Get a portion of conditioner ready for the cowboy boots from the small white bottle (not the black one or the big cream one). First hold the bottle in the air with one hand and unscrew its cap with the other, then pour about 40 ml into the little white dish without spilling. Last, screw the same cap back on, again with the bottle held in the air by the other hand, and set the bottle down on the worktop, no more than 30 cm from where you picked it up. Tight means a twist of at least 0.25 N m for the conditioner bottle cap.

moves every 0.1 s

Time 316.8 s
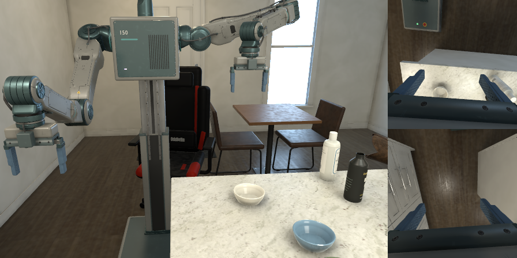C517 R398583419500600500600500507110e391562503 L552547520500600500600500507110e604470590

R499499501500500500460 L499499502
R501501498499502499460 L503501502500502498500
R505504494498506499460 L508505502500505496500
R511507489497511497500 L515510502500510492500
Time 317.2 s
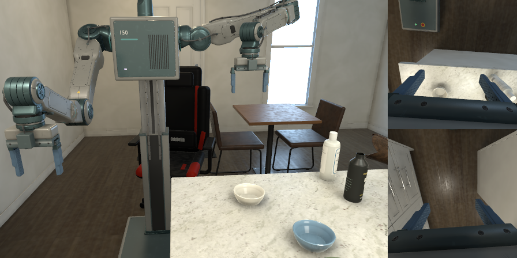C517 R398584418501600499600499504080e391562503 L553548520502600500600498504110e604470590

R517510485496516496460 L522515502500515489500
R521510483496519495476 L527518501501518487500
R522508485497521495500 L530520501501520486500
R521504489498522495500 L531520501502521485500
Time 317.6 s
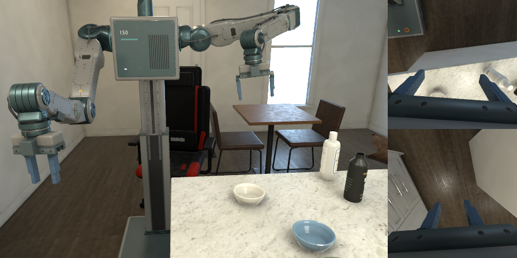C517 R405587413505600495599495484046e394560502 L561554520515599499598485485110e606476590

R521501493500523495500 L530520500502521484500
R522498497501523495500 L529519500502521484500
R521496499503522495500 L528518500502520484500
R521495501504522495500 L528518499502520484500
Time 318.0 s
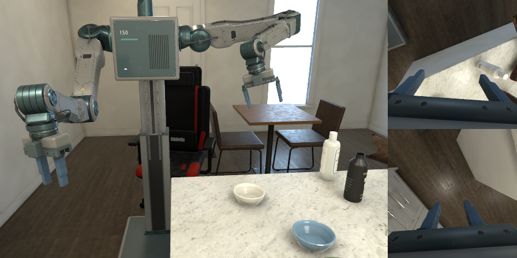C517 R412587411508600495591490461046e397558501 L570561519531595496588470464110e607482589

R521493502505522495500 L529518499502520484500e504536507
R522492504505522495500 L529518499502520484500e503546510
R522491504505522495500 L528518498502519484500e502529507
R522489505506522495500 L527517498502520483500e501530508
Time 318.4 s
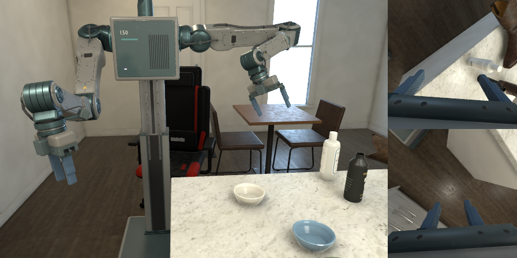C517 R419585412513599498579489440046e400556500 L580567518545589490572457446110e608493592

R521489505506522495500 L525515498503520483500e500528509
R521489505506522495500 L522515498503520483500e499542516
R522490505506521495500 L522514498503519483500e497549519
R523489504506521495500 L521514498503518483500e494550522
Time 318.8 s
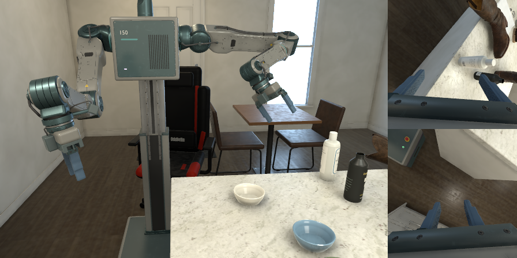C517 R426582413518598501562490422046e403554499 L587573516558580482550448431110e608504596

R523489504506521495500 L521514498503518482500e492545522
R523489503506522495500 L520513498504518482500
R523490503506522494500 L519512498504518482500
R522490502506522494500 L517512498504518482500
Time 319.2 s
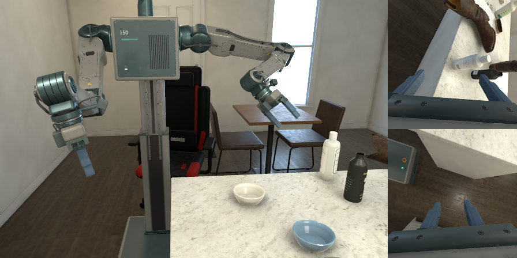C517 R434579414523597503542492409046e406552498 L593577515567569473525444421110e606516602

R522490502506522494500 L517511498504517481500
R522490502507522495500 L515512497504517481500
R524490502507521495500 L515511498504517481500
R524489501507521495500 L513510498505517481500
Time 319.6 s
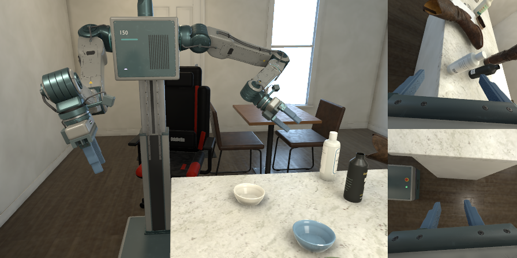C517 R441577414529596504519498402046e408551498 L599582514574556463499446416110e602526609

R524489501506521495500 L512510498505516480500
R523489500506522495500 L510510497505516480500
R522490500506522495500 L509510496505515480500
R523490500507522494500 L507509496505515480500
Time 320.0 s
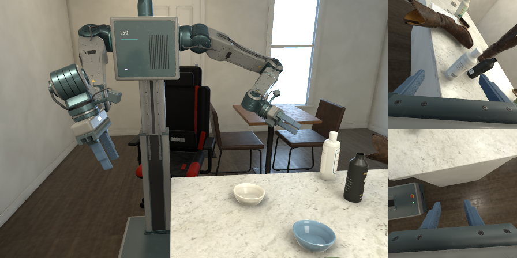C517 R449574414535594502496504400046e411549498 L602585512577543453474454415110e597535616

R523490500507521494500 L506510495505515480500
R523489500507521494500 L505510495505515479500
R523489500507521495500 L505510494506514479500
R523489500507521495500 L504510494506514479500
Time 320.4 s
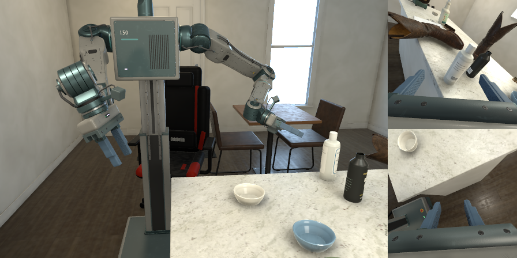C517 R456571414541591501474513404046e414548498 L604589510577529443452467419110e591544623

R523489499507521495500 L502510493506513479500
R522489499507521494500 L502510491506513479500
R522489499507521494500 L501510490507513479500
R520489499507520494500 L502510488507512480500
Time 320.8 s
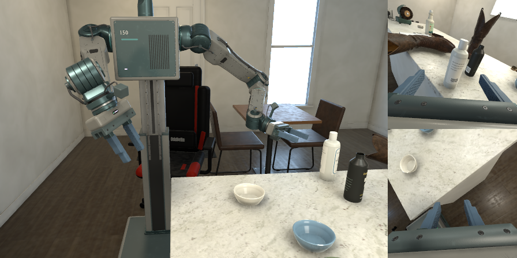C517 R463568413546589498454522414046e417546498 L605592507573516434435486425110e584553627

R518490499506518495500 L503510486507511482500
R515492499505515496500 L506508485505508486500
R512493500504512497500 L510505484
R507495500503508498500 L510502487501502496500
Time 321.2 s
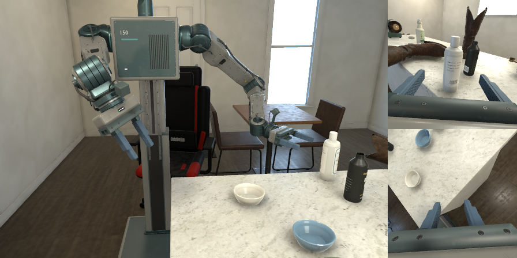C517 R469566412549587495442529424046e419546498 L608595502569509429428499430110e580558626

hold
L503499497
hold
hold
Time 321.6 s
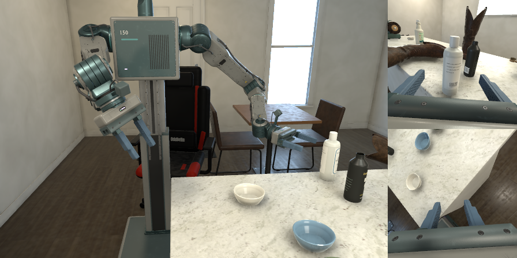C517 R469565412549587495440530426046e419545498 L609596500569509428428500430110e579559625

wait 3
L499498501
R498498502 L498497502
hold
L498497502
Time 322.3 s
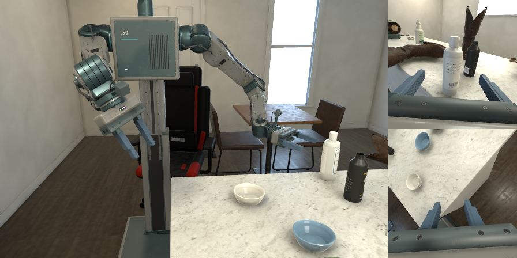C517 R469565412549587495440530426046e419546499 L609595501569509428428500430110e580559625

R498498502
hold
hold
L505498494
L511498488
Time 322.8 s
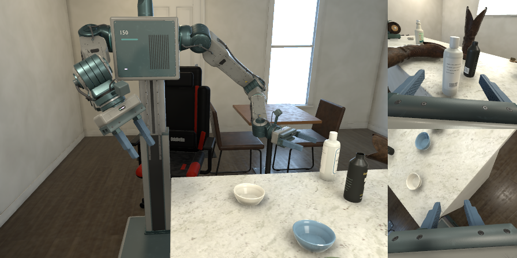C517 R469565413549587495440530426046e419546499 L610595500569509428428500430110e580559625

L520499479
L526500473
L530500468
L531500467500500500491
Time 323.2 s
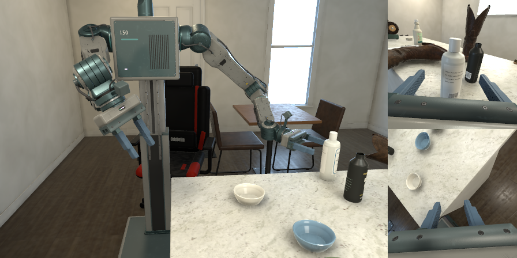C517 R469565413549587495440530426046e419546499 L618596491569509428428500430110e580562618

L528499470
L524499474
L518498481
L513499486499500500491
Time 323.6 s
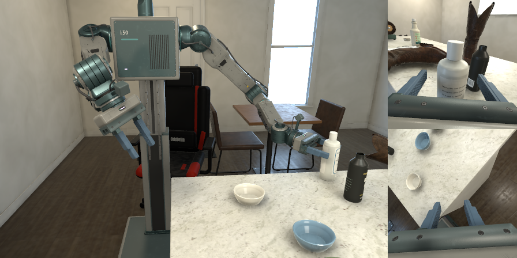C517 R469565412549587495440530426046e419546499 L625596484569509428428500430101e579565610

L507498493499500500491
L503498497500500500491
L500498500500500500491
L499498501500500499491
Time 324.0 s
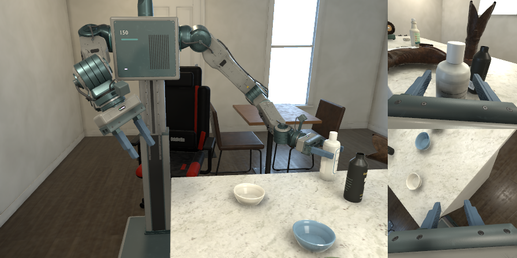C517 R469565413549587495440530426046e419546499 L627596482569509428428500430079e579566608

L499498501500500499491
L499498501500500500491
L499498501500500500491
L499498501500500500491
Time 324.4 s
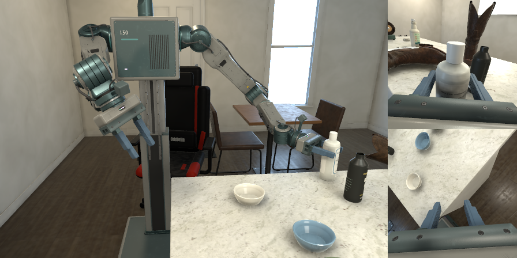C517 R469565413549587495440530426046e419546499 L627596482569509428428500430061e579566608

L499498501500500500491
L499498501500500500491
L499498501500500500491
hold
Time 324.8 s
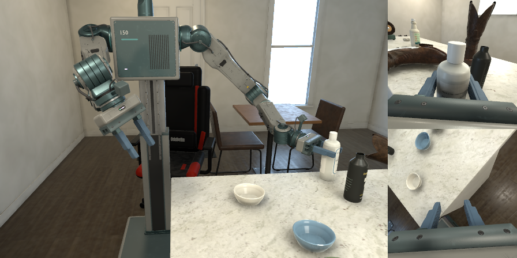C517 R469565413549587495440530426046e419546499 L627596482569509428428500430053e579566608

hold
hold
L499498501500500500491
hold
hold
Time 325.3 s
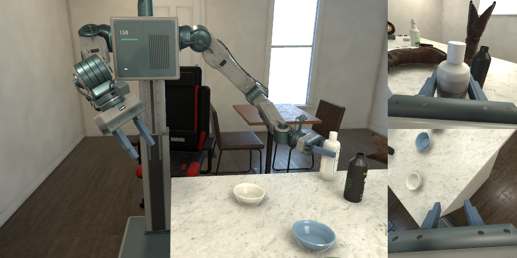C517 R469565413549587495440530426046e419546499 L627596481569509428428500430052e579566608

L496488499500501499500
L491477496499503499500
L477471483498508497500
L461471470496513496500
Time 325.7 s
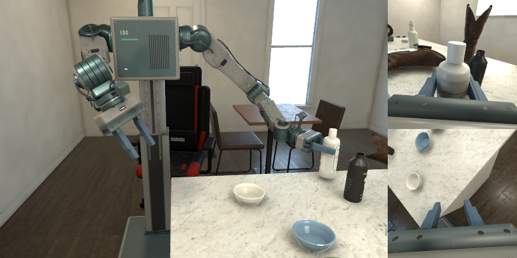C517 R469565412549587495440530426046e419546499 L626592480567508427426500432052e581564608

L448477459495518494500
L440481454495520493500
L437486452495520492500
L436488453495520492500
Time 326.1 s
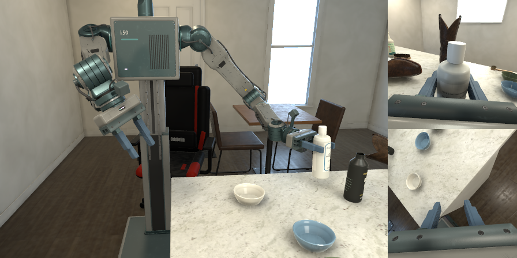C517 R469565412549587495440530426046e419546499 L609586466553500415415503447052e574572603

L435491454496520492500
L435492455497520493500
L434494455498519493500
L434494456499519493500
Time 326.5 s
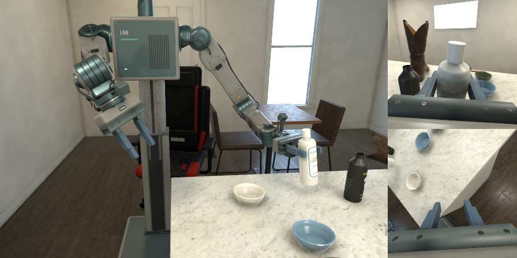C517 R469565413549587495440530426046e419546499 L590584452534493406406508466052e563582594

L433494457500518492500
L433494458501518492500
L432494460501517492500
R499498502 L431495461502517492500
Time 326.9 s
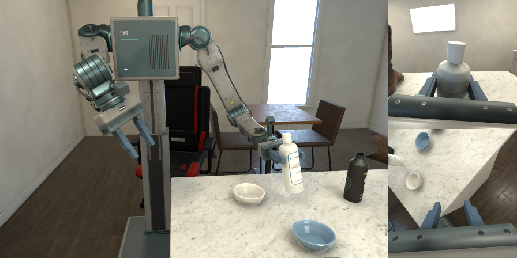C517 R469565412549587495440530426046e419546499 L570583438515491402403516484052e552588583

L429496464502517492500
L428496466503516492500
L427497469504516492500
L427499471506515492500
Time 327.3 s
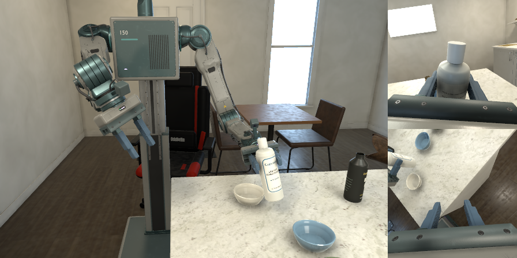C517 R469565413549587495440530426046e420546499 L551582428500493400403523499052e540592572

L426501473506515492500
L426502475507515491500
L425503477507514491500
L425503479508514490500
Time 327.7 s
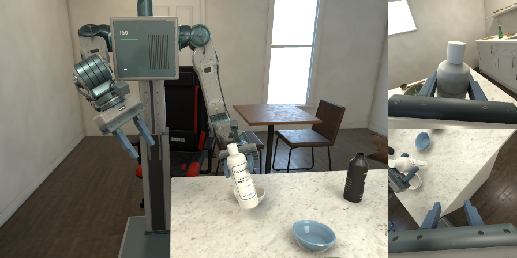C517 R469565413549587495440530426046e420546499 L526583418482501402407532518052e527593562

L425503480508513490500
L425503481509513490500
L425503482509513489500
L426503484509512489500
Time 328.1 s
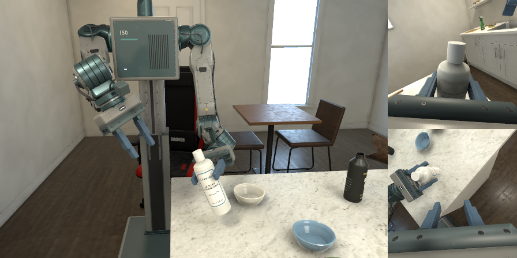C517 R469565413549587495440530426046e420546499 L503585411469513406414539533052e513592553

L432502486509511489500
L440502489508510490500
L452500492507508492500
L463500495505506494500
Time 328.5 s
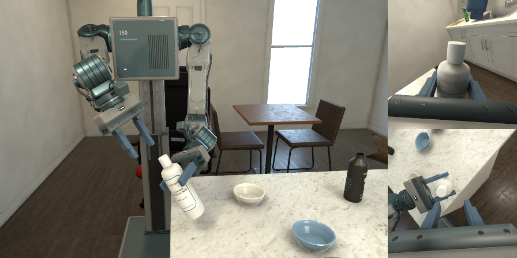C517 R469565412550587495440530426046e420546499 L483586407461525411423544546052e500589545

L477499498
L488498500502502498500
hold
hold
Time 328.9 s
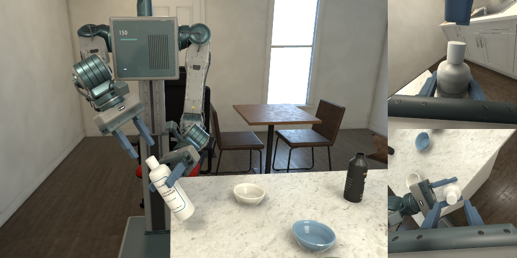C517 R469565413550587495440530426046e420546499 L478587406459529413426545550052e496587543

hold
hold
R503505501
R507511500
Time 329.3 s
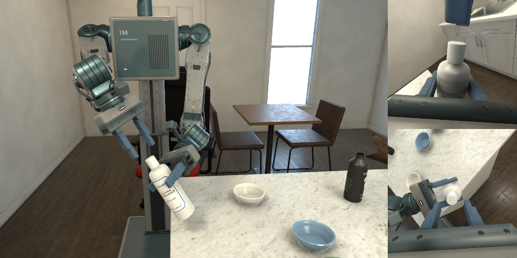C517 R469565412549587495440530426046e420546499 L478587406459529414426545550052e496587543

R512519500
R515523500499501500493
R514522500
R510517500
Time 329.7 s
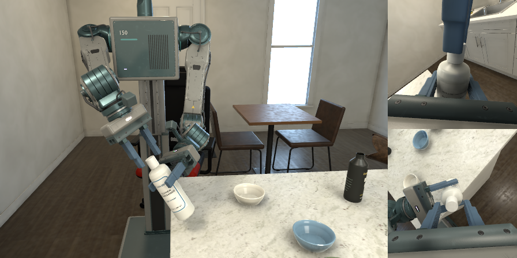C517 R473572412549587495440530426046e422547500 L478587406459529414426545550052e496587543

R505509501
R502504501
hold
R499499502500500500461
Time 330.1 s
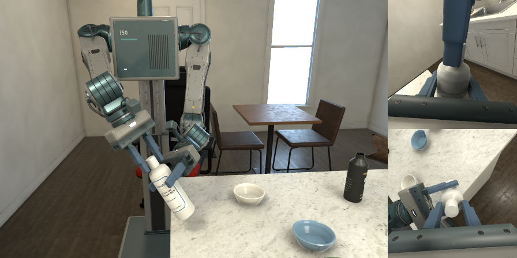C517 R475575412549587494439530426039e422547500 L478587406459529414426545550052e496587543

hold
hold
hold
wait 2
R499498501494490501500
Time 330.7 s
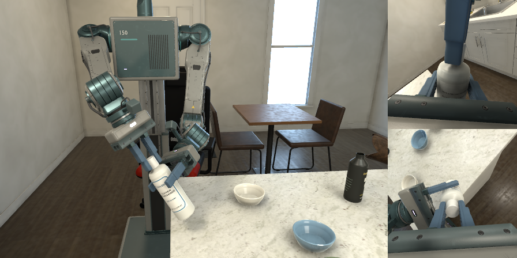C517 R475575412550587494440530426024e422547500 L478587406459529414426545550052e496587543

R499498501488478502500 L500498501
R499498501478461503500
R499498502470447504500
R498498502464438504500
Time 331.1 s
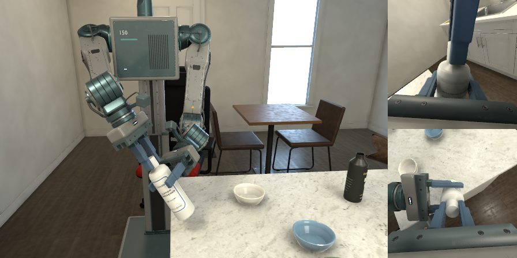C517 R475575412550587494473509404024e422546500 L478587406460529413426545549052e496587543

R498498502462434505500
R498498502462433505500
R498497502462433506500
R498497502462433506500
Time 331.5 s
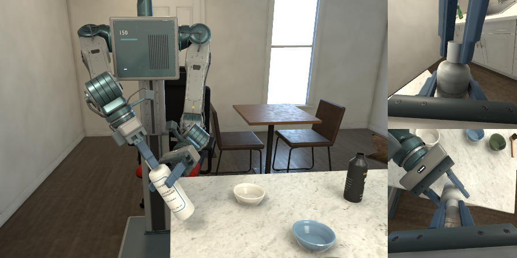C517 R475575412550586494542470414024e422547500 L478587406459529414426544550052e496587543

R498497502461433506500
R498497501461433506500
R498497501461433506500
R498497501461433506500
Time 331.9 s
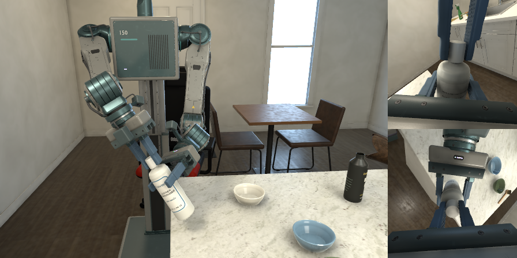C517 R475575412550586495584450480024e422547500 L478586406458528414426545550052e497587543

R497497501461434506500
R497497501461434505500
R497497501461434505500
R497497501461434506500
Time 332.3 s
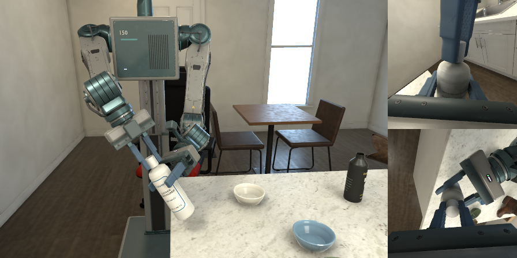C517 R475574412551586495576458549024e422547500 L478586406458528414426545550052e497587543

R498497501460434506500
R498496501460434506500
R498496501460433505500
R498496501460433505500
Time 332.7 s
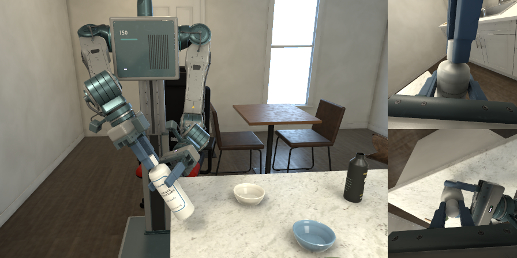C517 R474574412550586495513498599024e422546500 L478586406458528414426545550052e497587543

R498496501460433505500
R497496501460434505500
R497496501461434505500
R498496501461434505500
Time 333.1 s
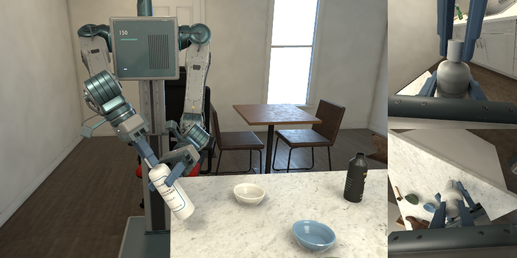C517 R474574412550586495453532582024e422546500 L477586406458528414426546550052e496587543

R498496501461435505500
R498495501465441504500
R499496502471451503500
R499497502481467502500
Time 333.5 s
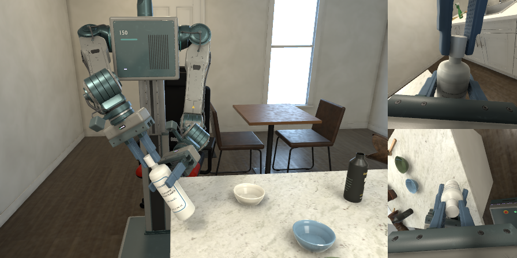C517 R474573412549587494416549522024e422546500 L478587406459529414426545550052e497587543

R499498502
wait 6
R500498502
hold
hold
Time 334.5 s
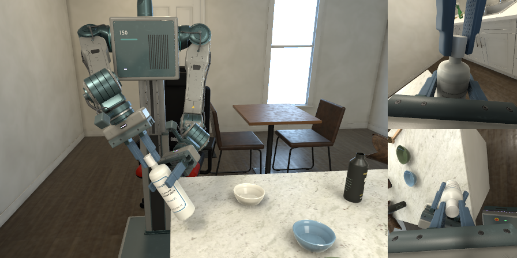C517 R474573412550587494413550504024e422547500 L478587406459529414426545550052e496587543

R497493503
R493488503
R490482503
R488480503 L500498502
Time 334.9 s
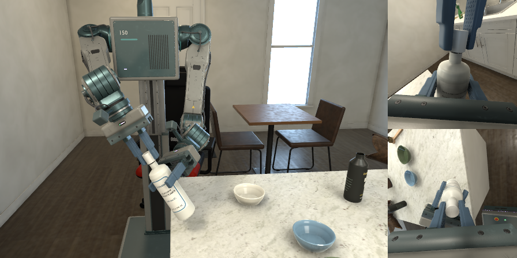C517 R473571412549587494413550504024e421547500 L478587406459529414426545550052e496587543

R490481503 L503497505500499502500
R492485503 L508496509500498504500
R495489502 L517495516501497508500
L526493524502495512500
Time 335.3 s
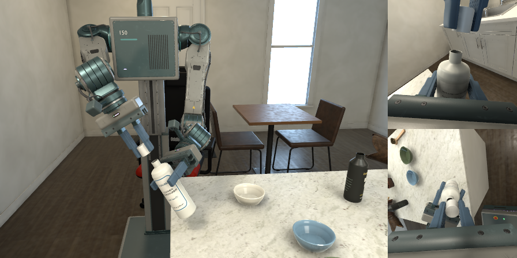C517 R470566412550587494413550504024e420547500 L480586407459528413424542549052e498588545

R499496502 L537491533503493516500
L544489540504492520500
L549488545504491521500
L551488547504491520500
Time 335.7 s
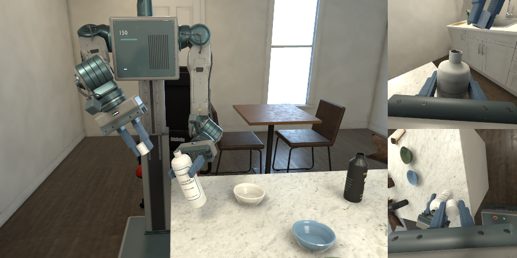C517 R470566412550587494413550504024e420546499 L490584416461524411415527545052e507593555

L552488548505491519500
L552489549505492518500
L552490549506492517500
L551491550507493517500
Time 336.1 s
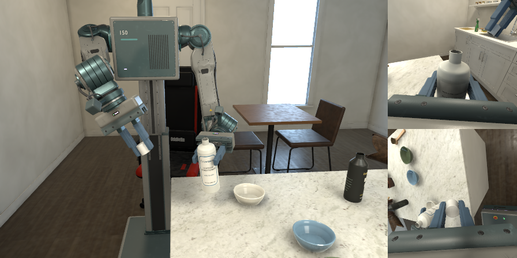C517 R470566413550587494413550504024e420546499 L509581433465521409407504536052e524596570

L551493549509493517500
L549496549511493518500
L544500543514494518500
L537504537516495518500
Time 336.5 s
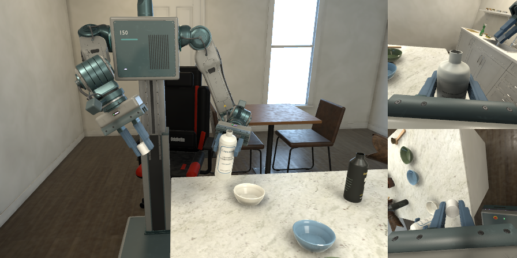C517 R470566413549587494413550504024e420546499 L523580446467524409406485530052e545591585

L528509528517496517500
L520515520518497516500
L511520511519498516500
L506523505519499516500
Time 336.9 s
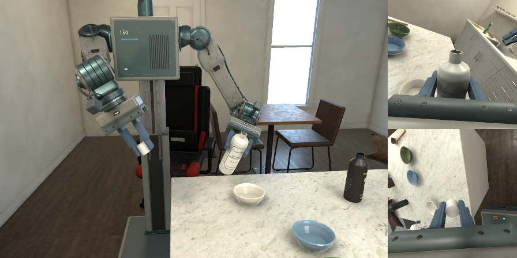C517 R470566413549587494413550504024e420546499 L533584455465536413410461520052e558585591

L501526502520499516500
L500528502520500516500
L498530503520500515500
L497530504520500515500
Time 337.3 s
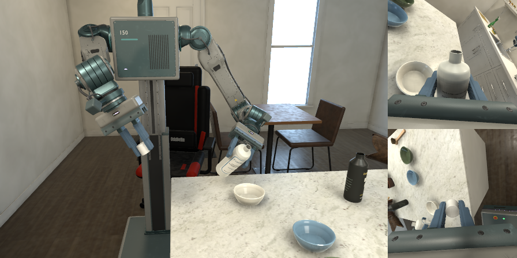C517 R470566412549587494413550504024e420546499 L533592456459545421418444511052e559585588

L496526505518500514500
L496521505516500513500
L496514505513500510500
L496508504510500508500
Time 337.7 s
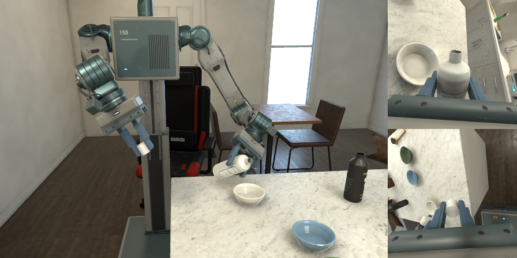C517 R470566413549587494413550504024e420546499 L532601457451553431428431498052e558585585

L497503503
hold
hold
hold
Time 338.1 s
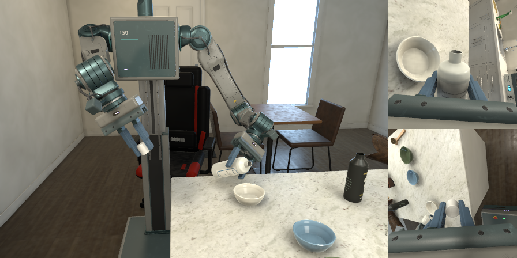C517 R470566413549587494413550504024e420546499 L532603457449555434431428494052e557585584

L498500502504500503500
L497501502507500506500
L496503503511500509500
L495503503513501511500
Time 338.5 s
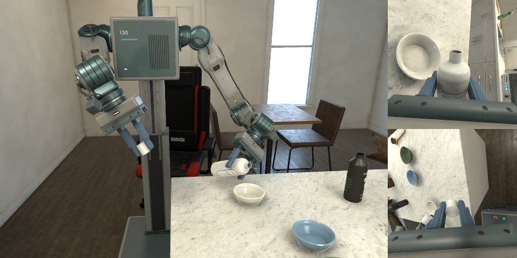C517 R470566413549587494413550504024e420546499 L531603458446556437434425490052e557585582

L495502503515501512500
L495501503515500512500
L495499504513500510500
L496498503510500508500
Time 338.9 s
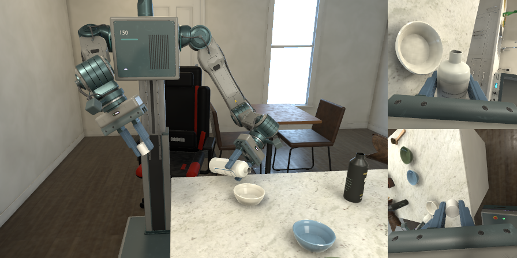C517 R470566412549587494413550504024e420546499 L530605458439557445443420479052e557585578

L497498503507500505500
hold
hold
hold
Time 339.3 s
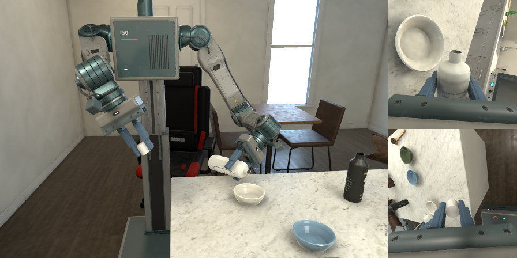C517 R470566413549587494413550504024e420546499 L530605459436558449448419473052e557584576

hold
L499497502503500503500
L498497502506500505500
L498497502506500505500
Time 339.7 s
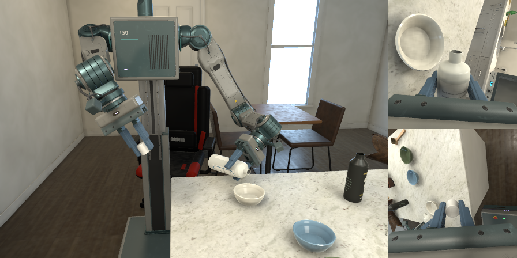C517 R470566413549587494413550504024e420546499 L530604459435558451449419471052e557584576

hold
hold
hold
hold
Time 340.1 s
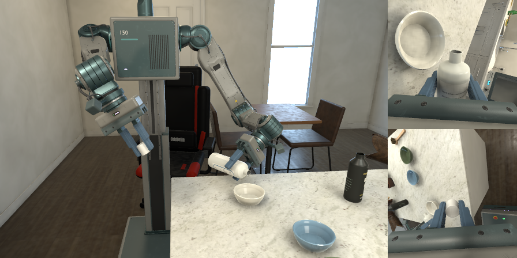C517 R470566413549587494413550504024e420546499 L529604459433558453452418469052e557584575

L499498502502500502500
L499498502504500503500
L499498502504500503500
hold
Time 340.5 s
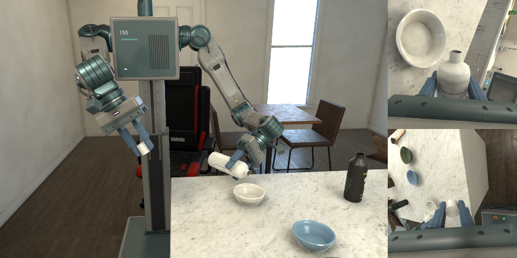C517 R470566413549587494413550504024e420546499 L529604459432557454454418466052e557584574

hold
hold
L499497501502500502500
L499496502504500504500
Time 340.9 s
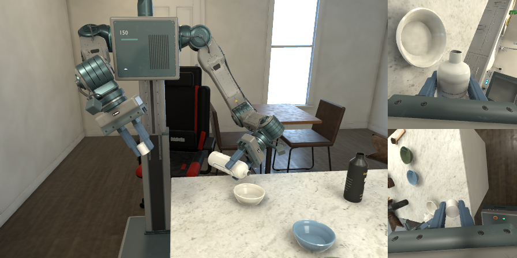C517 R470566413549587494413550504024e420546499 L529604459432557455454418465052e558584574

hold
L499497501503500502500
hold
L498498501
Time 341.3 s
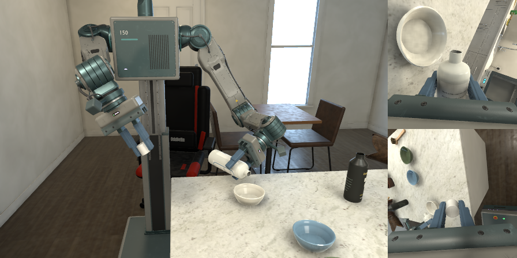C517 R470566413549587494413550504024e420546499 L529604459430557457457418462052e558583572

hold
hold
hold
hold
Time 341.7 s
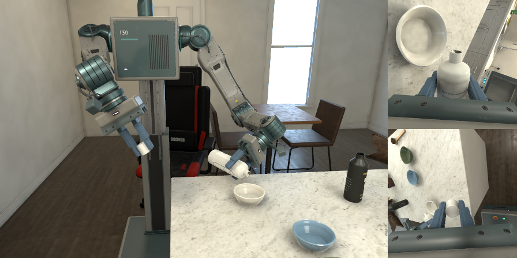C517 R470566413549587494413550504024e420546499 L529604459430557457457418462052e558583572

L499497502501500501500
L499496502503500502500
hold
L499497501502500502500
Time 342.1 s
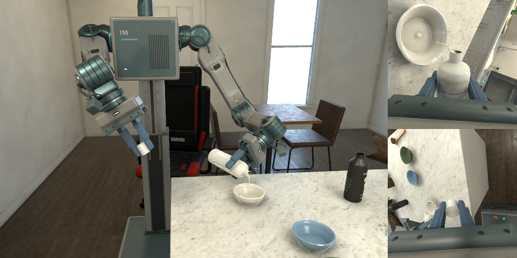C517 R470566413549587494413550504024e420546499 L529604459429557458458418461052e558583572

hold
L499498501
hold
hold
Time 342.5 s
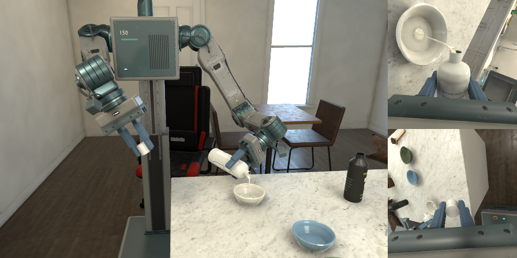C517 R470566413549587494413550504024e420546499 L529604459428556459459418460052e558583572

L499497501501500500500
L499497502502500501500
hold
hold
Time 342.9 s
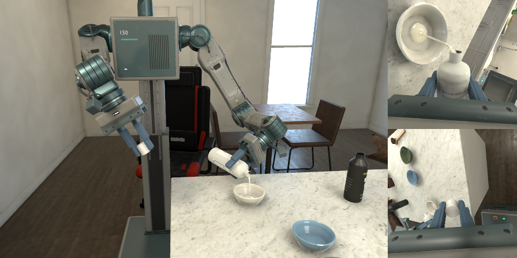C517 R470566413549587494413550504024e420546499 L529603459428556459459418459052e558583571

hold
hold
L499497501501500501500
hold
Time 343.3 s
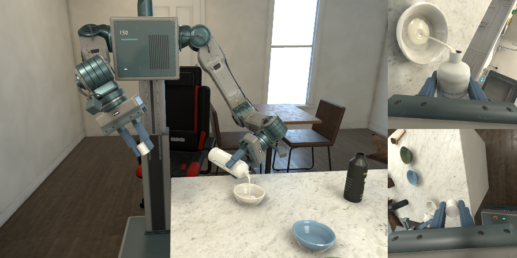C517 R470566413549587494413550504024e420546499 L529603459428556460460418459052e558583571

L499497501501500501500
hold
hold
L499497501501500501500
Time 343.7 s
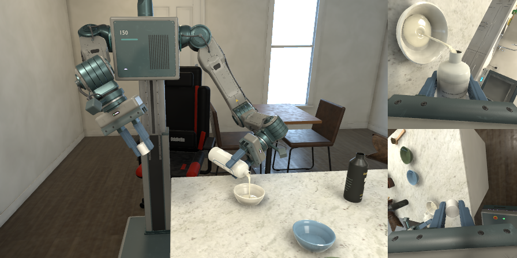C517 R470566413549587494413550504024e420546499 L529603459427556460460418458052e558583571

L499496501502500502500
hold
hold
hold
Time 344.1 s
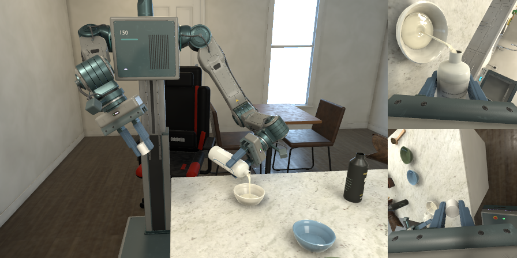C517 R470566413549587494413550504024e420546499 L529603459426555461462418456052e558583570

hold
hold
hold
hold
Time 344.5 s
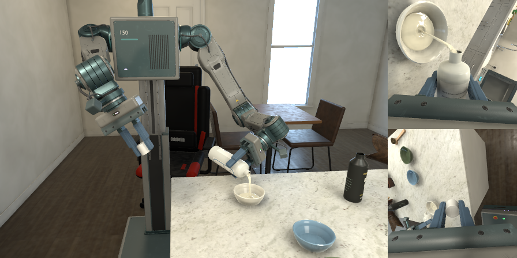C517 R470566413549587494413550504024e420546499 L529602459426555461462418456052e558583570

L498498501501500500500
L498498501501500501500
hold
hold
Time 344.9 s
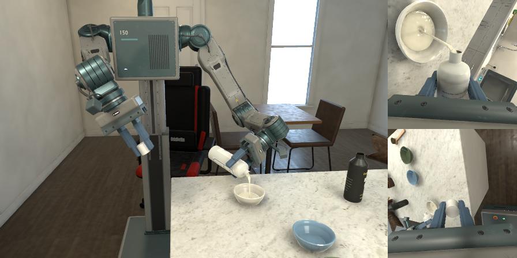C517 R470566413549587494413550504024e420546499 L529602459426555462462419456052e558583570

hold
hold
hold
L499497502501500500500
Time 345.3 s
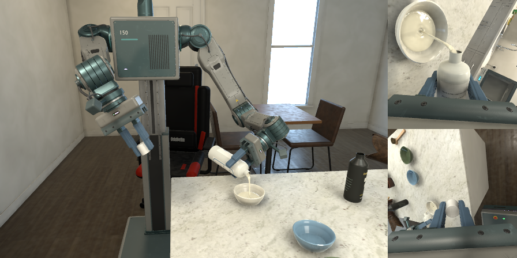C517 R470566413549587494413550504024e420546499 L529602459426555462463419456052e558583570

hold
hold
hold
hold
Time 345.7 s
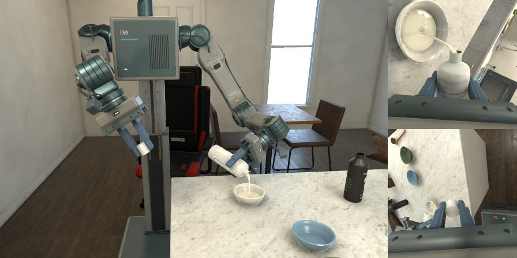C517 R470566413549587494413550504024e420546499 L529602459426555462463419455052e558583570

L500502500494500495500
L500505500488500491500
L501506499483500487500
L501503499481500485500
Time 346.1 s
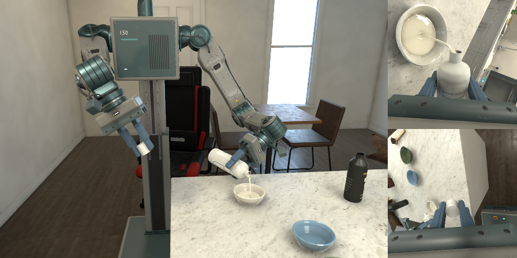C517 R470566412549587494413550504024e420546499 L529603459429556459458418460052e558583572

L501501498481500485500
L502499498481500485500
L502499498483500486500
L502499498486500488500
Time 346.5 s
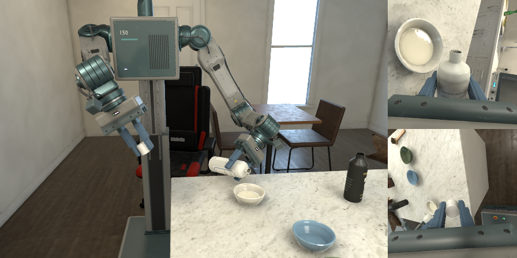C517 R470566413549587494413550504024e420546499 L530604458439558446444420479052e557585578

L501499499491500492500
L500498500495500496500
L499498500
hold
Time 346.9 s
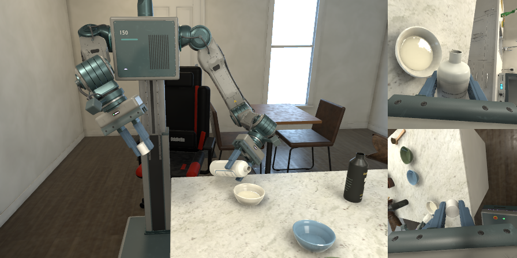C517 R470566413549587494413550504024e420546499 L531605457443557441438423485052e557585580

hold
hold
hold
hold
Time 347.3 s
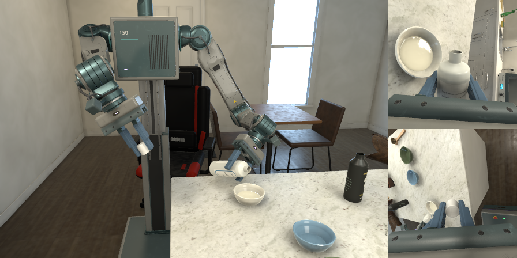C517 R470566413549587494413550504024e420546499 L531605457443557441438423485052e557585580

hold
hold
hold
hold
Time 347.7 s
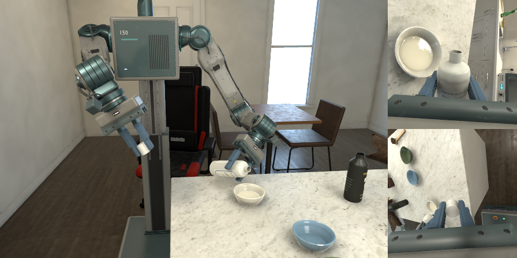C517 R470566413549587494413550504024e420546499 L531605457443557441438423485052e557585580

hold
hold
L498498503505500505500
L497498504511500509500
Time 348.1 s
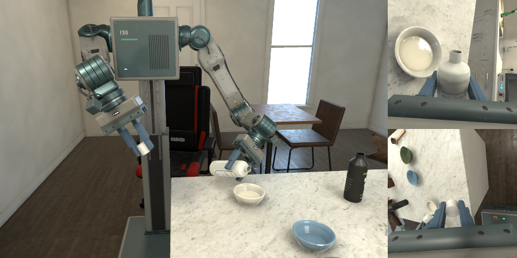C517 R470566413549587494413550504024e420546499 L530605457443557441439423485052e557585580

L496497505516500513500
L496496505519500515500
L496496505519500515500
L497495504517500514500
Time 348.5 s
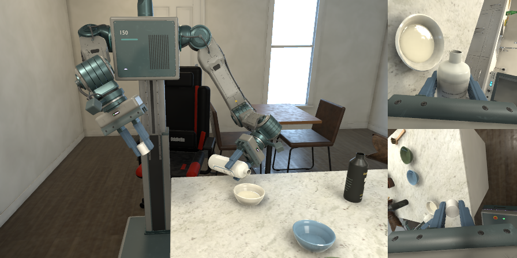C517 R470566413549587494413550504024e420546499 L530605459435558450449419472052e557584575

L497494503514500511500
L498493503511500508500
hold
hold
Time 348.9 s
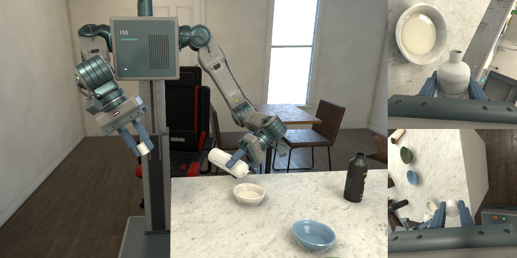C517 R470566413549587494413550504024e420546499 L529603459428556459459418459052e558583571

L499498501501500501500
hold
hold
hold
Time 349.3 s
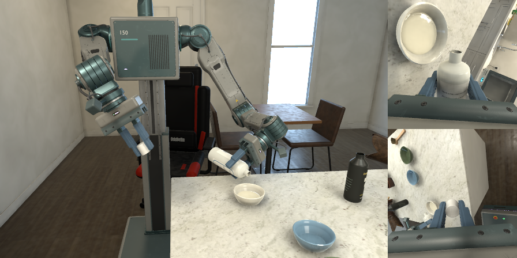C517 R470566413549587494413550504024e420546499 L529603459428556460460418458052e558583571

L499497501501500501500
hold
hold
hold
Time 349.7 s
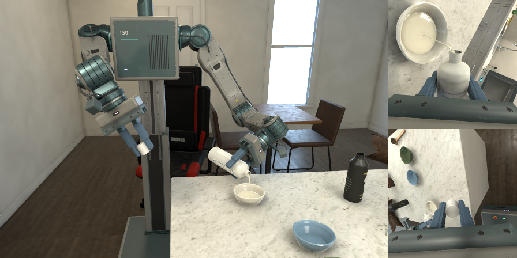C517 R470566413549587494413550504024e420546499 L529603459427556460461418458052e558583571

hold
L499501501495500496500
L500503500490500492500
L500504500485500488500
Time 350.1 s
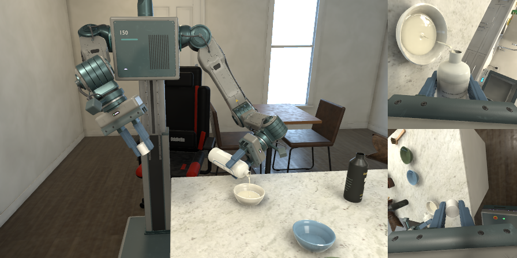C517 R470566412549587494413550504024e420546499 L529603459429556458458418461052e558583572

L501502499483500486500
L501500499482500485500
L501499498482500486500
L502499498484500487500
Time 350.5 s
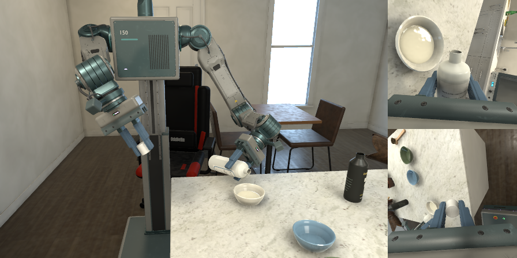C517 R470566413549587494413550504024e420546499 L530605458438558448446420476052e557584577

L501499498487500490500
L501498499491500493500
hold
hold
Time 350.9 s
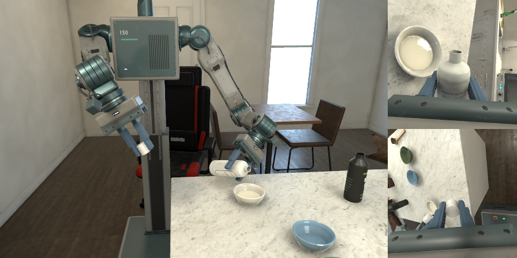C517 R470566413549587494413550504024e420546499 L530605457443557441438423485052e557585580

hold
hold
hold
hold
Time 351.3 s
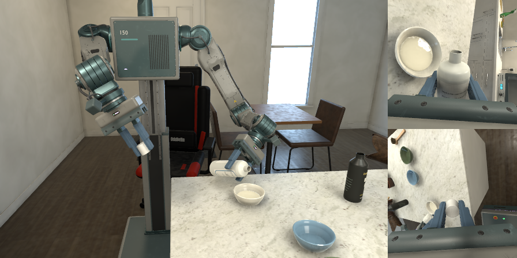C517 R470566413549587494413550504024e420546499 L531605457443557441438423486052e557585580

hold
hold
hold
L500497500497500497500
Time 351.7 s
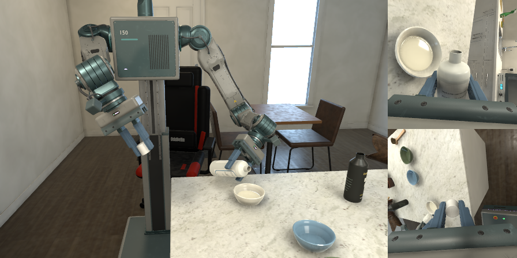C517 R470566413549587494413550504024e420546499 L531605457443557441438423486052e557585580

L500495499493500494500
L501491497488500490500
L502487496484500487500
L503480495481500485500
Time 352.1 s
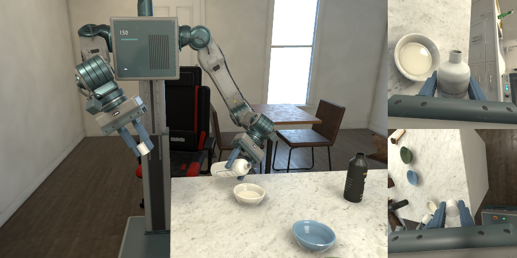C517 R470566413549587494413550504024e420546499 L531603457447556436433426491052e557586582

L503473496480500484500
L503468497480500484500
L502465498480500484500
L501465499479500484500
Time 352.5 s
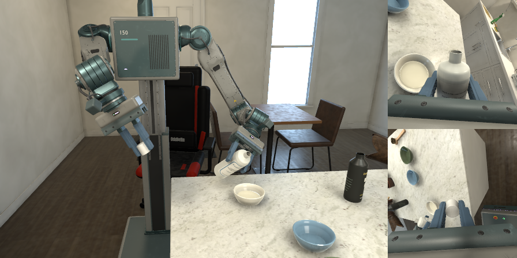C517 R470566413549587494413550504024e420546499 L533595455457549424420440507052e558585586

L499466501479500484500
L496468500479500484500
L492470498479500483500
L485475491480501483500
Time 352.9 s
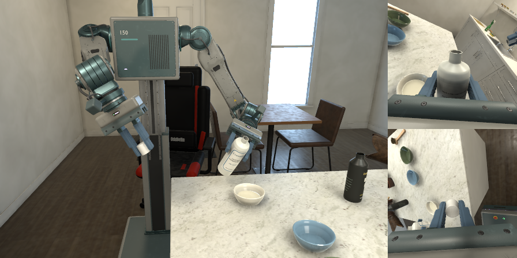C517 R470566413549587494413550504024e420546499 L532585454465537414411459519052e558585590

L478479483481503483500
L468485473482504482500
L459490464483505482500
L452496457485506482500
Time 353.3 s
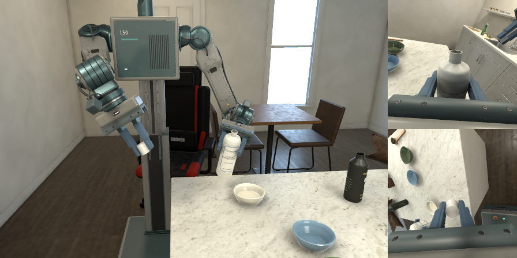C517 R470566413549587494413550504024e420546499 L526581449467527409406478527052e545592584

L447499453488507482500
L445502452491508482500
L444504452492508482500
L443506453493509481500
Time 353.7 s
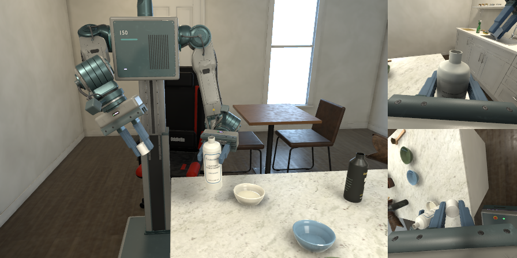C517 R470566412549587494413550504024e420546499 L508581432465522409407503536052e523596569

L443507453494509481500
L443508454495509479500
L445508455495510478500
L450508460496509479500
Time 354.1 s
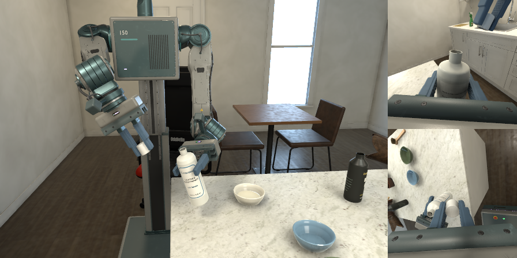C517 R470566413549587494413550504024e420546499 L491584417461524411414525544052e506593554

L457506466496508481500
L467504474497506485500
L476502482498505488500
L485501490
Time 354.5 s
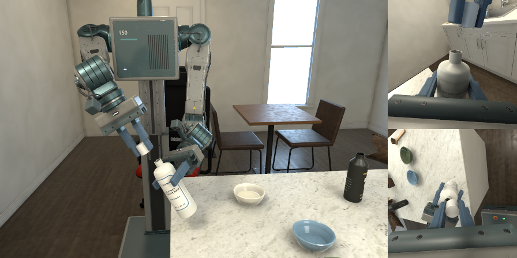C517 R470566412550587494413550504024e420546499 L479586407459528413424542549052e498588544

hold
hold
hold
hold
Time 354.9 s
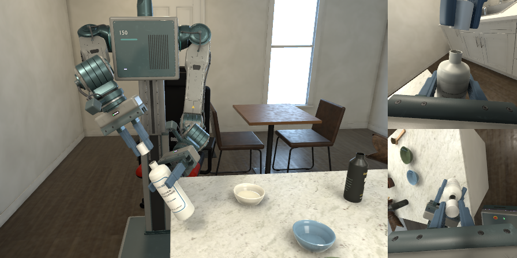C517 R470566413550587494413550504024e420546499 L478587406459529414426544550052e496587543

R502503501
R504508500501500500500 L499498501499500499500
R507513499501499501500
R508516499
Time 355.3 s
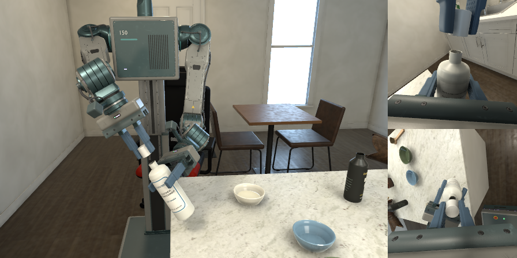C517 R471568412549587495413550504024e421546499 L478587405459529413426545550052e496587543

R509517499
R509517500
R508514501
R506511501
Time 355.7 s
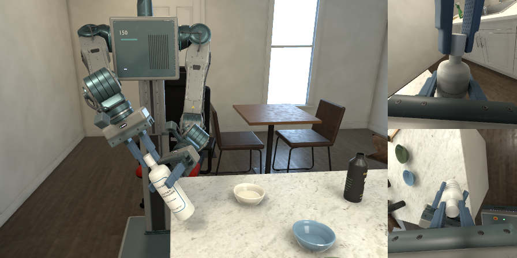C517 R473573411549587496413549504024e422545499 L478587405459529413426545550052e496587543

R504507502
hold
hold
hold
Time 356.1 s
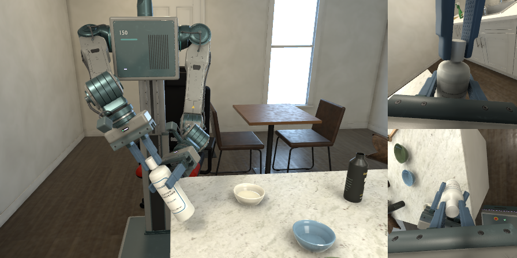C517 R475575412549587496413549504024e422545499 L478587405459529413426545550052e496587543

R500500502507513499500
R500500502515527499500
R500500501524544498500
R501500501531556498500
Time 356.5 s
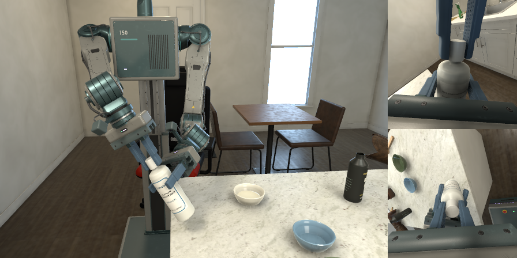C517 R475575412549587496415549521024e422545499 L478587405459529414426545550052e497587543

R501501501535564497500
R501501502537567497500
R501501502538568497500 L499496502
R500500502538569497500
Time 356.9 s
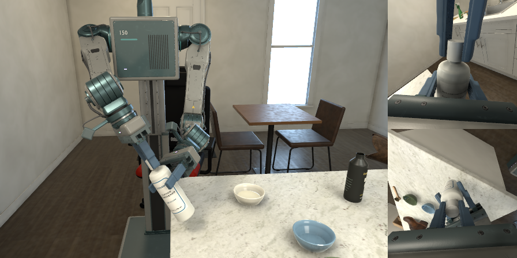C517 R475575412549587496459527587024e422545499 L478587405459529414426544550052e497587543

R500500502538569497500
R500501501538569497500
R500501501538569497500
R500501501538569497500
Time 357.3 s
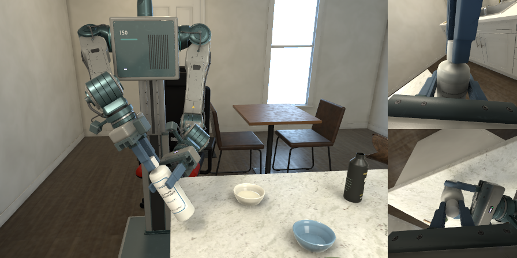C517 R475575412549587496529487595024e422545499 L478587405459529414426544550052e497587543

R500501501538569497500
R500501502538569497500
R500501502539569497500
R500500502539569497500
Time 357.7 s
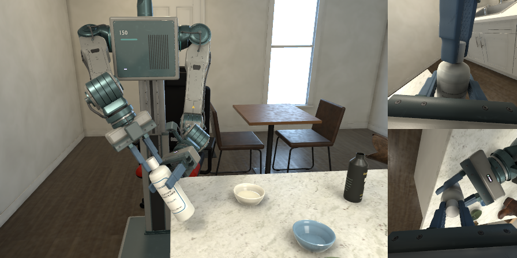C517 R475575412549587496580456540024e422545499 L478587405459529414426544550052e497587543

R500500501539569497500
R500500501539568497500
R500501501538568497500
R500501501538568497500
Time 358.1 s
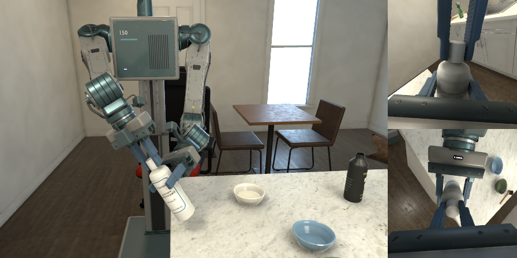C517 R475575412550587496582452469024e422545499 L478587405459529414426544550052e496587543

R500501502538569497500
R500500502538567497500
R500500502532557498500
R500500502525545498500
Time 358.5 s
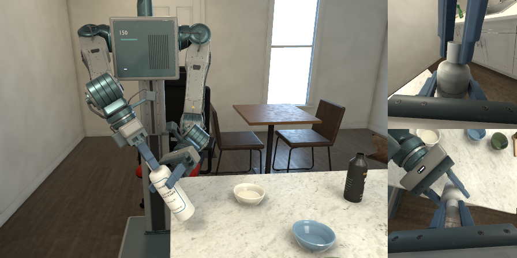C517 R475576412550587496528480406024e422545499 L478587405459529414426544550052e496587543

R500500501517531499500
R500500501512521499500
R500500501507513500500
hold
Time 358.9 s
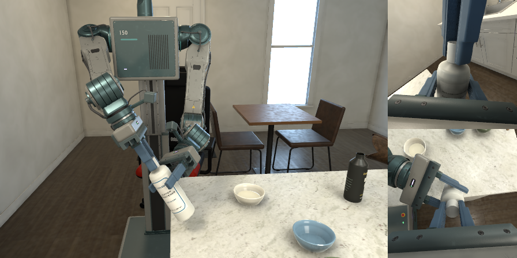C517 R475576412549587496501495400024e422545499 L478587405458530414426544551052e497587542

R500500502502504500500
hold
hold
R500500502501502500522
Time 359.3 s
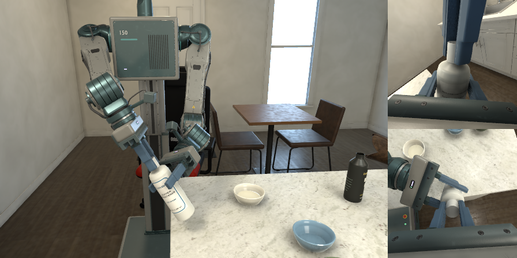C517 R475575412549587496499496400024e422545499 L478587406458530414426544551052e497587542

hold
hold
hold
hold
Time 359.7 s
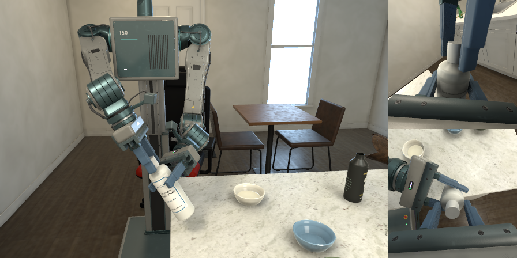C517 R475576412549587496498497400046e422545500 L478587406459529413426545550052e496587543

hold
hold
R496492502
R492486502
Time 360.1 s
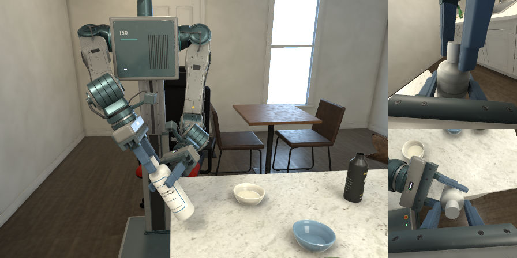C517 R475576412549587496497497400046e422545500 L478587406459529413426545550052e496587543

R487477502
R484473503 L500498501
R484473503 L506498502499499501500
R487476503 L514497504498498502500
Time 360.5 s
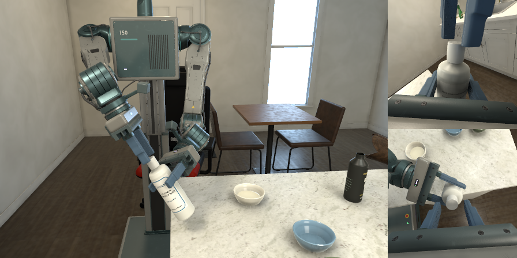C517 R471569412549587496497497400046e421545499 L478587405459529413426545550052e497587543

R491484502 L527497506496496504500
L539496508494493506500
L553496511492491508500
R500497502 L562495514491489510500
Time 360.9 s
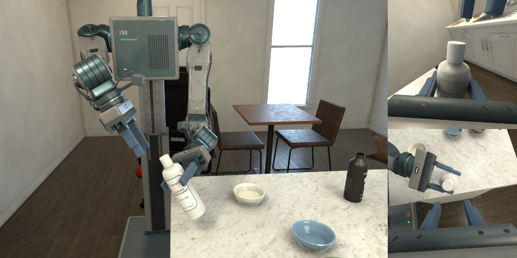C517 R469565412549587496497497400046e420545498 L488586407463522410421543543052e503590547

L568494516490488510500
L570494518490487510500
L571493519490487509500
L571493520491486509500
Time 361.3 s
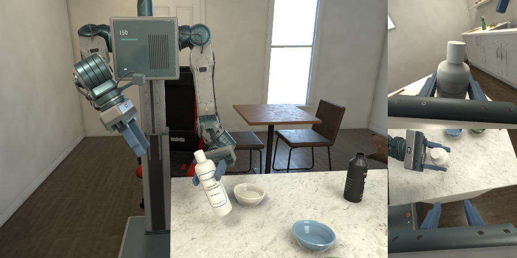C517 R469565412549587496497497400046e420545498 L510585412473509404412538528052e516592555

L570492522491486509500
L570492523492486508500
L570493525492486508500
L569493526493485508500
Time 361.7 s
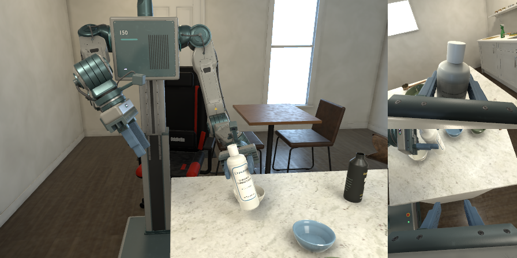C517 R469565412549587496497497400046e420545498 L532583419487498401406531512052e529593564

L568493528494485508500
L567494531495485507500
L566495533495485507500
L565498536496484507500
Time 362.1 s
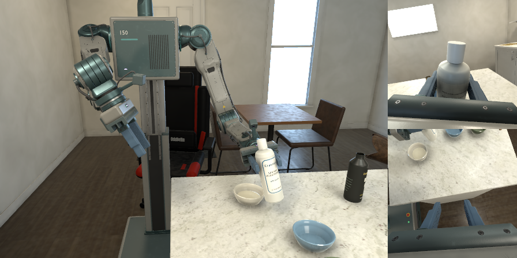C517 R469565412549587496497497400046e420545498 L553582428503492400403523495052e541591573

L564498538497484507500
L563499539498484507500
L562500541499484507500
L561501542500483507500
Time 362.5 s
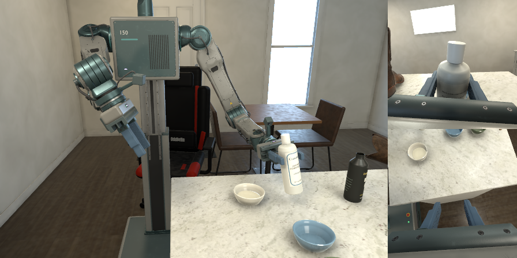C517 R469565412549587496497497400046e420545498 L571583438518490402403516480052e553588584

L561502544501483507500
L560501545501483507500
L560501546502482507500
L559501546502482507500
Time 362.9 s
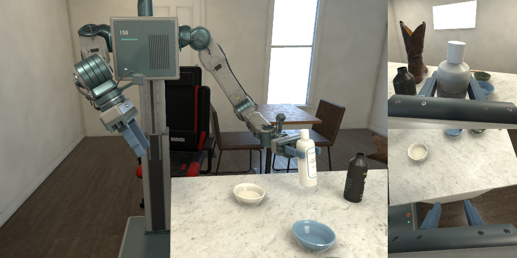C517 R469565412549587496497497400046e420545498 L593584453538494408408508461052e564581594

L558501547503482507500
L558502548503482507500
L558504549504481507500
L557506548505481507500
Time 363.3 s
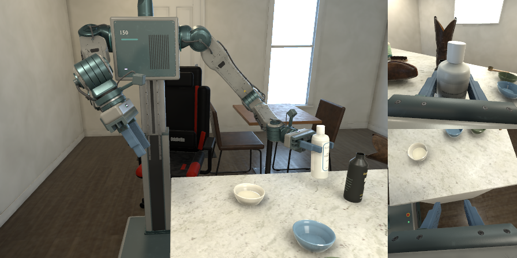C517 R469565412549587496497497400046e420545498 L611585468555501417417503445052e575571603

L551510545505482506500
L544514540504484505500
L529519528503489504500
L515521516
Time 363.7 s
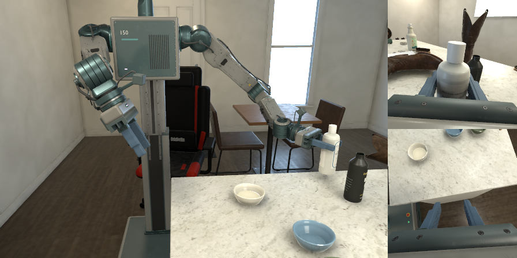C517 R469565412549587496497497400046e419545498 L626590480569508428427501431052e582563608

L505518507
L500514503500499500500
hold
L499503501
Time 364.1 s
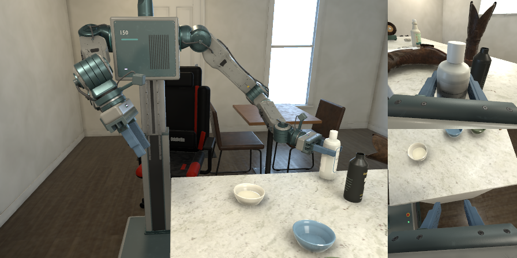C517 R469565412549587496497497400046e419545498 L627595482570509429429501430052e580566608

hold
hold
hold
hold
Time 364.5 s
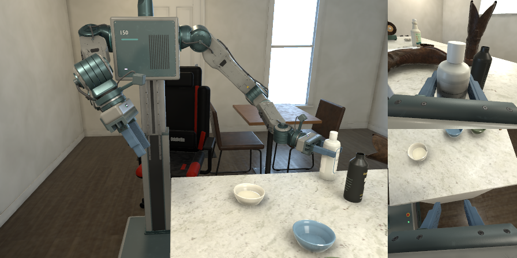C517 R469565412549587496497497400046e419545498 L628596482570509429429501430052e579566608

hold
hold
R498499501 L498497501
hold
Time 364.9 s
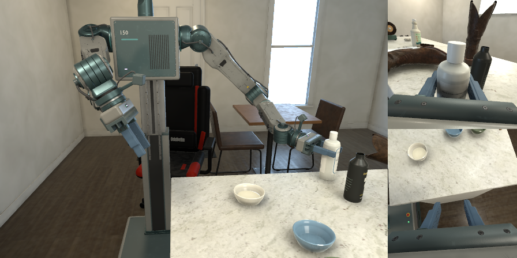C517 R469565412549587496497497400046e419545498 L628596481570509429429501430052e579566608

hold
R498498501
L499499502500500500534
hold
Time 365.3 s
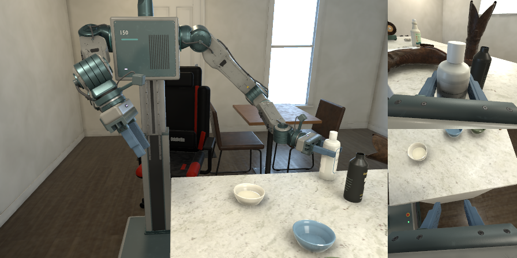C517 R469565412549587496497497400046e419545498 L627596481570509429429501430052e579566608

hold
hold
hold
hold
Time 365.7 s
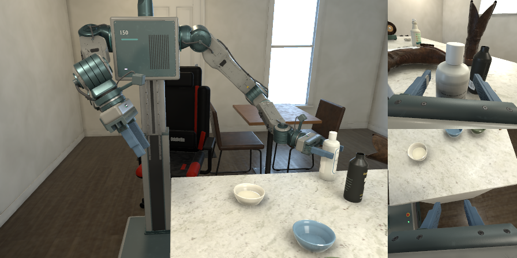C517 R469565412549587496497497400046e419545498 L627596482570509429429501430086e579566608

L498498502500500500524
L492497507
L485495515
L474492527
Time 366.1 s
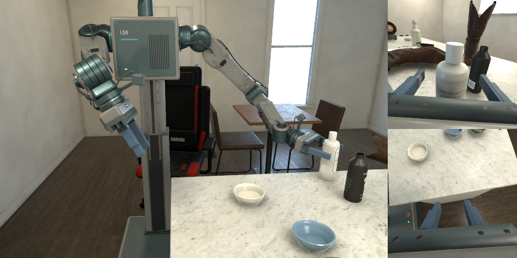C517 R469565412549587496497497400046e419545498 L626596483570510429429501430110e579566609

R498498502 L465487536
L460481541
L460475541
L466475535
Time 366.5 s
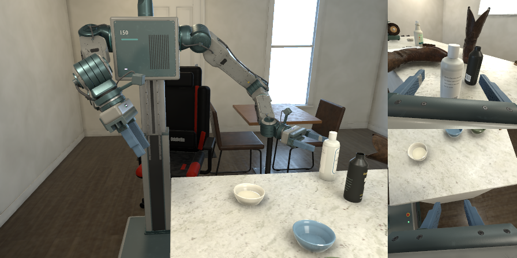C517 R469565412549587496497497400046e419545498 L615591494570510429429501430110e583558619

L473478527
L483485517
hold
L496495504
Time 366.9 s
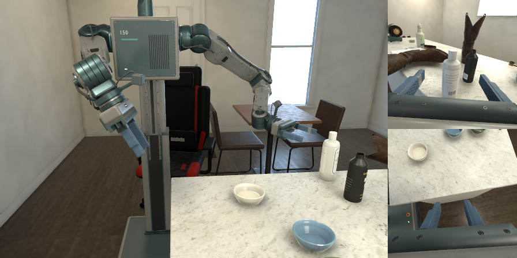C517 R469565412549587496497497400046e419544498 L608586501570510429429501430110e587550623

hold
hold
hold
hold
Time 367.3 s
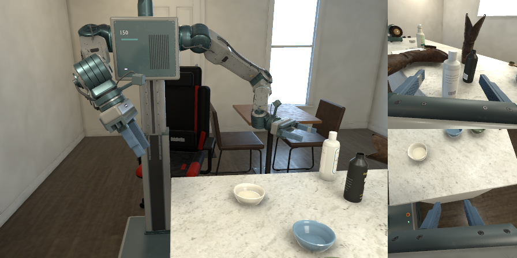C517 R469565412549587496497497400046e419545498 L608586501570510429429501430110e587550623

hold
hold
hold
hold
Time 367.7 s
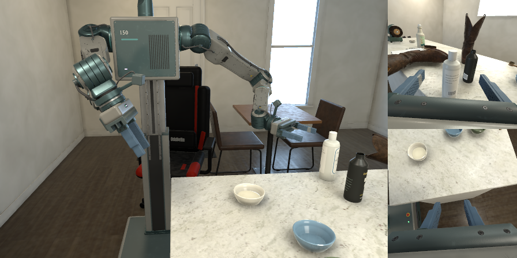C517 R469565412549587496497497400046e419545498 L608586501570510429429501430110e587550623

hold
hold
hold
hold
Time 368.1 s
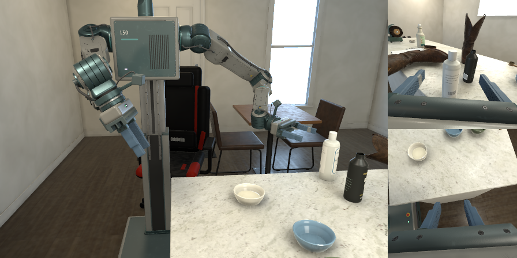C517 R469565412549587496497497400046e419545498 L608586501570510429429501430110e587550623

hold
hold
hold
hold
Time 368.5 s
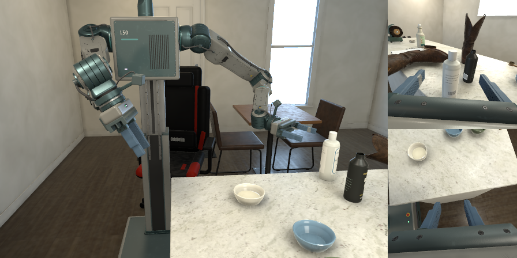C517 R469565412549587496497497400046e419545498 L608586501570510429429501430110e587550623

done
